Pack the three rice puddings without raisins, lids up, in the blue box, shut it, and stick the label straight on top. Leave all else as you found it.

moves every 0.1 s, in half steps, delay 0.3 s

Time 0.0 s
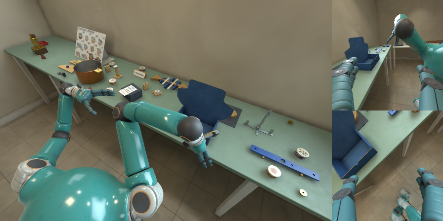C544 R541639336532590528531518407126t500425646i512574647m488574647e462610359 L424630396593507463462512408126t500575645i512426647m488426647e350689382

hold
R500496500 L500496500
R501484498e503488499 L501484498e496482498
R499470497e503474499 L499468497e493466495
R499458497502500501500e500464496 L499456497502500501500e493452495
R500450500e501458494 L501448498e496446498
R501446498e501456492 L501444498e498444499
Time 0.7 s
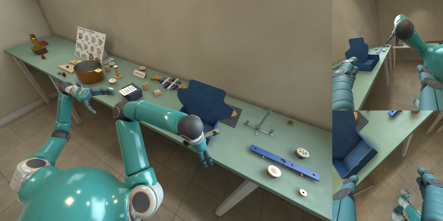C544 R541635336532590528531518407126t500425646i512574647m488574647e463607358 L424626396593507463462512408126t500575645i512426647m488426647e350684382

R501454498501500498500e499462493 L498454499501500498500e498452495
R498460499e498466495 L498462499e497458492
R498460499e497464492 L500460500e497454492
R500460500e498462490 L501458498502500501500e499452491
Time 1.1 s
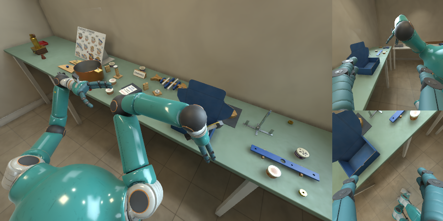C544 R541624335532590529531519407126t500425646i512574647m488574647e463598357 L424615396593507463462513408126t500575645i512426647m488426647e349673382

R500460500502500501500e498462490 L501458498e500452489
R500458500e498462490 L501458498e498450488
R498462499e496466490 L500462500e497452486
R498464499e496468490 L497464501e496452483
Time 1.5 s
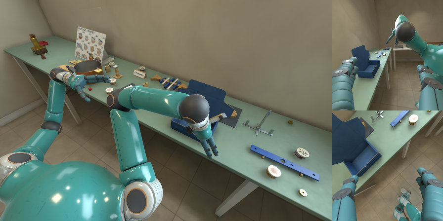C544 R540615335532590530531520407126t500425646i512574647m488574647e462589355 L424605395592507463462514409126t500575645i512426647m488426647e349662380

R500464500e496472490 L499466502e498452480
R501470503498500499500e496478490 L501472503497500501500e499454476
R502486505497500501500e495492491 L502490505e498468475
R501502507497500501500e500506500 L501506509497498501500e498490484
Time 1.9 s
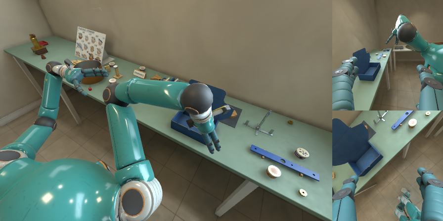C544 R540606335532590530531520407126t500425646i512574647m488574647e461582352 L423597395592508463462514409126t500575645i512426647m488426647e348651376

L501510507e498502495
hold
L499492497
R501496498500500500500
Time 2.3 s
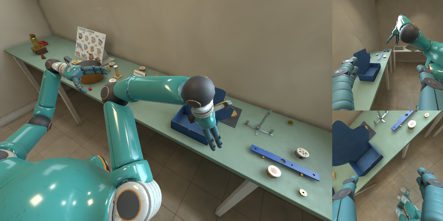C544 R540605336532591528531518407126t500425646i512574647m488574647e461582352 L424597397593507463462511408126t500575645i512426647m488426647e348648372

R504494500496500498500t500505500i500495500m500495500 L500494500497500503500t500495500i500505500m500505500
R521480507486502492500t500512500i500488500m500488500e493492495 L498488506484494513500t500488500i500512500m500512500
R541464515472504484500t500511500i500489500m500489500e499496497 L498482510469486526500t500488500i500512500m500512500
R555448524459506474500t500510499i500490499m500490499 L496476516455476539500t500490500i500511500m500511500
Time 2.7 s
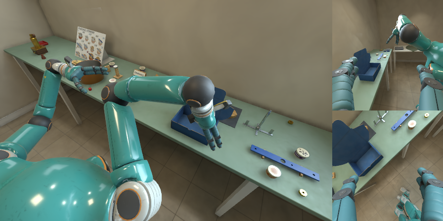C544 R541605336532591527531517406126t500426646i512572647m488572647e461582352 L424596397593508463462511408126t500574646i512427647m488427647e348647373

R564442529451508466500t500507499i500491499m500491499 L493472521447468547500t500493500i500509500m500509500
R558446533448508463500t500506500i500496500m500496500 L493476525451460549500t500495500i500504500m500504500
R548448531450506459500t500501500 L495476528459454550500t500497500i500499500m500499500
R535454530452502455500t500505502i500491501m500491501e516576524 L494478530467448547500t500496501i500507500m500507500
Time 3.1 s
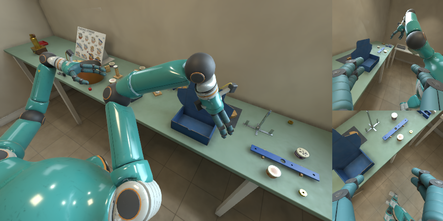C544 R553594340549587500527485405100t500440645i512557647m488557647e464586354 L423592400594523474480473406100t500560646i512442647m488442647e341635374

R526458531452500455500t500499500i500498500m500498500 L491482531477444544500t500501500i500503500m500503500
R517462531452500455500t500505500i500496500m500496500 L491490531484444543500t500497500i500503500m500503500
R510460528452498454500t500518499i500488500m500488500 L492488529494442541500t500483499i500511500m500511500
R503466529452498455500t500503500i500498500m500498500 L494498530502442540500t500499499i500499500m500499500
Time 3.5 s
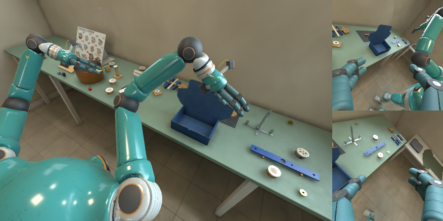C544 R562584346572562469513443419091t500444646i512552647m488552647e467602359 L421589408585552499529451418092t500556647i512447647m488447647e335615375

R496468531452496455500t500495499i500505499m500505499 L496502531511446540500
R491470531450496455500 L497510532520450539500
R487472531449498457500i500505500m500505500 L497514532529456539500
R483474530449498457500i500502500m500502500 L496516529537464540500
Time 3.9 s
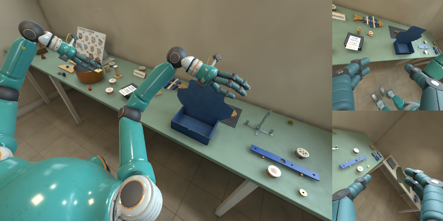C544 R563574352587519455490417445082t500450646i512549647m488549647e466619359 L419589415559574531573468440086t500552646i512449647m488449647e337598374

R481478529450498455500 L495516528545472543500
R479482528452500455500 L491518527550482545500
R477484527451502457500 L485520524552492546500
R476486525449504457500 L476524520552506552500
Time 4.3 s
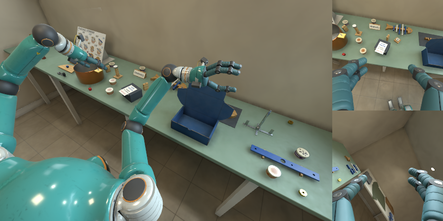C544 R559567359587472459461410479092t500445645i512554647m488554647e467640356 L417592423522573564592507460091t500555645i512447647m488447647e343590374

R476488525450506455500 L466526514547516559500
R475488524450506455500 L450532505535528567500
R474490526450508455500 L434538498518538571500
R471490527453510452500 L418538489490540559500
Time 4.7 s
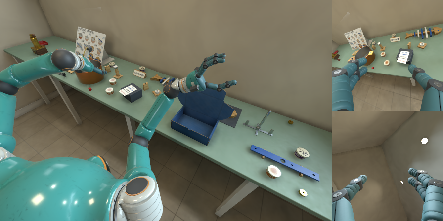C544 R554564365573438472437423509092t500445645i512554647m488554647e472654350 L413596428502551586582549469091t500555645i512446647m488446647e342590374

R468492530456510451500 L415534481466536540500
R464492533457512449500 L425522477453528515500
R458492537459514448500 L437516473445516492500
R452494542462514447500 L450512474439504474500
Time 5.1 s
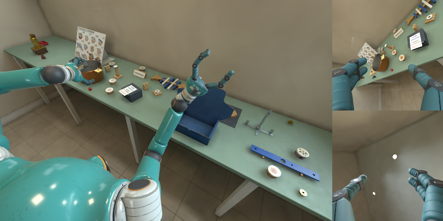C544 R546561373541409501416463539092t500445645i512554647m488554647e494674337 L396605426505551586537578451092t500555645i512446647m488446647e321590361

R445496546465512444500 L457512479439496465500
R441500551469512441500 L460514481438488463500
R437504556472514438500 L464516482439484465500
R436508558477514436500 L473512486452488471500
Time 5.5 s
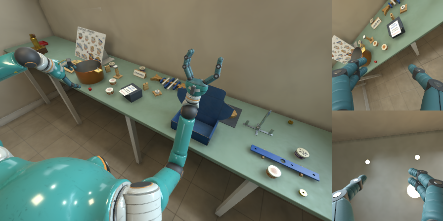C544 R535559383504404526415511552092t500445645i512554647m488554647e522675324 L384609420521580556543544421092t500555645i512446647m488446647e312590352

R437512556482514436500e611394458 L482508490466492479500
R441516551490512433500e594380468 L492502494482494490500
R448518545495510430500 L498502499494498498500
R456518536499508430500
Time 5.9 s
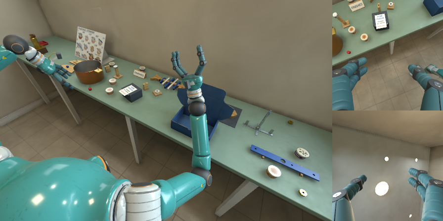C544 R519562396464418545438556554092t500445645i512554647m488554647e548658314 L378612416536589527556502417092t500555645i512446647m488446647e311591351

R464518528504506430500 L500500500
R472518519506504429500
R478518510506504429500
R480518502506500429500
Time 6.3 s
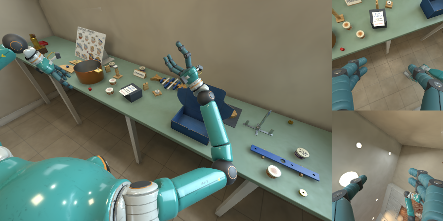C544 R509567405431446548478579557092t500445645i512554647m488554647e560633311 L378612416537590525556500417092t500555645i512446647m488446647e311592351

R480520496505498428500
R484526491502498429500
R490534487501498431500
R497542486499498432500
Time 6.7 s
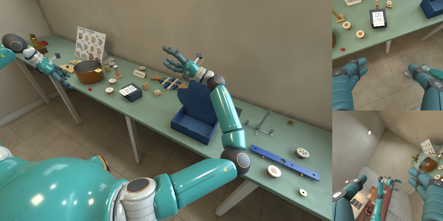C544 R504572406413487547521577561092t500445645i512554647m488554647e562613311 L378612416537590525556500417092t500555645i512446647m488446647e311591351

R503548484496500433500
R510558481494500432500e494452489
R517566475491500433500
R527570472491500433500
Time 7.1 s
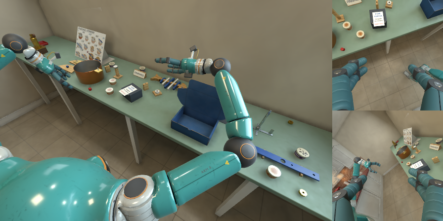C544 R504583403417532546556557560092t500445645i512554647m488554647e561600311 L378612416536590525556500417092t500555645i512446647m488446647e311591351

R537578470489498434500
R546576468489498434500
R549570467489500439500
R543552470491500450500
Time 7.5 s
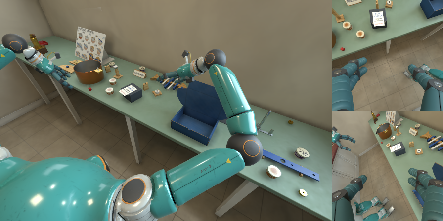C544 R510599396443571542577527558092t500445645i512554647m488554647e560593309 L378612416537590525556500417092t500555645i512446647m488446647e311591351

R533534479493500466500
R517516490496500483500
R505506498498500495500
hold
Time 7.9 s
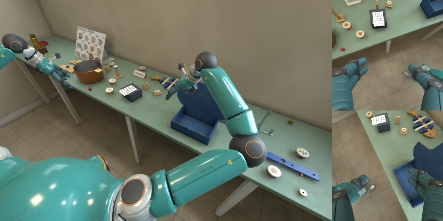C544 R520611390473589537582501557092t500445645i512554647m488554647e560591306 L378612416537590525556500417092t500555645i512446647m488446647e311591351

hold
hold
hold
B504500495
B513500483
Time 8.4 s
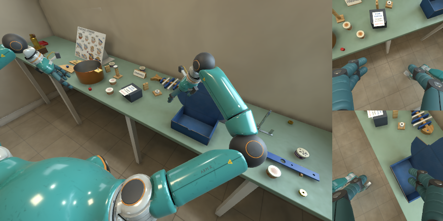C544 R521612390475590536582500557092t500445645i512554647m488554647e560591306 L378612416537590525556500417092t500555645i512446647m488446647e311591351

B526499466
B538498451
B547497440
B551496434
B551496433
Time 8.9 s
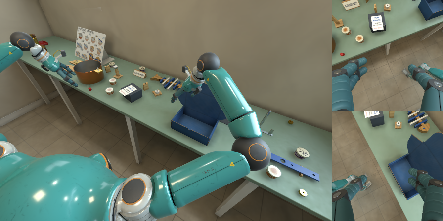C544 R530612389478590538586500551092t500445645i512554647m488554647e565591304 L389611425538590523550500414092t500555645i512446647m488446647e320591371

B548496437
B541497445
B532498458
B520499474
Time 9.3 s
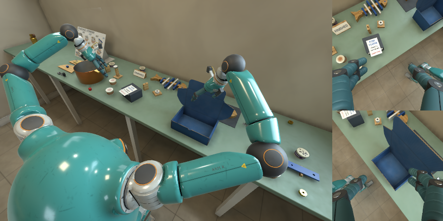C544 R557612389486590541594500533092t500445645i512554647m488554647e573591297 L426612452542590514532500405092t500555645i512446647m488446647e347591412

B507500490
hold
hold
hold
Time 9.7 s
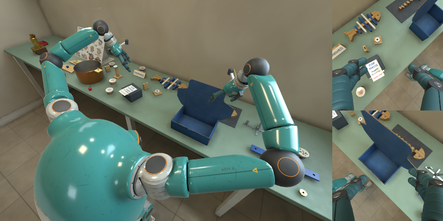C544 R572613386490590542598500522092t500445645i512554647m488554647e577591293 L449612464543590509521500402092t500555645i512446647m488446647e362591428

hold
hold
hold
hold
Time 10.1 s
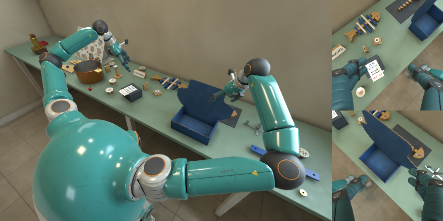C544 R571612385490590543597500522092t500445645i512554647m488554647e577591293 L447612462543590509522500402092t500555645i512446647m488446647e361591427

hold
hold
L484512517500494500500
L464522534499488502500
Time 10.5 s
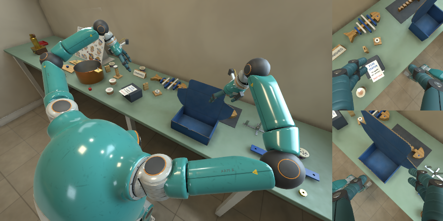C544 R571612385490590543597500522092t500445645i512554647m488554647e577591293 L448612462543590509522500402092t500555645i512446647m488446647e361591427

L448532550499482502500
L440540559499478502500
L435544566498478504500
L435544566498478504500
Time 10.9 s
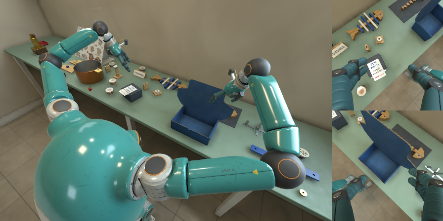C544 R571612385490590543597500522092t500445645i512554647m488554647e577591293 L443615468542590512527500404092t500555645i512446647m488446647e358592426

L434544563498478504500
L434542563499478502500
L436542564499476502500
L436542564498476504500
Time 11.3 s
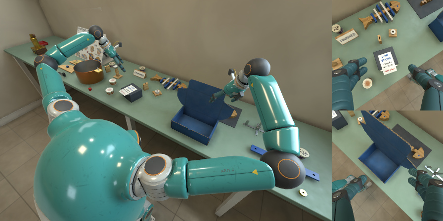C544 R571612385490590543597500522092t500445645i512554647m488554647e577591293 L429625482538591517543499410092t500555645i512446647m488446647e354595424

L436544564498478504500
L438544565500478504500
L438542565500478504500e514508513
L436542564498476504500
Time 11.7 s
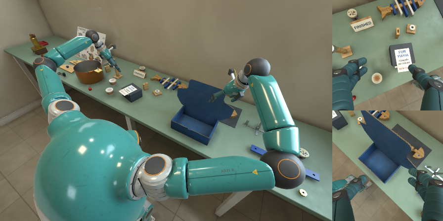C544 R571612385490590543597500522092t500445645i512554647m488554647e577591293 L414634496533592522558498419092t500555645i512446647m488446647e353597424

L436542564499476502500
L437544562501478503500
L448534550501482503500
L465524535501488503500
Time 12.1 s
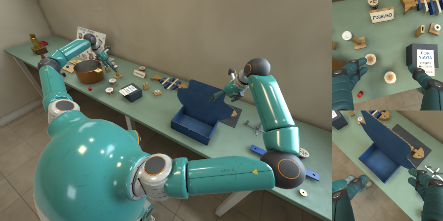C544 R571612385490590543597500522092t500445645i512554647m488554647e577591293 L400643510527593525571499430092t500555645i512446647m488446647e357601428

L483512519501494503500
hold
L500498500500498500500
hold
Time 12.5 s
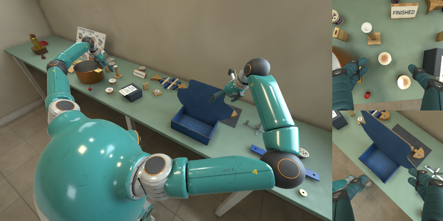C544 R571612385490590543597500522092t500445645i512554647m488554647e577591293 L390650520522593528579500439092t500555645i512446647m488446647e362604431

L499504502500500500500t500496500i500503500m500503500
L502522505t500495500i500504500m500504500
L505544509
L508564512t500497500i500504500m500504500
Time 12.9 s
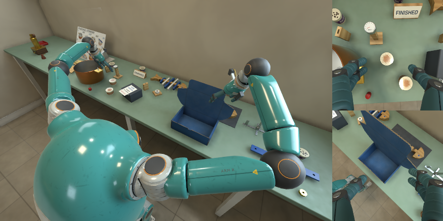C544 R571612385490590543597500522092t500445645i512554647m488554647e577591293 L390650521522593528580500439092t500555645i512446647m488446647e363604431

L509576515i500504500m500504500
L508574512t500498500i500504500m500504500
L503568508t500497500i500504500m500504500
L500564504t500497500i500504500m500504500
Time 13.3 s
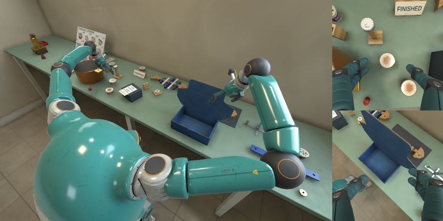C544 R571612385490590543597500522092t500445645i512554647m488554647e577591293 L391661523522593528579500439082t500550645i512451647m488452647e365610433

L497562503t500497500i500504499m500504499
L499548502t500497500i500505499m500505499
L502534501t500496500i500505500m500505500
L503518499t500495500i500505500m500505500
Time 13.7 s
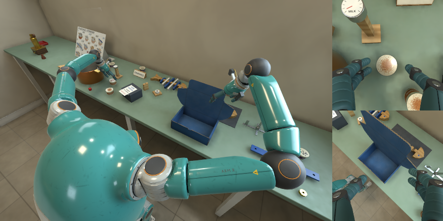C544 R571612385490590543597500522092t500445645i512554647m488554647e577591293 L392676524522593528579500439074t500547645i512456647m488457647e368617434

Lt500495500i500505500m500505500
Lt500495500i500505500m500505500
Lt500495500i500505500m500505500
Lt500495500i500505500m500505500
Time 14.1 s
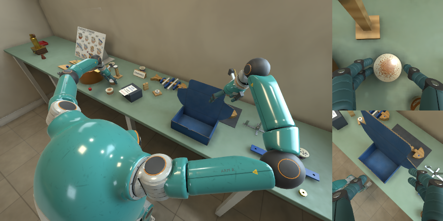C544 R571612385490590543597500522092t500445645i512554647m488554647e577591293 L393682524522593528579500439063t500542645i512461646m488463646e368619434

Lt500495500i500505500m500505500
Lt500499500i500500501m500501500
Lt500496500i500502500m500503500
Lt500491499i500506499m500506499
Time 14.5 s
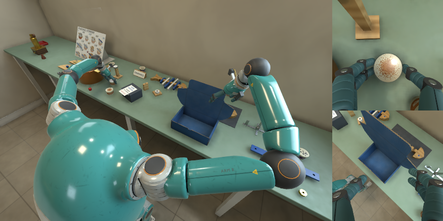C544 R571612385490590543597500522092t500445645i512554647m488554647e577591293 L393682524522593528579500439053t500537646i512466647m488468647e368619434

Lt500488498i500509498m500509498
hold
Lt500488498i500510498m500510498
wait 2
L500472500
L500444500
L501418498
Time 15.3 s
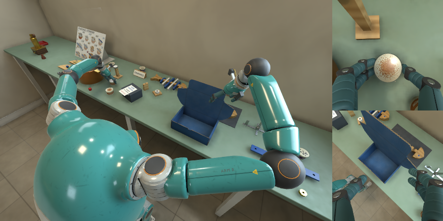C544 R571612385490590543597500522092t500445645i512554647m488554647e577591293 L393682524522593528579500439050t500535645i512468646m488469646e368619434

L505406493500502500500
L519408480500508500500
L537422464500514500500
L551446446500518500500
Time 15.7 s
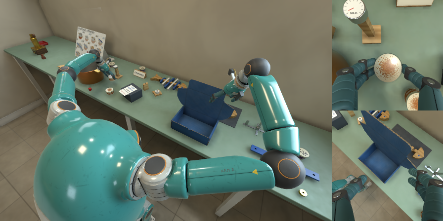C544 R571612385490590543597500522092t500445645i512554647m488554647e577591293 L393666524522593529579500439050t500535645i512468646m488469646e366612434

L563466433498522499500
L568482427498524499500
L571486426500526500500
L570484428500526500500e484480487
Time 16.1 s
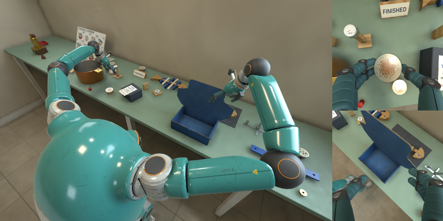C544 R571612385490590543597500522092t500445645i512554647m488554647e577591293 L404653513525593525570500429050t500535645i512468646m488469646e359605429

L572484428498524499500
L573484427498524499500
L570486428498526499500
L569484429498526499500
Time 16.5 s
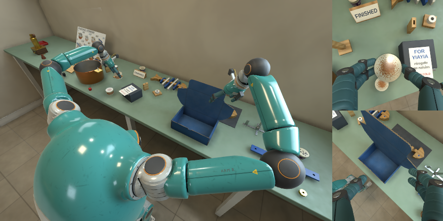C544 R571612385490590543597500522092t500445645i512554647m488554647e577591293 L419650496529593521556501417050t500535645i512468646m488469646e355601426

L570484428498526499500
L570484428500524500500
L570486428500524500500
L572486428498526499500e528498516
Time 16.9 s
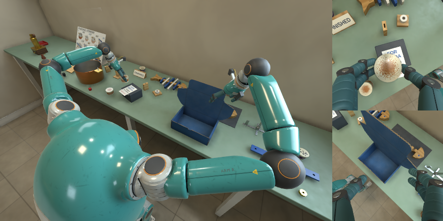C544 R571612385490590543597500522092t500445645i512554647m488554647e577591293 L434647480533594514539500408050t500535645i512468646m488469646e356600427

L570484428498526499500e532492516
L570484428498524499500
L570482428500524500500
L570490428500526500500
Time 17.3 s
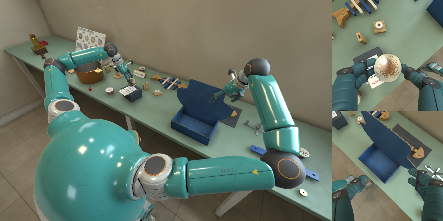C544 R571612385490590542597500522092t500445645i512554647m488554647e577591293 L450644464534594507521500402050t500535645i512468646m488469646e362600430

L568484431498524499500
L557486444498520499500
L540490458500514500500
L520496478
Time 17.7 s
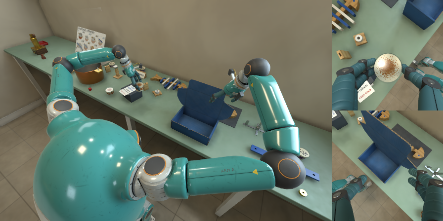C544 R571612385490590542597500522092t500445645i512554647m488554647e577591293 L465640448535594501503500400050t500535645i512468646m488469646e372600434

hold
hold
hold
hold
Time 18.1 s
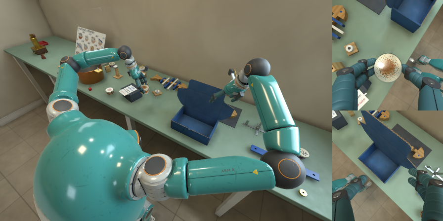C544 R571612385490590543597500522092t500445645i512554647m488554647e577591293 L471639442535594499496500400050t500535645i512468646m488469646e377600436

B500497500
B500492500
L503498499500502500500 B500486500
B500480501
L503500497500500500500 B500475501
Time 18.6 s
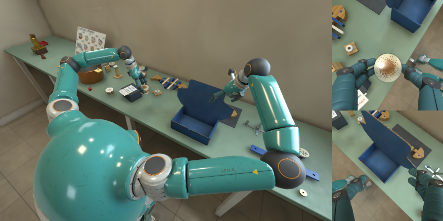C544 R571612385490590543597500522092t500445645i512554647m488554647e577591293 L471639443535594499496500400050t500535645i512468646m488469646e377600436

B500472500
B500469500
B501466501
B501465501
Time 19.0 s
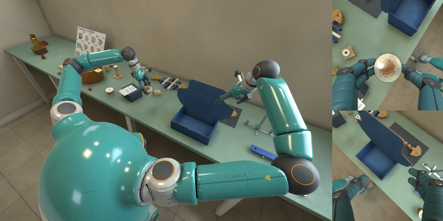C544 R579612380490590542597500522092t500445645i512554647m488554647e586591287 L479639437536593498496500400050t500535645i512468646m488469646e387600430

B500465501
B500465501
B500467500
B500470500
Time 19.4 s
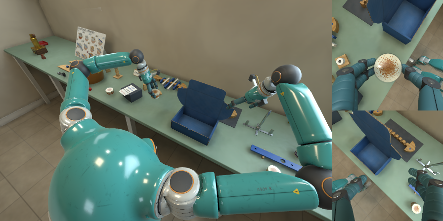C544 R592612373490590543597500523092t500445645i512554647m488554647e600591280 L491639430535593499496500400050t500535645i512468646m488469646e399600422

B501473501
B501477501
B500483500
B500488500
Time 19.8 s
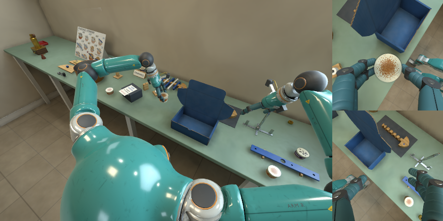C544 R604612365490590543597500523092t500445645i512554647m488554647e611591273 L503639422535594499496500400050t500535645i512468646m488469646e411600414

B500494500
hold
hold
hold
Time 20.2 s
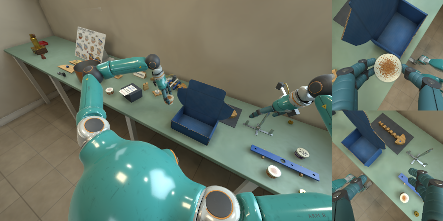C544 R610612362490590543597500523092t500445645i512554647m488554647e616591270 L509639418535594499497500400050t500535645i512468646m488469646e415600411

hold
hold
hold
hold
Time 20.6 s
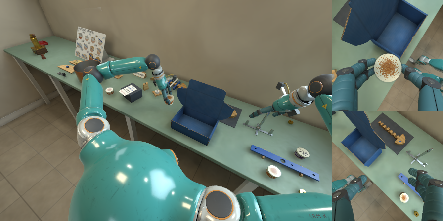C544 R610612362490590542597500523092t500445645i512554647m488554647e616591270 L509639419536593499497500400050t500535645i512468646m488469646e415600412

R513518486498510499500 L523510492500508500500
R529536469496520500500 L550522484500516500500
R544554453495530502500 L575532478500522500500
R550564445495536502500 L588536472500524500500
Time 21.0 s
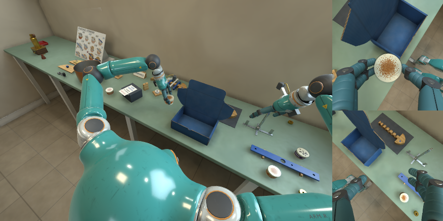C544 R611613361491590542598500520092t500445645i512554647m488554647e616591268 L511640418536593498494500400050t500535645i512468646m488469646e417601412

R551568441493538501500 L593540470500526500500
R553568442491540501500 L591542469501528498500
R552568444493540501500 L591542471501528498500
R550568443493538501500 L588540472500528500500
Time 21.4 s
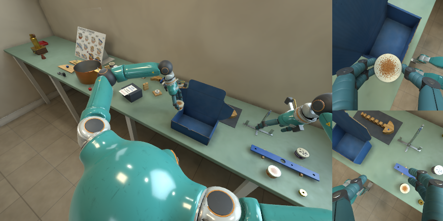C544 R621627350501592539600501495092t500445645i512554647m488554647e614592255 L529648412534594491476499403050t500535645i512468646m488469646e435607416

R551566441493538501500 L573532477500522500500
R552566444493538501500 L553522483501516498500
R541552454494530499500 L525510491
R529538469494522499500 L507502499
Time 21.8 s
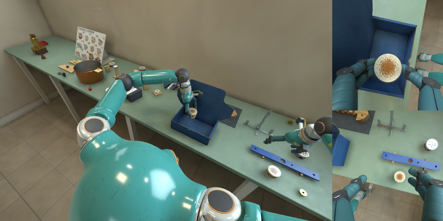C544 R633642337510594532594501465092t500445645i512554647m488554647e611592245 L547656406532594484457499410050t500535645i512468646m488469646e454612414

R513520484
R504506495500504500500
hold
hold
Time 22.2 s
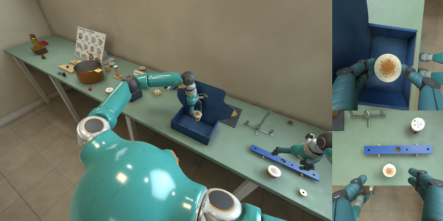C544 R639650329515595526587500450092t500445645i512554647m488554647e610591243 L551658405532593484454500411050t500535645i512468646m488469646e458613413

hold
hold
R499500502
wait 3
L500526500
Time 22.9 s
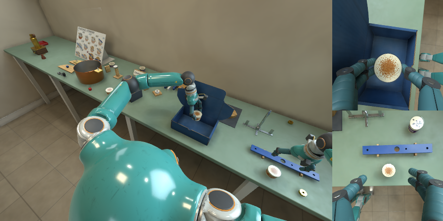C544 R640650329516595527586500449092t500445645i512554647m488554647e610591242 L551658405532593484455500411050t500535645i512468646m488469646e458613413

L500554500
L498576499e498532499
L499582502500502500500
L497572501
L498552499
L500530500
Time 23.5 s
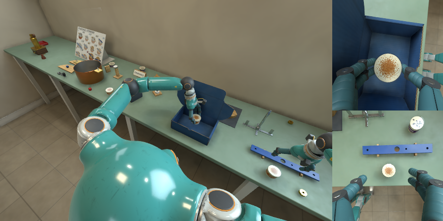C544 R640650329516595527586500449092t500445645i512554647m488554647e610591242 L551670405532593483454500411050t500535645i512468646m488469646e457620413

L500522500
hold
hold
hold
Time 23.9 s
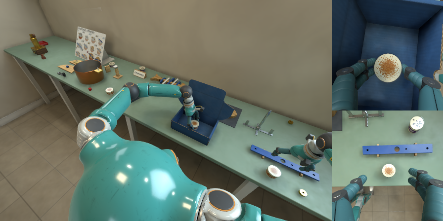C544 R640650329516595527586500449092t500445645i512554647m488554647e610591242 L551681405532593483454500411050t500535645i512468646m488469646e457625413

L500500500t500491498i500507499m500507499
L500498500t500497500i500502500m500502500
Lt500501500i500499500m500499500
L500498500t500502500i500498500m500498500
Lt500503500i500497500m500497500
Lt500504500i500496500m500496500
Lt500511500i500488500m500487500
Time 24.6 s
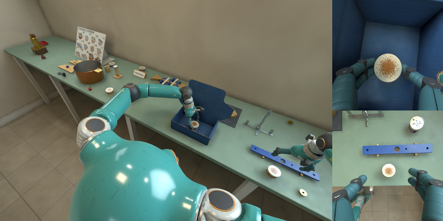C544 R640650329516595527586500449092t500445645i512554647m488554647e610591242 L551681405532593483454500411054t500538646i512466646m488467647e457625413

Li500488500m500486500
hold
Lm500495500
R499510502t500507500i500495500m500495500 L500488500500494500500t500506500i500493500m500494500
R501530503 L500464500500486500500t500507500i500493500m500494500
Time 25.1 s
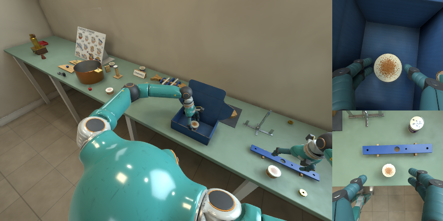C544 R640650329516595527586500449092t500445645i512554647m488554647e610591242 L551681405532593483454500411075t500547646i512455647m488455647e457625413

R504554502i500495500m500495500 L498436499502476501500m500495500
R506572502t500502500i500495500m500495500 L497414497500464500500
R504578502i500495500m500495500 L483414493500456500500
R503572503500498500500t500501500i500495500m500495500 L456434486500452500500
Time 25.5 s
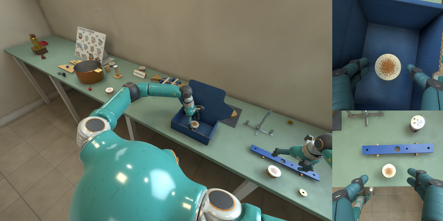C544 R640655330516595527586500449082t500450645i512550647m488550647e611593243 L550676405533593486460500408089t500554646i512448647m488448647e456620413

R502566501t500503500i500495500m500495500 L432464482500450500500
R501562503t500504500i500495500m500495500 L416494484499450502500
R500556500i500495500m500495500 L405512492497454501500
R500542500t500503500i500495500m500495500 L404514507498456499500
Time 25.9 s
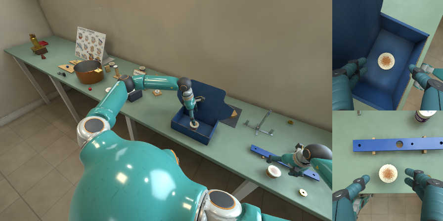C544 R641671330515595527587500450076t500452645i512544646m488544646e613597246 L544660403536593498493501400092t500555646i512447647m488447647e447611415

R502526501t500505500i500495500m500495500 L407508525500456500500
Rt500505500i500495500m500495500 L411502540499458502500e418480489
Rt500505500i500495500m500495500e498494504 L414496548499460502500
Rt500505500i500495500m500495500 L416492554500460500500
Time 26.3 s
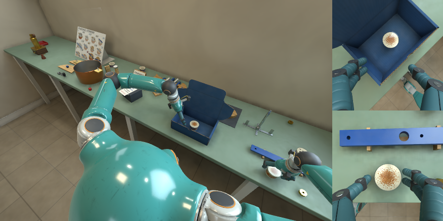C544 R641681331515595527587500450066t500456645i512539646m488539646e614600248 L523661404535593510528500404092t500555646i512447647m488447647e428609415

Rt500505500i500495500m500495500 L417492556500460500500
R498502499t500505500i500495500m500495500 L417494556499462502500
Rt500501500i500499500m500499500 L417492556499462502500
Rt500505499i500496499m500497499 L419492557500460500500
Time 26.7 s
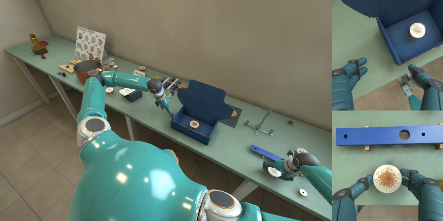C544 R641682331515595527587500450056t500461645i512534647m488534647e614600248 L507660413531593519553500415092t500555646i512447647m488447647e414605412

Rt500510499i500493499m500494499 L427492549500464500500
Rt500512498i500492498m500492498 L442494538500472500500
L463496526502482501500
Rt500511498i500490498m500490498 L484498513
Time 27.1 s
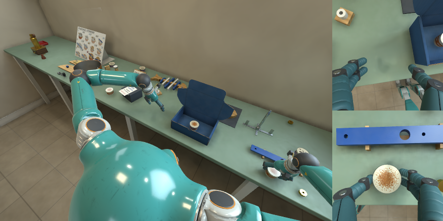C544 R641682330515595527587500450052t500463645i512532647m488532646e614600248 L486659427523593528578500437092t500555646i512447647m488447647e397601404

hold
Rt500511498m500491499
hold
R500488500 L493500506499496502500
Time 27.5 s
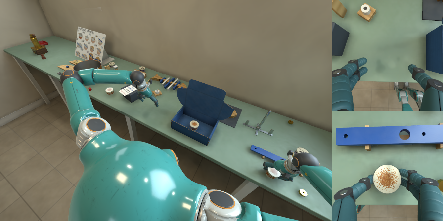C544 R641682330515595527587500450050t500464645i512531646m488531646e614600248 L480658432520593530584500446092t500555646i512447647m488447647e394600402

R500462500 L472498521497486501500
R499430502 L449496537498476499500
R497406503 L431496549500468500500
R483402514500492500500 L420496555500462500500
R462418534500478500500 L417494556500460500500
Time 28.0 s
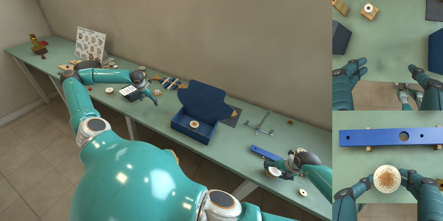C544 R641677330515595527587500450050t500464645i512531646m488531647e613597246 L476658435517594531588500452092t500555646i512447647m488447647e392599400

R441446553498466499500 L419492557500460500500
R427476565498458499500 L419492557499462502500
R422496571500454500500 L419492557501462503500
R419502572500454500500e519518558 L419492557502460501500
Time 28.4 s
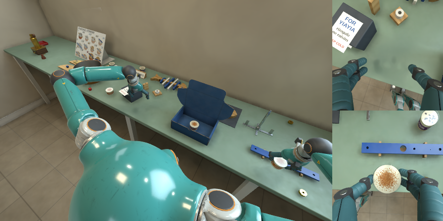C544 R635658336513595528592500460050t500464645i512531646m488531647e613595248 L458656447508594534598500479092t500555646i512447647m488447647e386597394

R419502572500454500500 L419492557502460501500
R419502572501454503500 L417492558500462500500
R419502572501454503500 L418492559500462500500e507498505
R420502570500454500500 L419492557502460501500
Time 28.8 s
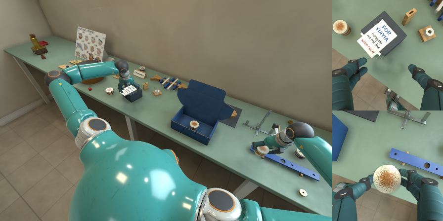C544 R618657351503595530600499493050t500464645i512531646m488531647e617599261 L440655460497594535600500508092t500555646i512447647m488447647e384596392

R420502570500454500500 L419492557501460503500
R419500572502456501500e493518593 L417492556501460503500
R417502571502456501500e486514594 L419492557502462501500
R417502571500454500500e479514595 L418492559502462501500
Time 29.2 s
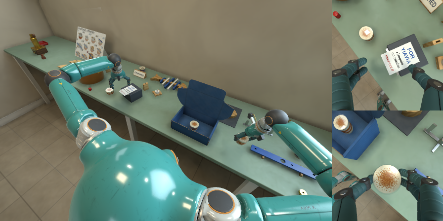C544 R600658367492595529596500528050t500464645i512531646m488531647e619605279 L422653472487594532593500537092t500555646i512447647m488447647e385596394

R419502572500454500500 L427492554502464501500
R419502572500454500500 L443496541502472501500
R427502565500460500500 L463498526499482502500
R444500550503468499500 L482498512
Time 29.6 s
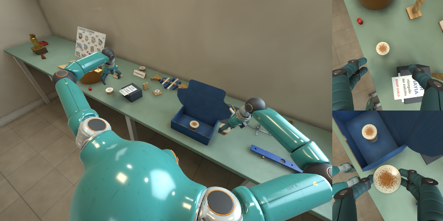C544 R581658383482595524581500559050t500464645i512531646m488531647e614608301 L404651485478594527578500563092t500555646i512447647m488447647e392600400

R465502531503480499500 L497498503
R484500513502492501500 L501498498502500501500
hold
R503500499500500500500
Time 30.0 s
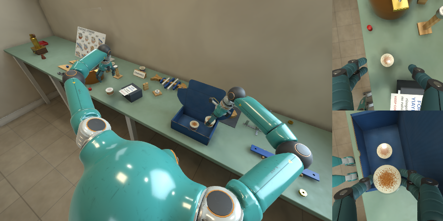C544 R567658395476595519561500579050t500464645i512531646m488531647e607611316 L397651490475594524570501571092t500555646i512447647m488447647e396601403

hold
R500500500
R500510500
R502534501
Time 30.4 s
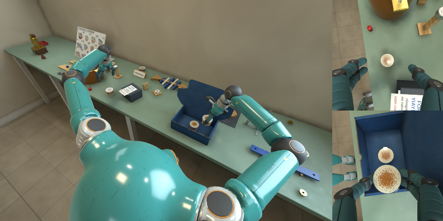C544 R566659396476595518560500580050t500464645i512531646m488531647e606611316 L397651490474593525570501571092t500555646i512447647m488447647e395601403

R502560501
R504580502
R503580503
R502562501
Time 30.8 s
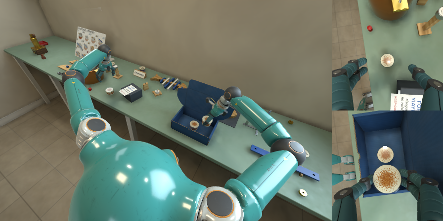C544 R566664396476595518560500580050t500464645i512531646m488531647e606614316 L397651490474593525570500571092t500555646i512447647m488447647e395601403

R500540500
R500526500
R498516499
R500508500
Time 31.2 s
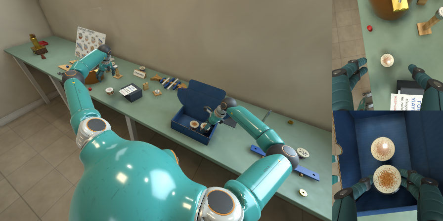C544 R567679397476595518560500580050t500464645i512531646m488531647e606622316 L397651490474593525570501571092t500555646i512447647m488447647e395601403

hold
hold
hold
hold
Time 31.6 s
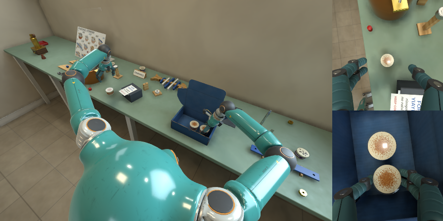C544 R567682397476595518560500580050t500464645i512531646m488531647e606623316 L397650490474593525570500571092t500555646i512447647m488447647e395601403

hold
R501500498
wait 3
R500498500t500506499i500495499m500495499
R500496500t500501500i500499500m500499500
Rt500499500i500501500m500501500
R500496500t500498500i500503500m500503500
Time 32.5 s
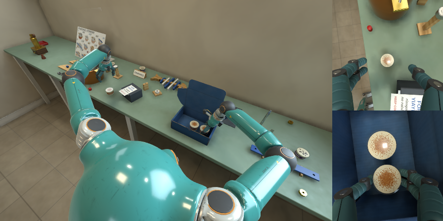C544 R567682396476595518560500580050t500464645i512531646m488531647e606623316 L397651490474593525570501571092t500555646i512447647m488447647e395601403

Rt500497500i500504500m500504500
Rt500493500i500509500m500509500
Rt500487500i500514500m500514500
Rt500491500
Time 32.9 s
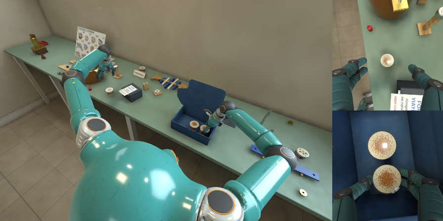C544 R567681396476595518560500580055t500462645i512534646m488533647e606622316 L397651490474593525570501571092t500555646i512447647m488447647e395601403

hold
hold
R500472500t500509500i500491500m500492500 L499522502t500493500i500505500m500504500
R500440500499500502500t500514500i500488500m500488500 L496546505
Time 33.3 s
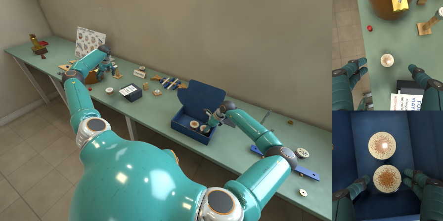C544 R567681396476595518560500580078t500451645i512546647m488546647e606622316 L397651490474593525570500571092t500555646i512447647m488447647e395601403

R501414498497502501500i500488500m500488500e502450501 L492566508i500505500m500504500
R504402495494506504500t500511500i500488500m500488500 L491576507i500505500m500505500
R510402482485520511500t500508500i500493500m500493500 L493574506i500505500
R518418468472534519500t500504500i500497500m500497500 L496570505t500499500i500505500m500505500
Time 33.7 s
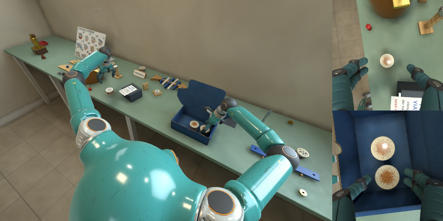C544 R567673396475595518560500580061t500460646i512539646m488539647e607616316 L397657490474593525570501571083t500550646i512450646m488450647e395604403

R523446462467540521500t500503500i500497500m500497500 L498562504t500498500i500505500m500505500
R522470459465540522500i500498500 L499558502t500497500i500505500m500505500
R524480460465542522500t500506499i500495499m500495499 L500548500t500497500i500505500m500505500
R523482462466542523500t500501500i500499500m500499500 L500534500t500496500i500505500m500505500
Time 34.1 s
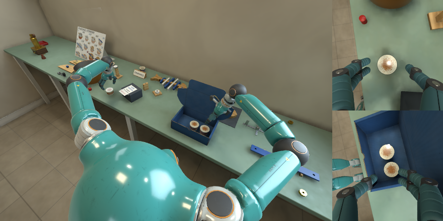C544 R570653391468594510573517567045t500469646i512531647m488531647e607608314 L395673492474594524570501571076t500548646i512456646m488455647e396610404

R522484459466542523500t500505499i500496499m500496499 L500516500i500505500m500505500
R522484459464542524500t500501500i500498500m500499500 Lt500496500i500505500m500505500
R523484462465542522500t500504500i500498500m500497500 Lt500495500i500505500m500505500
R522482468466542523500t500499501i500500501m500500501 Lt500495500i500505500m500505500
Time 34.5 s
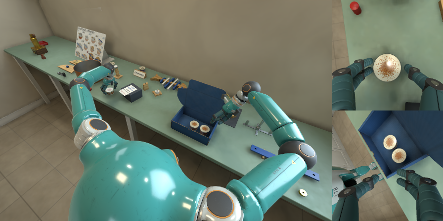C544 R574648382454589498583544533038t500472645i512528646m488528646e610608309 L395683492475594524570501571066t500544646i512462646m488461647e397614405

R521480481466542523500 Lt500495500i500505500m500505500
R520480493466540523500t500498500 Lt500495500i500505500m500505500
R514482502472532519500e500494500 Lt500500499i500500499m500505500
R510486507482522512500 Lt500499500i500501500m500501500
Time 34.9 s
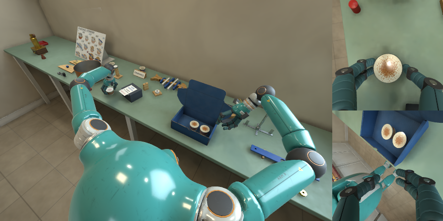C544 R578644374438578494578562492035t500474645i512526646m488526647e613609304 L395683492475594525570500571056t500539646i512467647m488466647e397614405

R505490504491512507500 Lt500494499i500504499m500503499
Lt500489498i500507499m500506498
Lt500487498i500509499m500508498
L500500500
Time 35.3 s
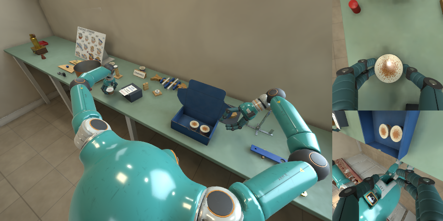C544 R581641375428569496566567466036t500473645i512526647m488526647e613608304 L395683492475594525570500571054t500539645i512468646m488469647e397614405

Li500509498m500509498
hold
R501500503498502499500 L500496500
R503494508492510503500 L500472500
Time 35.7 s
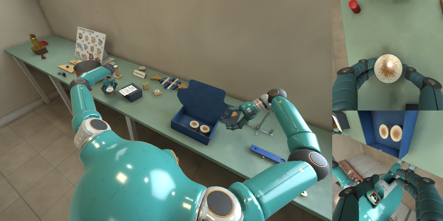C544 R581640375427568496565567464037t500473645i512526647m488526647e613608304 L395683492475594525570500571050t500536645i512469647m488469646e397614405

R507488514483518508500 L500442500
R512480523477528514500 L503414497501502498500
R513476530472536519500 L512402492500506500500
R513474530470538520500 L533412479500520500500
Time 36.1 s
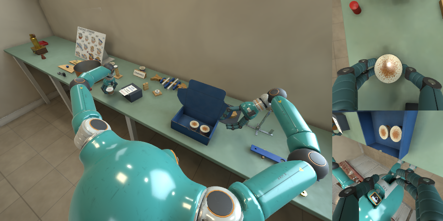C544 R582639376426567497562567458037t500473645i512526647m488526647e612608306 L395678492474593525570500571050t500536645i512469646m488470646e396611404

R513474530470538520500 L560434467500536500500
R513474530470538520500 L580464456500546500500
R513474530470538520500 L590488447500552500500
R515474530471538518500 L594500447498556499500
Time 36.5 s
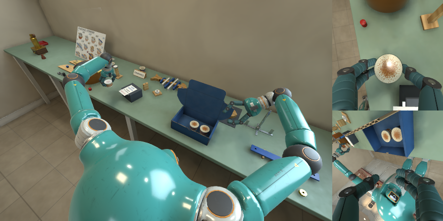C544 R584634382417556504538561431037t500473645i512526647m488526647e610608309 L401660489478593528578500563050t500536645i512469646m488470646e391602400

R513472530472538519500 L594502447498556499500
R513472531472538521500 L594504447500556500500
R513474530470538520500 L594502447500556500500e497488492
R513474530470538520500 L594502449498556499500e503490499
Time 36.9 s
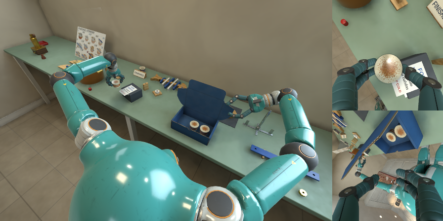C544 R587628389413546518507547412037t500473645i512526647m488526647e610608310 L420657478490593534596500528050t500536645i512469646m488470646e385598394

R513472530470538520500 L595500449498556499500
R512474529470538520500 L595502449498556499500
R512474529472536519500 L594500449499556497500
R510478524478530517500 L594500449501556498500
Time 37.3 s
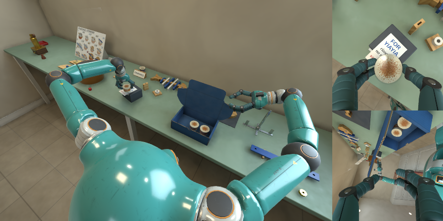C544 R590622396414538533475524406037t500473645i512526647m488526647e610606309 L441657466504593536599501485050t500536645i512469646m488470646e385597394

R506484516484522513500 L594502449500556500500
R503492508491512505500 L595502449498554499500
R503498503497504501500 L595502449498554499500
L595500449500556500500e543512531
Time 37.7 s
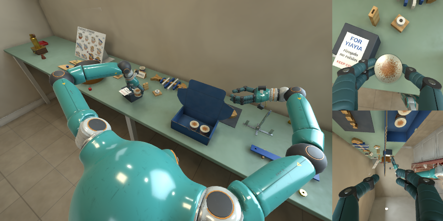C544 R593616402419535547451502413037t500473645i512526647m488526647e611604306 L462657454519593531584501446050t500536645i512469646m488470646e389599397

L595500449500556500500
L595500449500556500500
L593504450500556500500
L595500451501556498500
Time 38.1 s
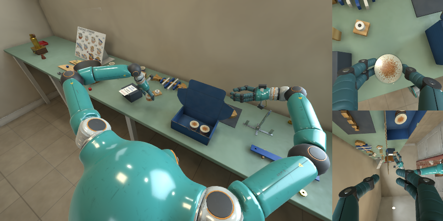C544 R593616403420535549448499415037t500473645i512526647m488526647e611604306 L481658444529593521559501419050t500536645i512469646m488470646e395601403

L595500449498556499500
L597500450498554499500
L597502450500554500500e590514523
L595502449501556498500e597510517
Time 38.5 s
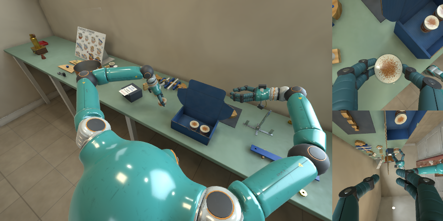C544 R593616403420535549448499415037t500473645i512526647m488526647e611604306 L505658431535593506514501401050t500536645i512469646m488470646e413608412

L593500450501554498500
L576500460500544500500
L554502471500530500500
L528500486501516498500
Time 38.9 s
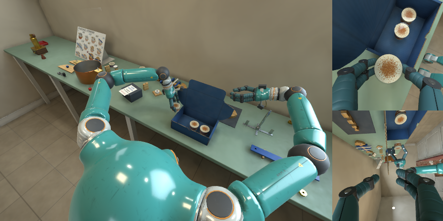C544 R593616403420535549448499415037t500473645i512526647m488526647e611604306 L523658421535593492477500403050t500536645i512469646m488470646e429610415

hold
hold
hold
hold
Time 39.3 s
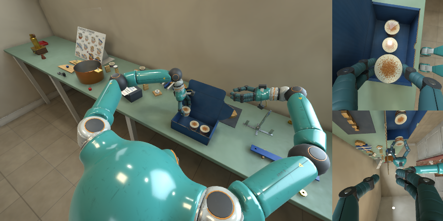C544 R593616403420535549448499415037t500473645i512526647m488526647e611604306 L536658414532593484454501411050t500536645i512469646m488470646e443612416

L500500500
L500514500499500502500
L500538500
R500500500 L502564501
L502582501499500502500
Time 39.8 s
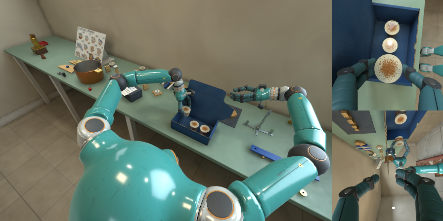C544 R593616403420535549448499415037t500473645i512526647m488526647e611604306 L536659415532593484454501411050t500536645i512469646m488470646e443613416

L502580501
L503560499
L500538500
L498526499
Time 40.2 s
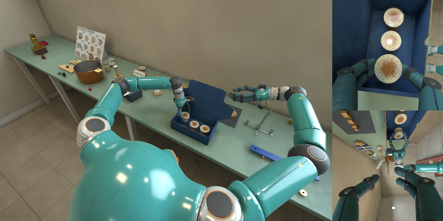C544 R593616403420535549448499415037t500473645i512526647m488526647e611604306 L536675415531594483454499411050t500536645i512469646m488470646e443621415

L500518500
hold
hold
L500500500t500492499i500506499m500506500
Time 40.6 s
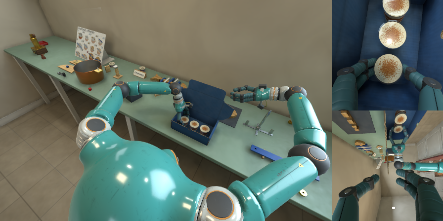C544 R593616403420535549448499415037t500473645i512526647m488526647e611604306 L536682415531594484454500411049t500536645i512470646m488470646e444624415

L500498500t500497500i500502500m500502500
Lt500501500i500499500m500499500
Lt500502500i500498500m500498500
Lt500503500i500497500m500497500
Lt500504500i500496500m500496500
Lt500511500i500486500m500486500
Lt500509500i500486500m500486500
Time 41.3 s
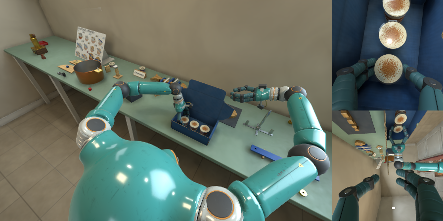C544 R593616403420535549448499415037t500473645i512526647m488526647e611604306 L536682415531594484454500411055t500539645i512467646m488467646e444624415

hold
Li500495500m500495500
R497502501t500504500i500495500m500495500 L500496500
R482510507500502500500t500505500m500494500 L500474500
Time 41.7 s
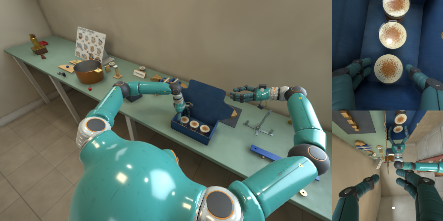C544 R593616403420535549448499415037t500473645i512526647m488526647e611604306 L536681415531594484454500411077t500549646i512454646m488454646e444624415

R463518515502502501500i500494500m500494500 L500446500499502497500
R454520522502502501500t500505500i500494500m500494500 L497420501
R453522528t500505500i500494500m500494500e496502509 L495406502497504497500
R461518525t500505500i500494499m500494499 L485400504498504495500e483450504
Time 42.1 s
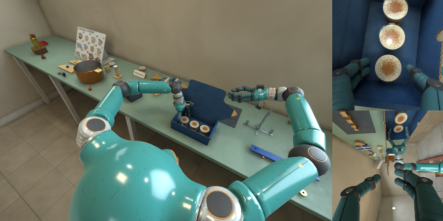C544 R589618404420534550447500415027t500477645i512522647m488521647e612605305 L536676415532593483454500411080t500549645i512452647m488453647e443621415

R471512516t500505500i500494499m500494499 L473404506498504495500
R485504509t500505500i500495500m500494500 L459408511497504497500
Rt500505500i500496500m500495500 L446418514497504497500
Rt500505500i500496500m500495500 L440424522497504497500
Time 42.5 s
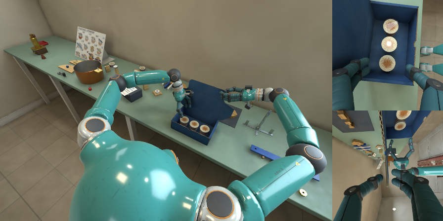C544 R581622410420534550447500415015t500483645i512515646m488514647e611605308 L533655415534592481451500413080t500549645i512452647m488453647e439611416

Rt500505500i500495500m500495500 L441428531497504497500
Rt500505500m500495500 L459440556498504495500
Rt500505500i500495500m500495500 L479456580498504495500
R500500500t500501499i500499500m500498499 L499474593497504497500
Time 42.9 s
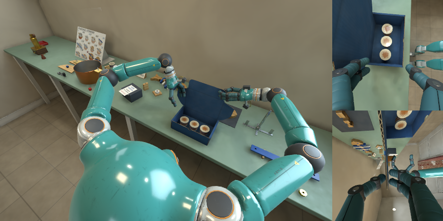C544 R580622410421534550446500416003t500489645i512510646m488509647e611606308 L521637420536591478449500414080t500549645i512452647m488453647e429604415

Rt500508496i500495497m500493496 L511486596497502497500
Rt500516491i500489494m500487493 L514494580499502497500
Rt500521489i500486493m500483492 L511496557501502498500
Rm500484492 L507498529
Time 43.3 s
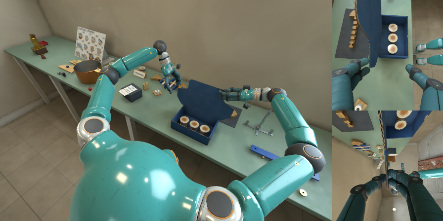C544 R580622410421534550446500416000t500490646i512507646m488507647e611606308 L519630439539589475447500415080t500549645i512452647m488453647e437603415

L503500508
Rt500519490
hold
R500500500503500499500 Lt500494500i500504500m500504500
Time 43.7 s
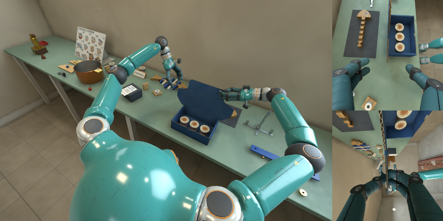C544 R580622410421534550447500415000t500492645i512506646m488506646e611606308 L521629447540588475446500416080t500549645i512452647m488453647e444602415

R498500495512500492500 Lt500487500i500512500m500512500
R494500489521500485500 Li500512500m500512500
R491502485533500479500 Lt500489500i500512500m500512500
R490504483541500474500 Lt500489500i500512500m500512500
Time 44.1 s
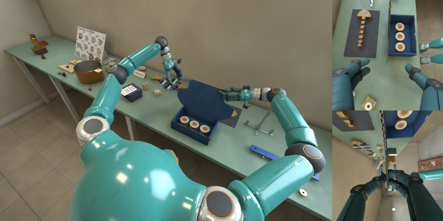C544 R580622410421534551447504415000t500492645i512507646m488506646e611606307 L521630447539588475446500416070t500543646i512456647m488457647e444602415

R490506483544500473500 Lt500498500i500502500m500502500
R492510483544500473500i500484492m500486493 Lt500490498i500508499m500508499
R492514483544500473500 Lt500498500i500501500m500501500
R491518485542500472500m500488494 Lt500491498i500507499m500507499
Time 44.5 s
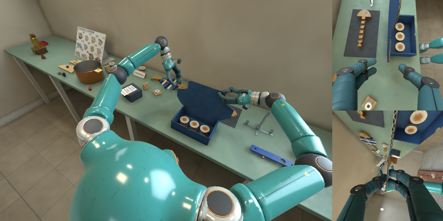C544 R578622407426533559450533420000t500492645i512508646m488505646e614607299 L521630447540588475446500416045t500531646i512469647m488469647e444602415

R493522486542500472500 Lt500500501i500502500m500502500
R494526489545500471500t500520489i500482492m500490495 Lt500494499i500505499m500505499
R497528492545500471500 Lt500502501i500500501m500500501
R497530492542500472500
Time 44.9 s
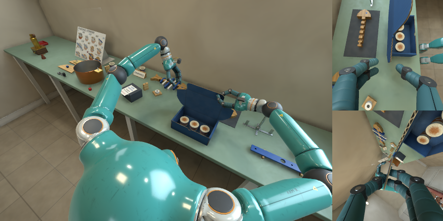C544 R576624403433525570462569439000t500491645i512509646m488503645e618613288 L520630447540588475446501416034t500525644i512474646m488474646e444602415

R499532493542500472500
R498532495544500473500
R499530497544500473500t500521488i500485493
R501530498544500473500
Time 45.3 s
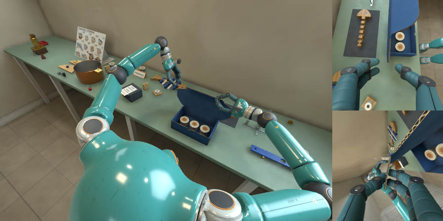C544 R574627401437514577479592466000t500491645i512507646m488503646e618624282 L520630447540588475446500416035t500526645i512474647m488474647e444602415

R502530501544500473500e478578495
R504530502544502473500
R505530504542502472500
R506530507542500472500
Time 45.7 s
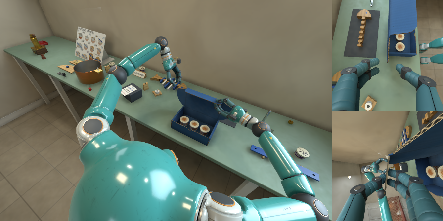C544 R574632400439500579500600499000t500491645i512507646m488504646e615640280 L520630447540588475446501416036t500527645i512474647m488474647e444602415

R508528508544500473500
R508528508544500473500
R509526510544500473500
R508524512541500474500
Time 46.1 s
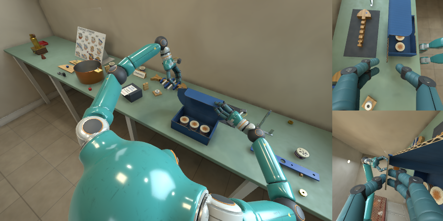C544 R574636401438489578518595527000t500491645i512507646m488504646e610653282 L520630447540588475446500416036t500527645i512474647m488474647e444602415

R507520509533500479500
R505516509524500484500
R504510506514500493500
hold
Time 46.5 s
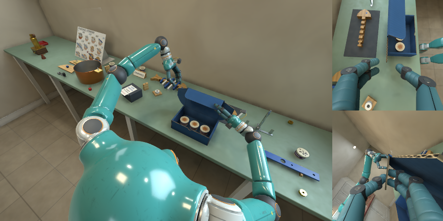C544 R575640402434478572536574556000t500491645i512507646m488504646e599667289 L521630447540588475446501416036t500527645i512474647m488474647e444601415

R502506501
hold
Rt500516492i500488495m500492497
R500504500491500505500t500506498i500496499m500497499
R499502497483498510500t500499500i500501500m500501500
R498500495477498514500t500498500i500502500m500502500
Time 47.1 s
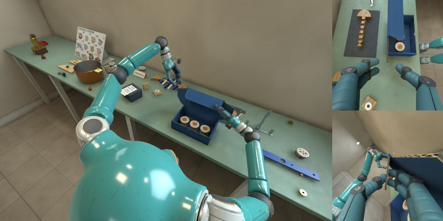C544 R576641403434475570539569561000t500491645i512507646m488504646e597668291 L520630447540588475446501416036t500527645i512474647m488474647e444601415

R495498496471498518500t500498499i500504499m500503499
R496496494468498519500t500498499i500505500m500505500
R496492494468500519500t500490499i500512501m500515501
R495490496468500519500t500484499i500515501m500518501
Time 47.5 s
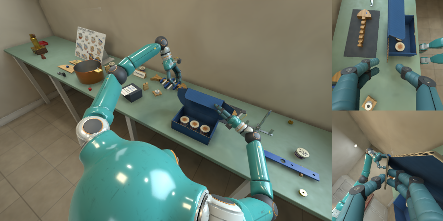C544 R576640402435479573533579552003t500487646i512509646m488505646e601665287 L521630447540588475446500416036t500527645i512474647m488474647e444601415

R497488497470500520500t500485498
R497488497470500520500t500489498m500508500
R501488494471500518500m500504500e530448485
R515488476476498516500t500498500e528450471
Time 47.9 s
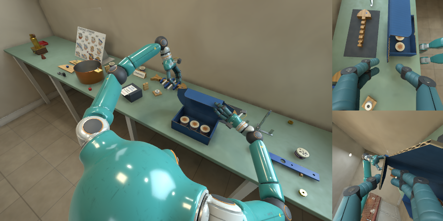C544 R575638401437488577521593531031t500473646i512521647m488520647e607657283 L521630447540588475446500416036t500527645i512474647m488474647e444601415

R532488459481496509500t500503501e524458460
R547484451485490494500t500506501
R552478450490480478500t500506501
R540474472500474465500t500505501
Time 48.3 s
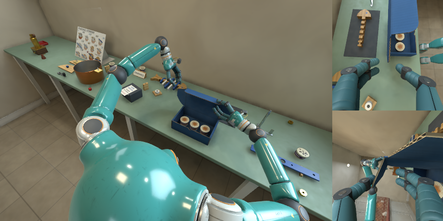C544 R577635397438495578508599512044t500465644i512526647m488526647e613647277 L520630447540588475446501416036t500527645i512474647m488474647e444601415

R524480495507470457500
R516482509512470455500
R515484511513470453500
R516488509513470453500
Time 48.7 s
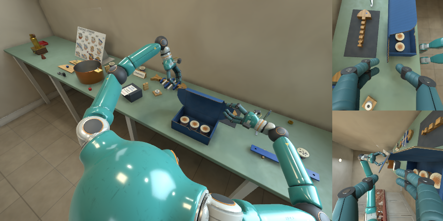C544 R586631389428512568525596510037t500472646i512526647m488526647e616636279 L521629447540588475446501416036t500527645i512474647m488474647e444602415

R517492507512470455500
R517498507512470455500
R518500510513470453500
R519502510513470453500
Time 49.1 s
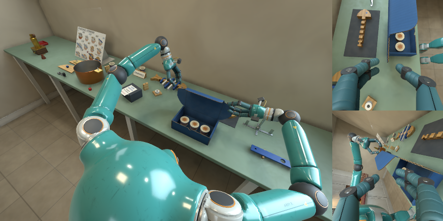C544 R589628391421532553552581528036t500473646i512526647m488526647e616628292 L521630447539588475446501416036t500527645i512474647m488474647e444602415

R519502510511470453500
R518502510511470453500
R518502510513470453500
R518504508512470455500
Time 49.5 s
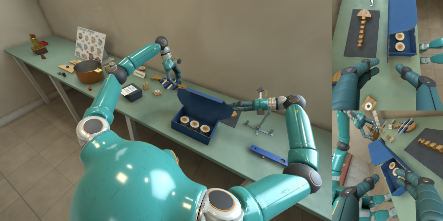C544 R593629392424551541566560546036t500473646i512526647m488526647e614621301 L521630447539588475446500416036t500527645i512474647m488474647e444602415

R518504508512470455500
R518502508513470453500
R516502509512472455500
R512502507511476463500
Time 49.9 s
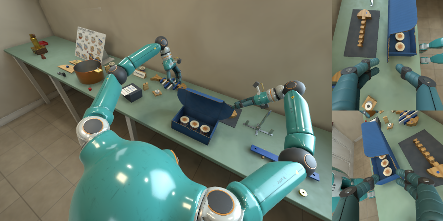C544 R598630394440574530567527569036t500473646i512526647m488526647e610611311 L521630447539588475446500416036t500527645i512474647m488474647e444602415

R509502504507482475500
R506502502504492486500
hold
hold
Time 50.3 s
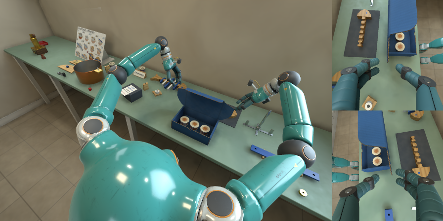C544 R602631395459587527557502582036t500473646i512526647m488526647e608607313 L521630447540588475446500416036t500527645i512474647m488474647e444602415

hold
R494514508502492501500t500505500i500495500m500496500 L508518492500498500500t500496500i500505500m500505500
R488530519502486501500t500506500i500494500m500495500 L517536486501498498500t500495500i500506500m500506500
R482542521500490500500t500506500i500494500m500495500 L521548485t500495500i500506500m500506500
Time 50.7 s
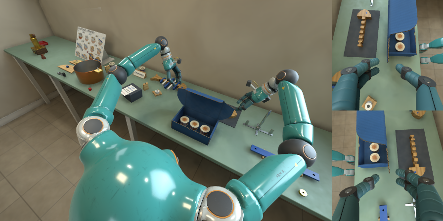C544 R602631396462588527555499584036t500473646i512526647m488526647e608606313 L521630447540588475446500416036t500527645i512474647m488474647e444602415

R480544517t500506500i500494500m500495500 L523546488t500495500i500506500m500506500
R483540510t500506500i500494500m500495500 L520540489t500495500i500506500m500506500
R488528508t500506500i500494500m500495500 L515530491t500495500i500506500m500506500
R494514504t500506500i500494500m500495500 L507516494t500495500i500506499m500506499
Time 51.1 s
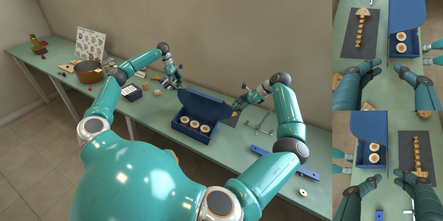C544 R599638399460588524549498587025t500479646i512520647m488521647e607609316 L524638444540588476447501415025t500522645i512480647m488480647e442605415

Rt500506500i500494500m500495500 Lt500495500i500506499m500506499
Rt500506500i500494500m500495500 L500500500t500495500i500506500m500506500
Rt500506500i500494500m500495500 Lt500495500m500505500
R500500500t500506500i500494500m500495500 Lt500495500i500505500m500505500
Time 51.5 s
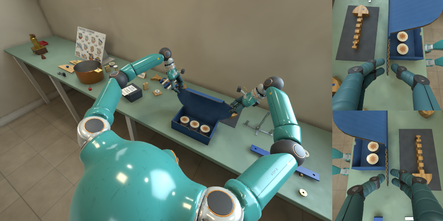C544 R597643400460588524549498587009t500487646i512512647m488515647e607613316 L527643443540588476447501416010t500515645i512487646m488488647e443609416

Rt500501500i500498500m500495500 Lt500495500i500505500m500505500
Rt500500499i500499499m500495500 Lt500499500i500502500m500501500
Rt500503498i500496498m500499499 Lt500493496i500506497m500506497
Rt500512495i500491496m500495497 Lt500485492i500512494m500512494
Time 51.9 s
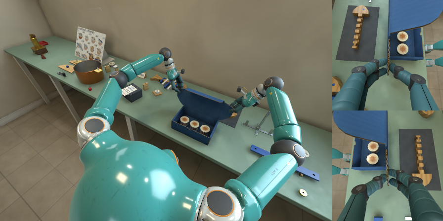C544 R597643400460588525549498587000t500492647i512509648m488509647e607612316 L527643443541588476447501415000t500510646i512492647m488492647e443609416

Rt500520491i500485494m500490495 Lt500480488i500516491m500516491
Rt500523487i500481491m500485492 Li500515492m500515492
Rt500522488m500484493
R500500500500502500500 L498498499500498500500t500481490i500515493m500515493
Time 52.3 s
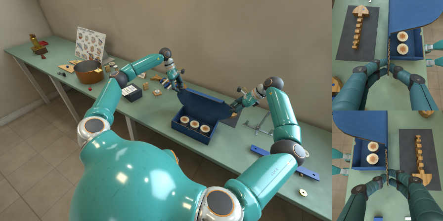C544 R597643400460588524549498587000t500493646i512508647m488508646e607613316 L527643443540588476447501416000t500508645i512493646m488494646e443609416

R496500494500512500500t500521488 L496498494500486500500
R492500488500526500500 L494498489500474500500e461492501
R488500482502540501500 L491498481500462500500
R483500480502548501500 L490498476500452500500
R480500481502552501500 L492500473501448498500
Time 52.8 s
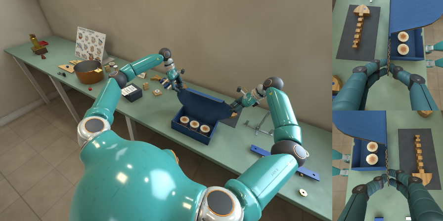C544 R597643400462588527555498584000t500494645i512508647m488508646e609613312 L526643442542588479453501412000t500508645i512494646m488494646e438608416

R477502482504552502500e519492450 L495498472501448498500m500517492
R474502485504552502500m500482491 L497500471499450497500
R473502486504552502500 L502500470502450496500
R470506489504552502500 L504502469502448494500
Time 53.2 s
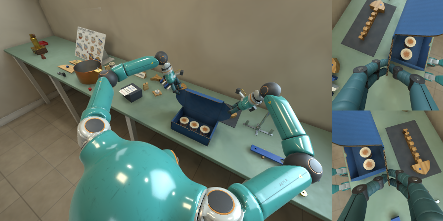C544 R594643396475588541581496559000t500494645i512507647m488509647e614614300 L524643437547588496486502401000t500508644i512495646m488492647e427606415

R469504491506552502500 L507502468502448494500
R470506494506550502500 L511502470502450494500
R471506496506550502500 L512502472502450494500
R470506498506552502500 L514504473503448493500
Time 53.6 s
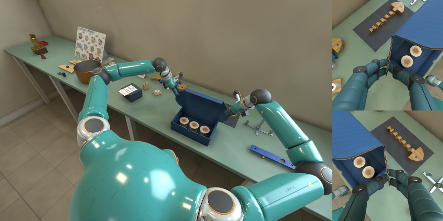C544 R588643393493586550597495523000t500494645i512507647m488509646e616611295 L524643432547587516525504403000t500507644i512494646m488493647e422603414

R469508502508552501500 L515504474503448493500
R470508505508552501500 L517506475503450493500
R472510505508552501500 L518506477504450491500
R473510508510552502500 L518508477505450489500
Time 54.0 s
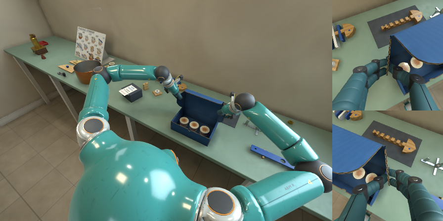C544 R583644392512583554599496484000t500494645i512507647m488508646e614611300 L525644426542584535560504420000t500508644i512494646m488493646e428601414

R473512506513548501500 L516510478505452487500
R475522493523534492500 L505520474518466484500
R478532480533518484500 L493530471531484478500e519520502
R481542472536502476500 L484538471538500477500
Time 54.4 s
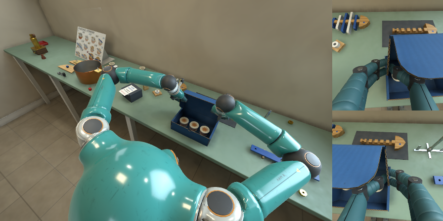C544 R577645392531580552586500448000t500494645i512507647m488508646e609612311 L528645421532580551585500447000t500508644i512493646m488493646e440602415

R488544473535492474500 L480540476539508480500
R494538478527488477500 L483536484533512488500
R498528484519488482500 L489526491525512493500
R501516494509492489500 L493514495514508497500
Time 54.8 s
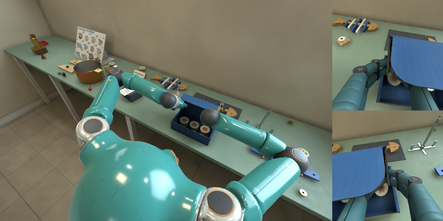C544 R573651387546560566580504441000t500494645i512508647m488508646e610620310 L526651415538561570589496455000t500508644i512494646m488493646e441609416

hold
hold
hold
R502504501t500511495i500490496m500491496
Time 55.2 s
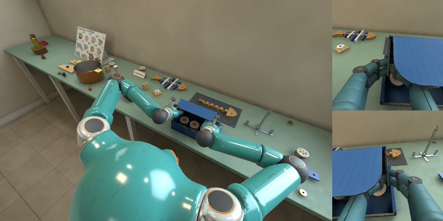C544 R572655384546546575585502447000t500494645i512507647m488508646e611624307 L524655413546547575585499448000t500508645i512493646m488493646e440613416

R501506498t500501500i500499500m500499500
R499506497t500499500i500501500m500501500
R498506495496502500500t500497500i500502500m500502500
R495508491489504506500t500497499i500503499m500503499
R493508486480504511500t500492499i500508499m500507499
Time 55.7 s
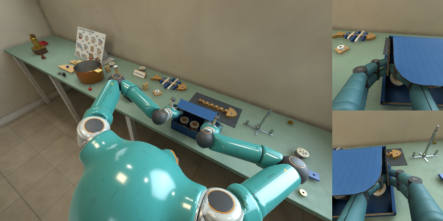C544 R572655384546546576585502447000t500493646i512509648m488510647e611624307 L524655413546547575586500448000t500508645i512494646m488493646e440613416

R490510478471506518500t500484499i500517498m500517499
R493508471465508522500t500478500i500523498m500523500
R509504458467508521500t500482501i500517500m500516501
R527496446471504518500t500490500i500508500m500507500
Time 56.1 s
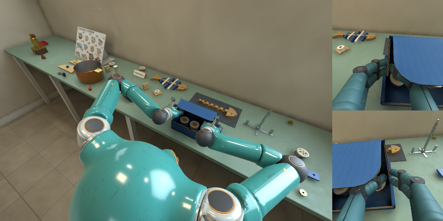C544 R570657381545557569583501445011t500487645i512515647m488515646e610623308 L524655413546547575586499448000t500508645i512494646m488493646e440613416

R537482448470488513500t500496500
R532466461470472509500
R509456489473460506500
R487452516475452502500
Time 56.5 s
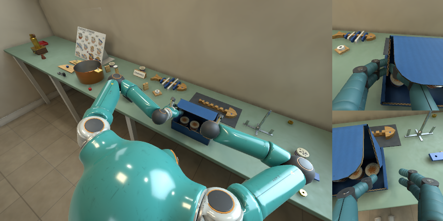C544 R573657371537578551581499442049t500467646i512533646m488533646e615616299 L524655413546547575586500448000t500508645i512494646m488493646e440613416

R477452529475448502500 Lt500482491i500516492m500517491
R476452531475446502500
R475452528477446503500
R475452528478448501500
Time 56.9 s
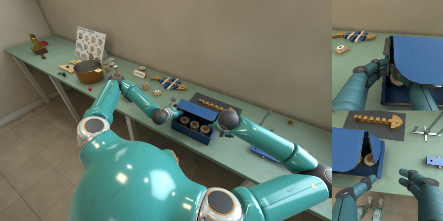C544 R573648370519588543595493471049t500466645i512533646m488533646e616608296 L524655413546547575586500448000t500508645i512494646m488493646e440613416

R475456533476448501500
R474462537475446502500
R472474540477446503500
R470482544478446501500
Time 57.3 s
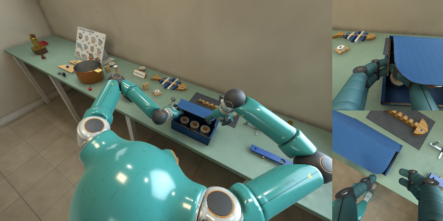C544 R567638376502595531599494512050t500466645i512533646m488533646e611603306 L524655413546547575586500448000t500508645i512494646m488494646e440613416

R469492548478448501500e445472572
R465498551478448501500e439458567
R467500553478448501500e427456569
R467504553478448501500e416462569
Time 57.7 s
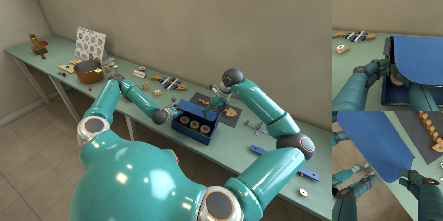C544 R561632385492599511586502551050t500466645i512533646m488533646e601599322 L524655413546547575586500448000t500508645i512494646m488494646e440613416

R471514547482456501500e421474558
R481526535487466501500e437490545
R492528518493482501500e467504525
R498524506497494501500
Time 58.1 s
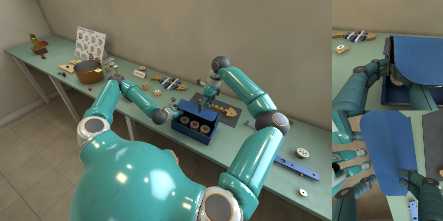C544 R553633396490599490561514578050t500466645i512533646m488533646e584591336 L524655413546547575586500448000t500508645i512494646m488494646e440613416

R502510501
R500506500
Rm500500501
hold
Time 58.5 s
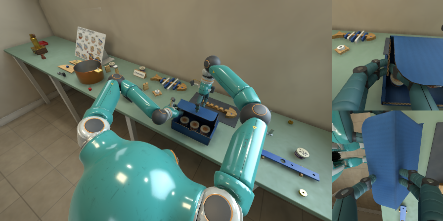C544 R551638399490598483551519584050t500466645i512533646m488533646e580592339 L524655413546547575586500448000t500508645i512494646m488494646e440613416

Lt500486493i500512495m500513494
Ri500500501 L501502498t500495498i500504498m500505498
L499502497t500501500i500499500m500499500
L497504497t500502500i500498500m500498500
L496504494t500503500i500497500m500497500
L494506489490498504500t500504500i500496500m500497500
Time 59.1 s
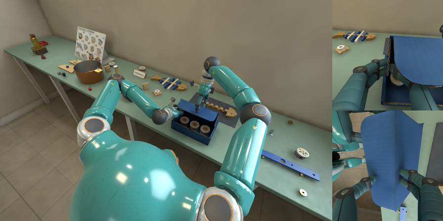C544 R551638399491598483551519584050t500466645i512533647m488533647e580593339 L524655413546547575586500448000t500509645i512493647m488493647e440613416

Ri500500499 L492506483480496511500t500512500i500487499m500488499
Rm500500499 L486508481471492516500t500519500i500480499m500479499
L480508481465492520500t500517500i500482500m500482500
L462504486465494520500
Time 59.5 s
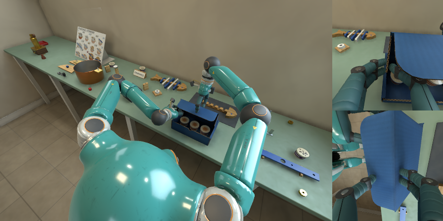C544 R551638399491598483551519584050t500466645i512533647m488533647e580592339 L522656411544552573586499449007t500513645i512489647m488488647e440612416

R500502500501500498500 L442500497471494516500
R499506497509500495500i500499500 L422496515475494509500e406468491
R498512495517500490500 L409494531478494501500
R497522492523500486500 L404496542480488491500
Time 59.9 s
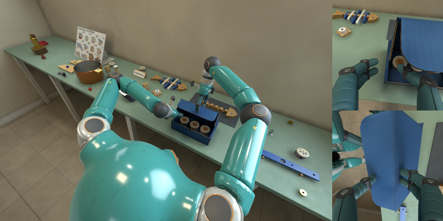C544 R551638399491598484551519584050t500466645i512534646m488533646e580592339 L516658407532574560589500454044t500531645i512470646m488470647e434608416

R495532491527500483500i500499501m500500501 L407502550479482482500
R495540491526500485500 L409506555477478477500
R497544492523498488500 L410506557477476477500
R498546495517498490500m500499500 L410506557478476475500
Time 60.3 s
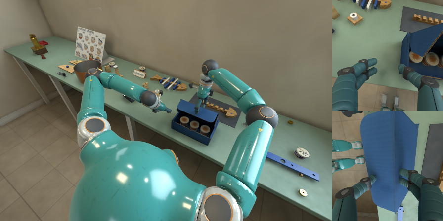C544 R551642398499600498552502585050t500466645i512533646m488533646e587592334 L496657414529582549592490461046t500532645i512469646m488469647e404602408

R501548498515500491500 L410506557478476475500
R500548496520502489500 L410506557476476475500
R497546492526500485500m500499500 L410506557476476475500
R494544489529500482500t500502500 L411506556478476475500
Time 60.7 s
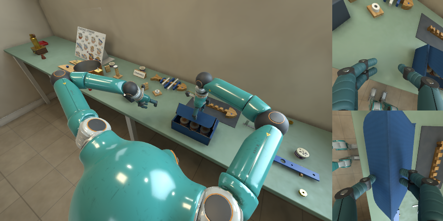C544 R550650397509599514550484585052t500465646i512534647m488534647e591594331 L476659426537584540593468481046t500532645i512469646m488469647e381594389

R493542486527500483500i500499499m500499500 L411508556478476475500
R494534489t500503500 L410508557478476475500
R497524492497500503500 L410506557479474474500e486502481
R498516495482500512500t500503500 L411506556479476474500
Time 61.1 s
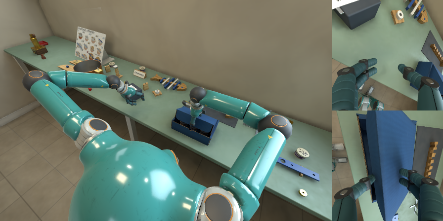C544 R549659395520593532548462579052t500464646i512533647m488533647e594596329 L457660438546583533587450505046t500532645i512469646m488469647e373587376

R499510497471502516500t500507499i500495500m500494499 L412508554478476475500
R501510498466502518500 L412512554478476475500
R500510500465500520500 L416508554478478475500
R500512500465500520500t500505499i500494499m500494499 L432504543483482480500
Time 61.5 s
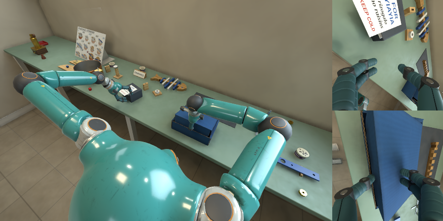C544 R548663393517594529549467581054t500464646i512535646m488535647e594598330 L437662451556578529572437530046t500532645i512469646m488469647e371588374

R500512500465500520500t500506499i500493499m500493499 L453502530488486486500
R500512500471500516500t500507499i500492499 L476502516494492493500
R500514500480500511500t500503499i500495500m500498500
R500510500489500506500t500494501i500502501m500505501 L500498500
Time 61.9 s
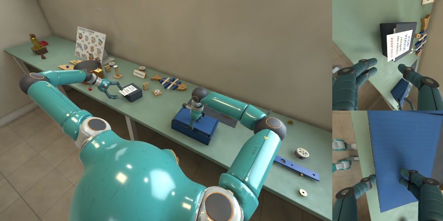C544 R547665392503600505552494585048t500468645i512534646m488531646e591602333 L421663461564572527555433549046t500532645i512469646m488469647e373591378

Ri500504501 L500498500
Ri500505501
hold
Ri500505501m500503501
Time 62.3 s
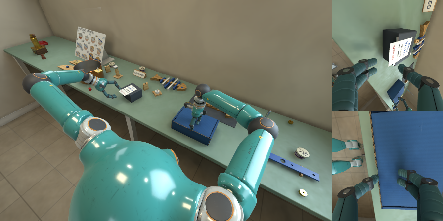C544 R547667392496600493552508585044t500469645i512530646m488530646e590605334 L419663462565571527553433552046t500532645i512469646m488469647e373591378

hold
R502498501t500504500i500498501m500497501 L501502503t500496500i500504500m500504500
R504476502499504502500t500505500i500496500m500495500 L510508513i500505500m500505500
R507454505498510504500t500505500i500495500 L520516524497500501500t500495500i500505500m500505500
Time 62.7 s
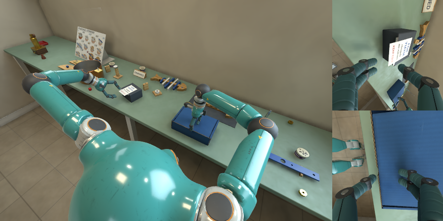C544 R547667392496600493552508585049t500466646i512532646m488532646e590605334 L419663462565571527553433552046t500532645i512469646m488469647e373591378

R516448509498526506500t500506500i500495500m500494500 L525518528t500495500i500505500m500505500
R527460509497544507500t500506500i500495500m500495500 L525518528500498500500t500496500i500505500m500505500
R532476511498552510500t500506500i500495500m500495500e516486483 L521514522t500496500i500505500m500505500
R534488512498554510500t500506500i500495500m500495500 L515510515t500496500i500505500m500505500
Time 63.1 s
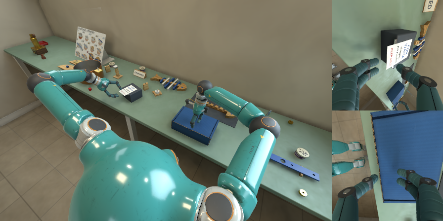C544 R549660393493600493559510580038t500472646i512528647m488527647e591601333 L422666466564572526553434552035t500526645i512475646m488474647e376594383

R532494511498554510500t500506500i500495500m500495500 L508504508t500496500i500505500m500505500
R532496511498554510500t500506500i500495500m500495500 Lt500496500i500505500m500505500
R532496511496552509500t500506500i500495500m500495500 Lt500496500i500505500m500505500
R532494511498552510500t500506500i500495500m500495500 L500500500t500496500i500505500m500505500
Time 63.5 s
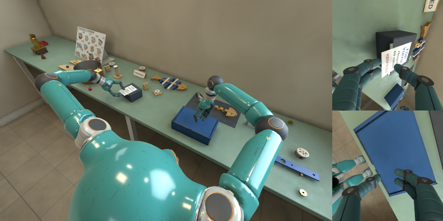C544 R556656395483599496585516550025t500479646i512522647m488521647e594600330 L426668470564572527553433553024t500521645i512480646m488480647e378596387

R530494511498554510500t500505500i500495500m500495500 Lt500496500i500505500m500505500
R532494511498554510500t500505500i500495500m500495500 Lt500496500i500505500m500505500
R532496511498552510500t500505500i500495500m500495500 Lt500496500i500505500m500505500
R530496511498552510500t500505500i500495500m500494500 Lt500496500i500505500m500505500
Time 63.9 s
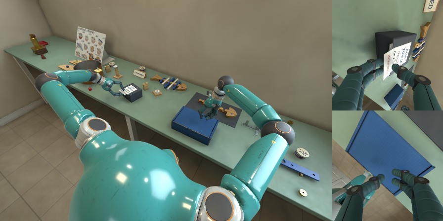C544 R562655398476597502596524512012t500486646i512516647m488515647e598600326 L426668470564572527553433553013t500516645i512486647m488486647e378596387

R530494511496554509500t500505500i500495500m500494500 Lt500496500i500505500m500505500
R530494511496552509500t500504500i500495500m500494500 Lt500496500i500505500m500505500
R525498508499542508500i500494500 Lt500496500i500504500m500504500
R517498505500530504500t500502499i500498499m500498499 Lt500499499i500501499m500502499
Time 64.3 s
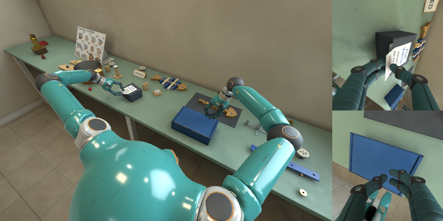C544 R568654400471595510593530478002t500492646i512511647m488509647e601601323 L426668470564572527553433553004t500512645i512491647m488491647e378596387

R510498502499516502500t500505498i500497498m500496498 Lt500496498i500502499m500504498
R502500501t500507497i500496498m500494498 Lt500493497i500504498m500506497
Rt500508496i500494498m500493497 Lt500492497i500505498m500506497
Rt500502499i500499500m500498499 Lt500492497m500507497
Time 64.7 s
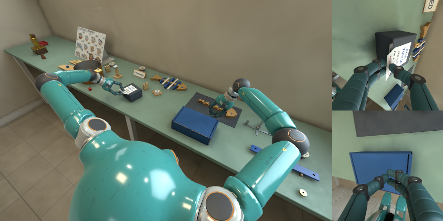C544 R573653402470594517581534452000t500495645i512506646m488505647e603601319 L426668470564572527553433552000t500511645i512495646m488493647e378596387

hold
hold
hold
hold
hold
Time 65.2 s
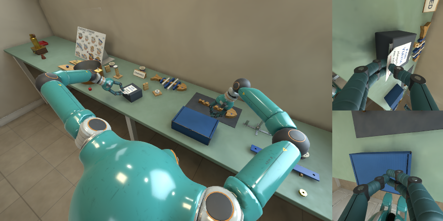C544 R573653402470594517580534452000t500496645i512506646m488505646e603601319 L426668470564572527553433552000t500510645i512496646m488494647e378596387

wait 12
Li500505498
hold
hold
hold
hold
hold
hold
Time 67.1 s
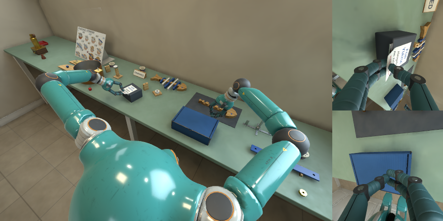C544 R573653402470594517581534452000t500496645i512506646m488505646e603601319 L426668470564572527553433552000t500510645i512496646m488494647e378596387

hold
L498488499
L495472496
L494454493
L494440493i500505497m500504498
L494420493
L498406490
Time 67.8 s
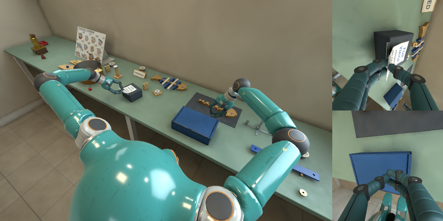C544 R573653402470594517581534452000t500496645i512506646m488505646e603601319 L425663469564572527553433553000t500509645i512496646m488495646e377594384

L520410478
L546428468498498499500
L572458459
L588486453500496500500e491496481
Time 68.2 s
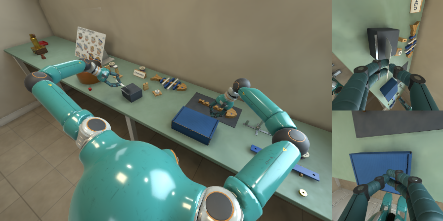C544 R573653402470594517581534452000t500496645i512506646m488505646e603601319 L426644467564572527553433552000t500509645i512496645m488495646e374590378

Re500494500 L595502451
L595504451501496498500
L593502450501496498500
L594506449498496499500
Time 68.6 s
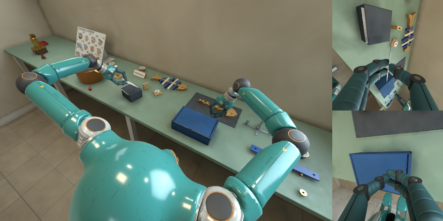C544 R573653402470594517581534452000t500496645i512506646m488505646e603600319 L444639457563572529552434554000t500509645i512496645m488495646e372588374

L595506449498496499500
L595504451500496500500
L595504451500496500500
L595504451498494499500
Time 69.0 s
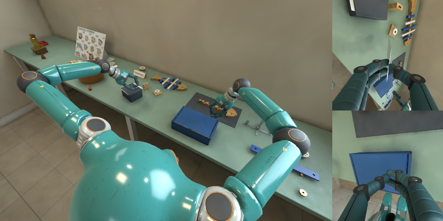C544 R573653402470594517581534452000t500496645i512506646m488505646e603600319 L464640446562572531550433555000t500509645i512496645m488495646e374588377

L593506450
L595504451501496498500
L595504451501494498500e562518563
L595504451
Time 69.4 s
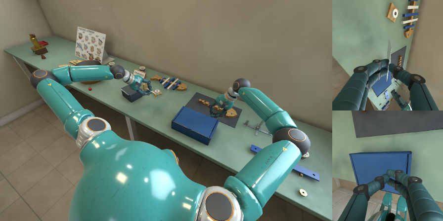C544 R573653402470594517581534452000t500496645i512506646m488505646e603600319 L485641435561572532548434557000t500509645i512496645m488495646e380591387

L595504451500496500500
L593506450499494502500
L593504450500494500500
L593504450498496499500e610514547
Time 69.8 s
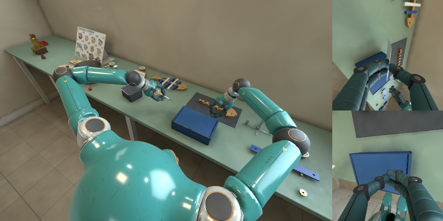C544 R573653402470594517581534452000t500496645i512506646m488505646e603600319 L506642424560572535546433558000t500509645i512496645m488495646e395596402

L593504450498496499500e614510538
L595504451500496500500e623510528
L595506449500496500500i500506497m500503499e625512518
L590504451500496500500e619508507
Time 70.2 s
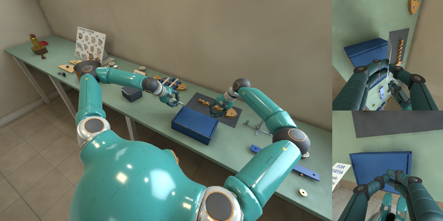C544 R573653402470594517581534452000t500496645i512506646m488505646e603600319 L526642413559572536544433560000t500509645i512496645m488495646e420600413

L574504460500496500500e596504500
L552508470
L523528482
L502552490501500498500
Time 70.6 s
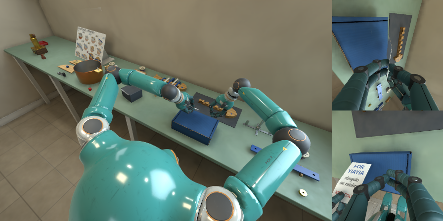C544 R573653402470594517581534452000t500496645i512506646m488505646e603600319 L545644403557572538542434562000t500509645i512496645m488494646e445602415

L490560487
L488552482500500500500
L489548480
L488546482e502524501
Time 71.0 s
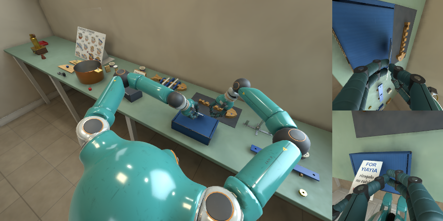C544 R573653402470594517581534452000t500496645i512506646m488505646e603600319 L547653399558572539542433562000t500509645i512497645m488494646e449608415

L489540485e502518501
L491528490
L496514494
hold
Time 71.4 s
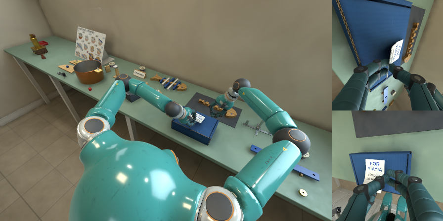C544 R573653402470594517581534452000t500496645i512506646m488505646e603600319 L545662395558572539542433562000t500509645i512497645m488494646e450613415

hold
hold
hold
hold
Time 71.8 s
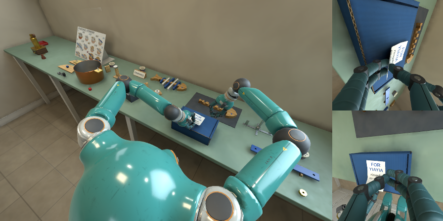C544 R573653402470594517581534452000t500496645i512506646m488505646e603600319 L545664395558572539542433562000t500509645i512497645m488494646e450615415

hold
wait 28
R479508513 L501500498500498500500
R457518525 L503500499500496500500
R437528536 L503500499500494500500
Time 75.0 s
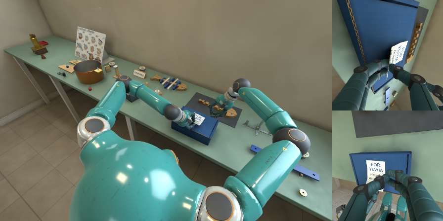C544 R573653402470594517581534452000t500496645i512506646m488505646e603600319 L545664395558572539542433562000t500509645i512497645m488494646e450615415

R431534540501502498500 L503500499
R445536531 L503500499500498500500
R469534517 L501500498500498500500
R491536507 L501500498
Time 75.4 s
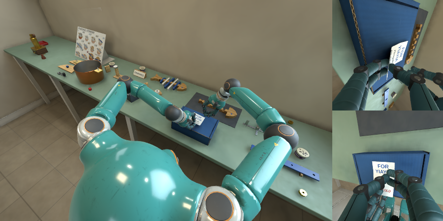C544 R563657408470594517581534452000t500496645i512506646m488505646e599602325 L545664394556572540540433563000t500509645i512497645m488494646e452615415

R497536501
R500530500
R500520500
R500512500i500499500
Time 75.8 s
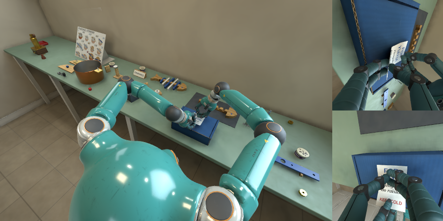C544 R557666411471594518580534451000t500496645i512506646m488505646e595607330 L545664394556572541539433563000t500509645i512497645m488494646e453615415

hold
Rm500498500
R500508500
Lt500494497i500505498m500501500
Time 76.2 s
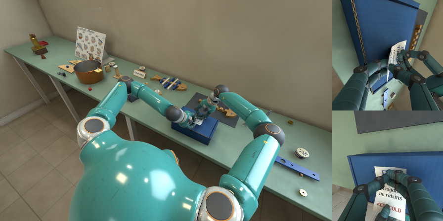C544 R557668411471594518580534451000t500496645i512504645m488504646e595608330 L545664394556572541539433563000t500509645i512496645m488495646e452615415

R500510500m500499500 Lt500498499i500502499
L501496503t500501500i500499500m500499500
Lt500502500i500498500m500498500
Lt500503500i500497500m500496500
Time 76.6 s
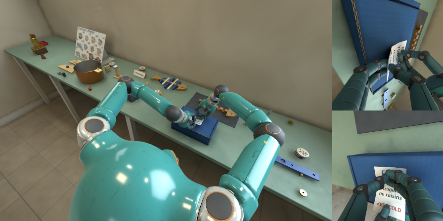C544 R557668411471594518580534451000t500495645i512503645m488503646e595608330 L545664394556572541539433563000t500509645i512495646m488495646e452615415

L501498503t500505500i500496500m500495500
L501496503t500506500i500491500m500489500
L501496503t500505500m500488500
Li500494501m500489500
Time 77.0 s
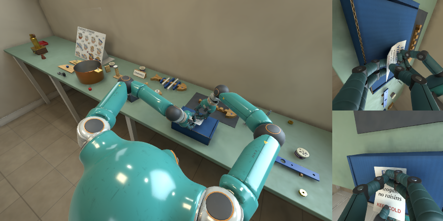C544 R557668411471594518580534451000t500495645i512503645m488503646e595608330 L545664394556572541539433563004t500513645i512492646m488492646e452615415

Ri500501501 L500496500i500497501
hold
L498496499i500499500
L500496500
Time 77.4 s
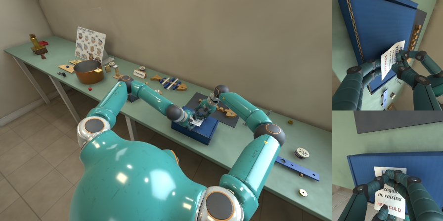C544 R557668411471594518580534451000t500495645i512503645m488503645e595608330 L546663395556572541539433563018t500517645i512484647m488481647e452614415

Lm500499500
L498496495
L486496477m500501500
Rt500502499 L471496455
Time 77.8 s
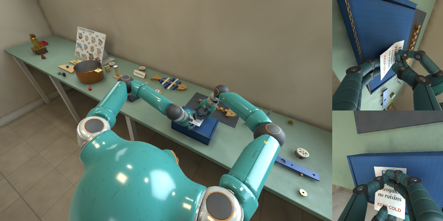C544 R557668411471594518580534451000t500495645i512503645m488503646e595608330 L546663395556572541539433563019t500517645i512483647m488480647e452614415

Rm500501500 L453490452497500501500m500502500e493490501
L441486464497500503500m500503500e477482503
L428478491493500506500e440472507
R500508500 L419470518488500508500e404462507
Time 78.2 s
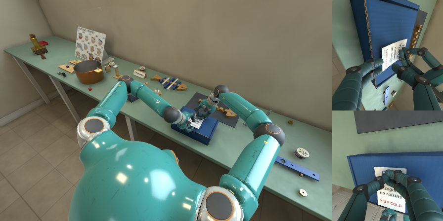C544 R557668411471594518580534451000t500495645i512503645m488503645e595608330 L540661387556572541539434564019t500517645i512483647m488481647e452614415

R500496500m500500501 L422462541486500507500e381454499
R496484494 L430458553488500508500
R475484461m500499500 L438454558488500508500
R456496429e532476461 L442454560488500508500
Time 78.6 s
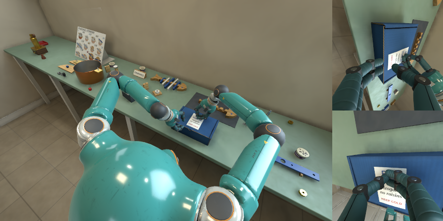C544 R557668411471594518580534451000t500495645i512504645m488504646e595608330 L523655390553577535542440568018t500517645i512483647m488483647e433606416

R468514443t500503499m500498499 L441456562488500508500
R489524480 L440456564488500508500
R500522500 L440456564486500507500
R499508502 L444458561489500506500
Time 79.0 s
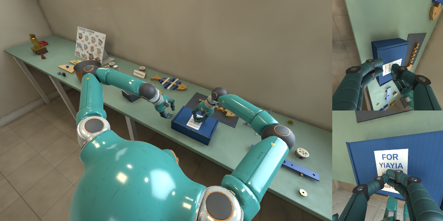C544 R551667401471594518580534451000t500495645i512505646m488504646e600604324 L509645402548583528546449573018t500517645i512483647m488483647e410597409

R499496502 L453466549491500505500
R497484503 L467476536493500506500
R478484510 L483488519497500503500
R462494517 L495496507
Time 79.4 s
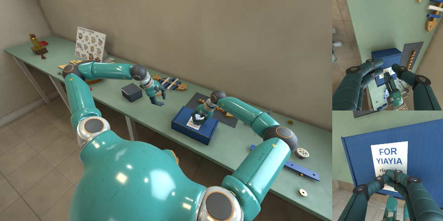C544 R550668401471594518580534451000t500495645i512504646m488504646e600605324 L497636415544587521548458577018t500517645i512483647m488483647e397593402

R470514513
R491524507
R500520500
R501508498
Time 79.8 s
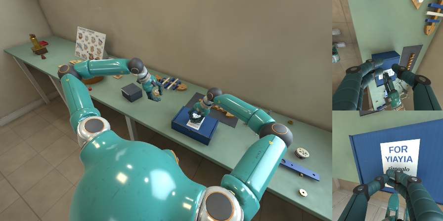C544 R545667403471594518580534451000t500496645i512505646m488504646e597604328 L495635417543588519548459578018t500517645i512483647m488483647e396593401

R501496498
R505484504
R519482532
R534492553
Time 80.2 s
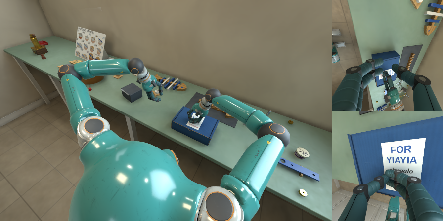C544 R545668403471594518580534451000t500495645i512504645m488504646e597605328 L495635417543588519548459578018t500517645i512483647m488483647e396593401

R526512541t500502499
R509524515
R500518500
R501508498
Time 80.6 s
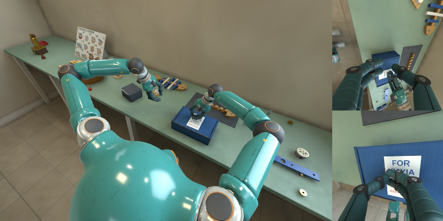C544 R550667411471594517580534451000t500496645i512505646m488504646e593606332 L495635417543588520548459578018t500517645i512483647m488483647e396593401

R500496500t500503499
R506484496
R540484473i500501500 L500500500
R569494455t500502499
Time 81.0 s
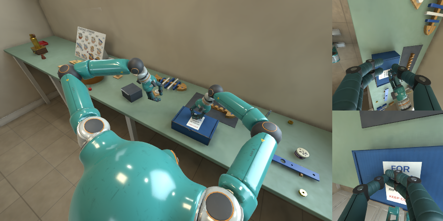C544 R550668412471594518580534451000t500495645i512504645m488504646e593607332 L495635417543588519548459578018t500517645i512483647m488483647e396593401

R554514464
R520524489t500502499
R502520501
R499508502t500503499
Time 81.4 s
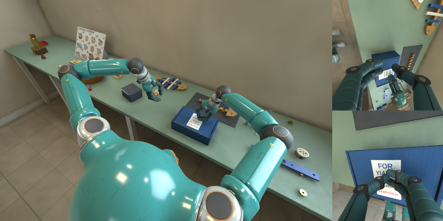C544 R560667405471594518580534451000t500496645i512505646m488504646e600606324 L495635417543588520548459578018t500517645i512483647m488483647e396593401

R499496502
R495484496e499484497
R480484470e512478481
R466496447t500502499e522482468 Le499492497
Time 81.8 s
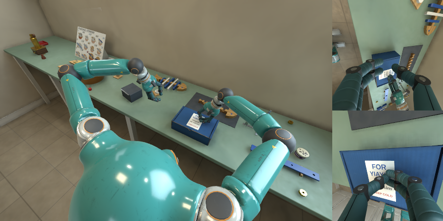C544 R560668405471594518580534451000t500496645i512504645m488504646e600607324 L495635417543588519548459578018t500517645i512483647m488483647e396593401

R475518457
R491522485
R498520499
hold
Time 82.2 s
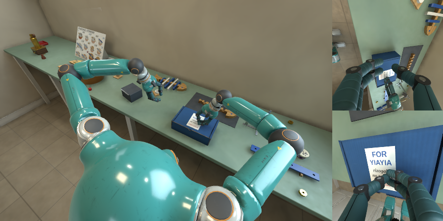C544 R555667397471594518580534451000t500496645i512505646m488504646e603604320 L495635417543588520548459578018t500517645i512483647m488483647e396592401

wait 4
L500500504
hold
hold
Rm500500501
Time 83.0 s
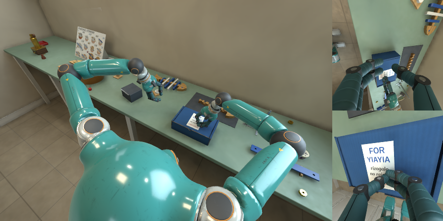C544 R556668397471594518580534451000t500495645i512504645m488503645e604605320 L495635417543588519548459578018t500517645i512483647m488483647e396592401

Rt500502498m500500501
R497504501t500501499m500501500 Lt500505500i500496500m500496500
R500484500t500491501i500510503m500510502 Lt500513500i500488500m500487500
R504456495499496502500t500475502i500522503m500521502 Lt500521500i500480500m500479500
R518426484500492500500t500465500i500534501m500532501 Lt500522500i500478500m500478500
R530416469500488500500t500469499m500527500
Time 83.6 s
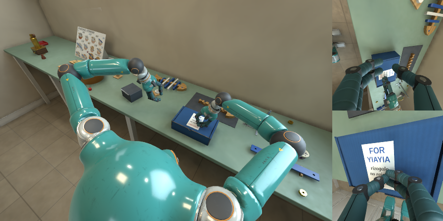C544 R555668397471594518580534451000t500495645i512504645m488504646e604604320 L495635418543588519548459578022t500520645i512481647m488481647e396592401

R542422457500484500500i500520499m500522499 Lt500507500
R552432448500480500500t500493499m500512499
R557438444499478502500
R557440442499478502500
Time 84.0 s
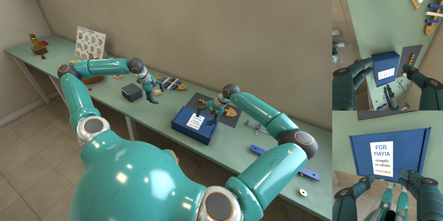C544 R561651391470594516584534458063t500458646i512538647m488537647e607597313 L495635418543588520548459578068t500543645i512458647m488458647e396592401

R557442442498478499500e515476450
R554442445498478499500e509472454
R545452456500482500500e507482464
R533468468500488500500
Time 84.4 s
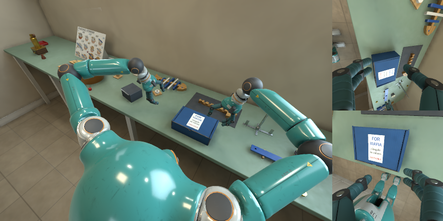C544 R574637378467594510590534473070t500456645i512543647m488543647e611593301 L495635418543588519548459578070t500544645i512457647m488457647e396592401

R518488484
R504494495498498499500 L500500500
hold
hold
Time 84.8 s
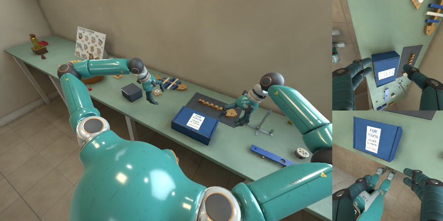C544 R581630370466594507592534481070t500456645i512543647m488543647e613590294 L495635418543588519548459578070t500544645i512457647m488457647e396592401

hold
hold
hold
L501500498
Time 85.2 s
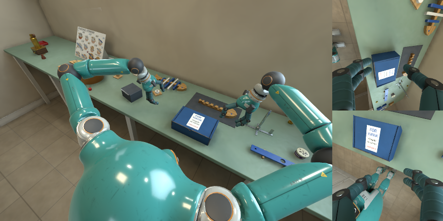C544 R581629370467594507592534482070t500456645i512543647m488543647e613590295 L495635418543588519548459578070t500544645i512457647m488457647e396592401

hold
hold
hold
hold
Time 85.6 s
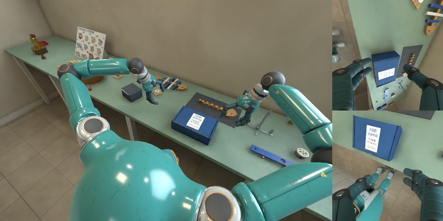C544 R581629370467594507592534481070t500456645i512543647m488543647e613590295 L495635417543588519548459578070t500544645i512457647m488457647e396592401

hold
hold
hold
hold
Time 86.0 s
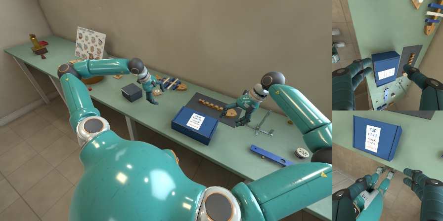C544 R581629370467594507592534481070t500456645i512543647m488543647e613590295 L495635417543588520548459578070t500544645i512457647m488457647e396592401

done
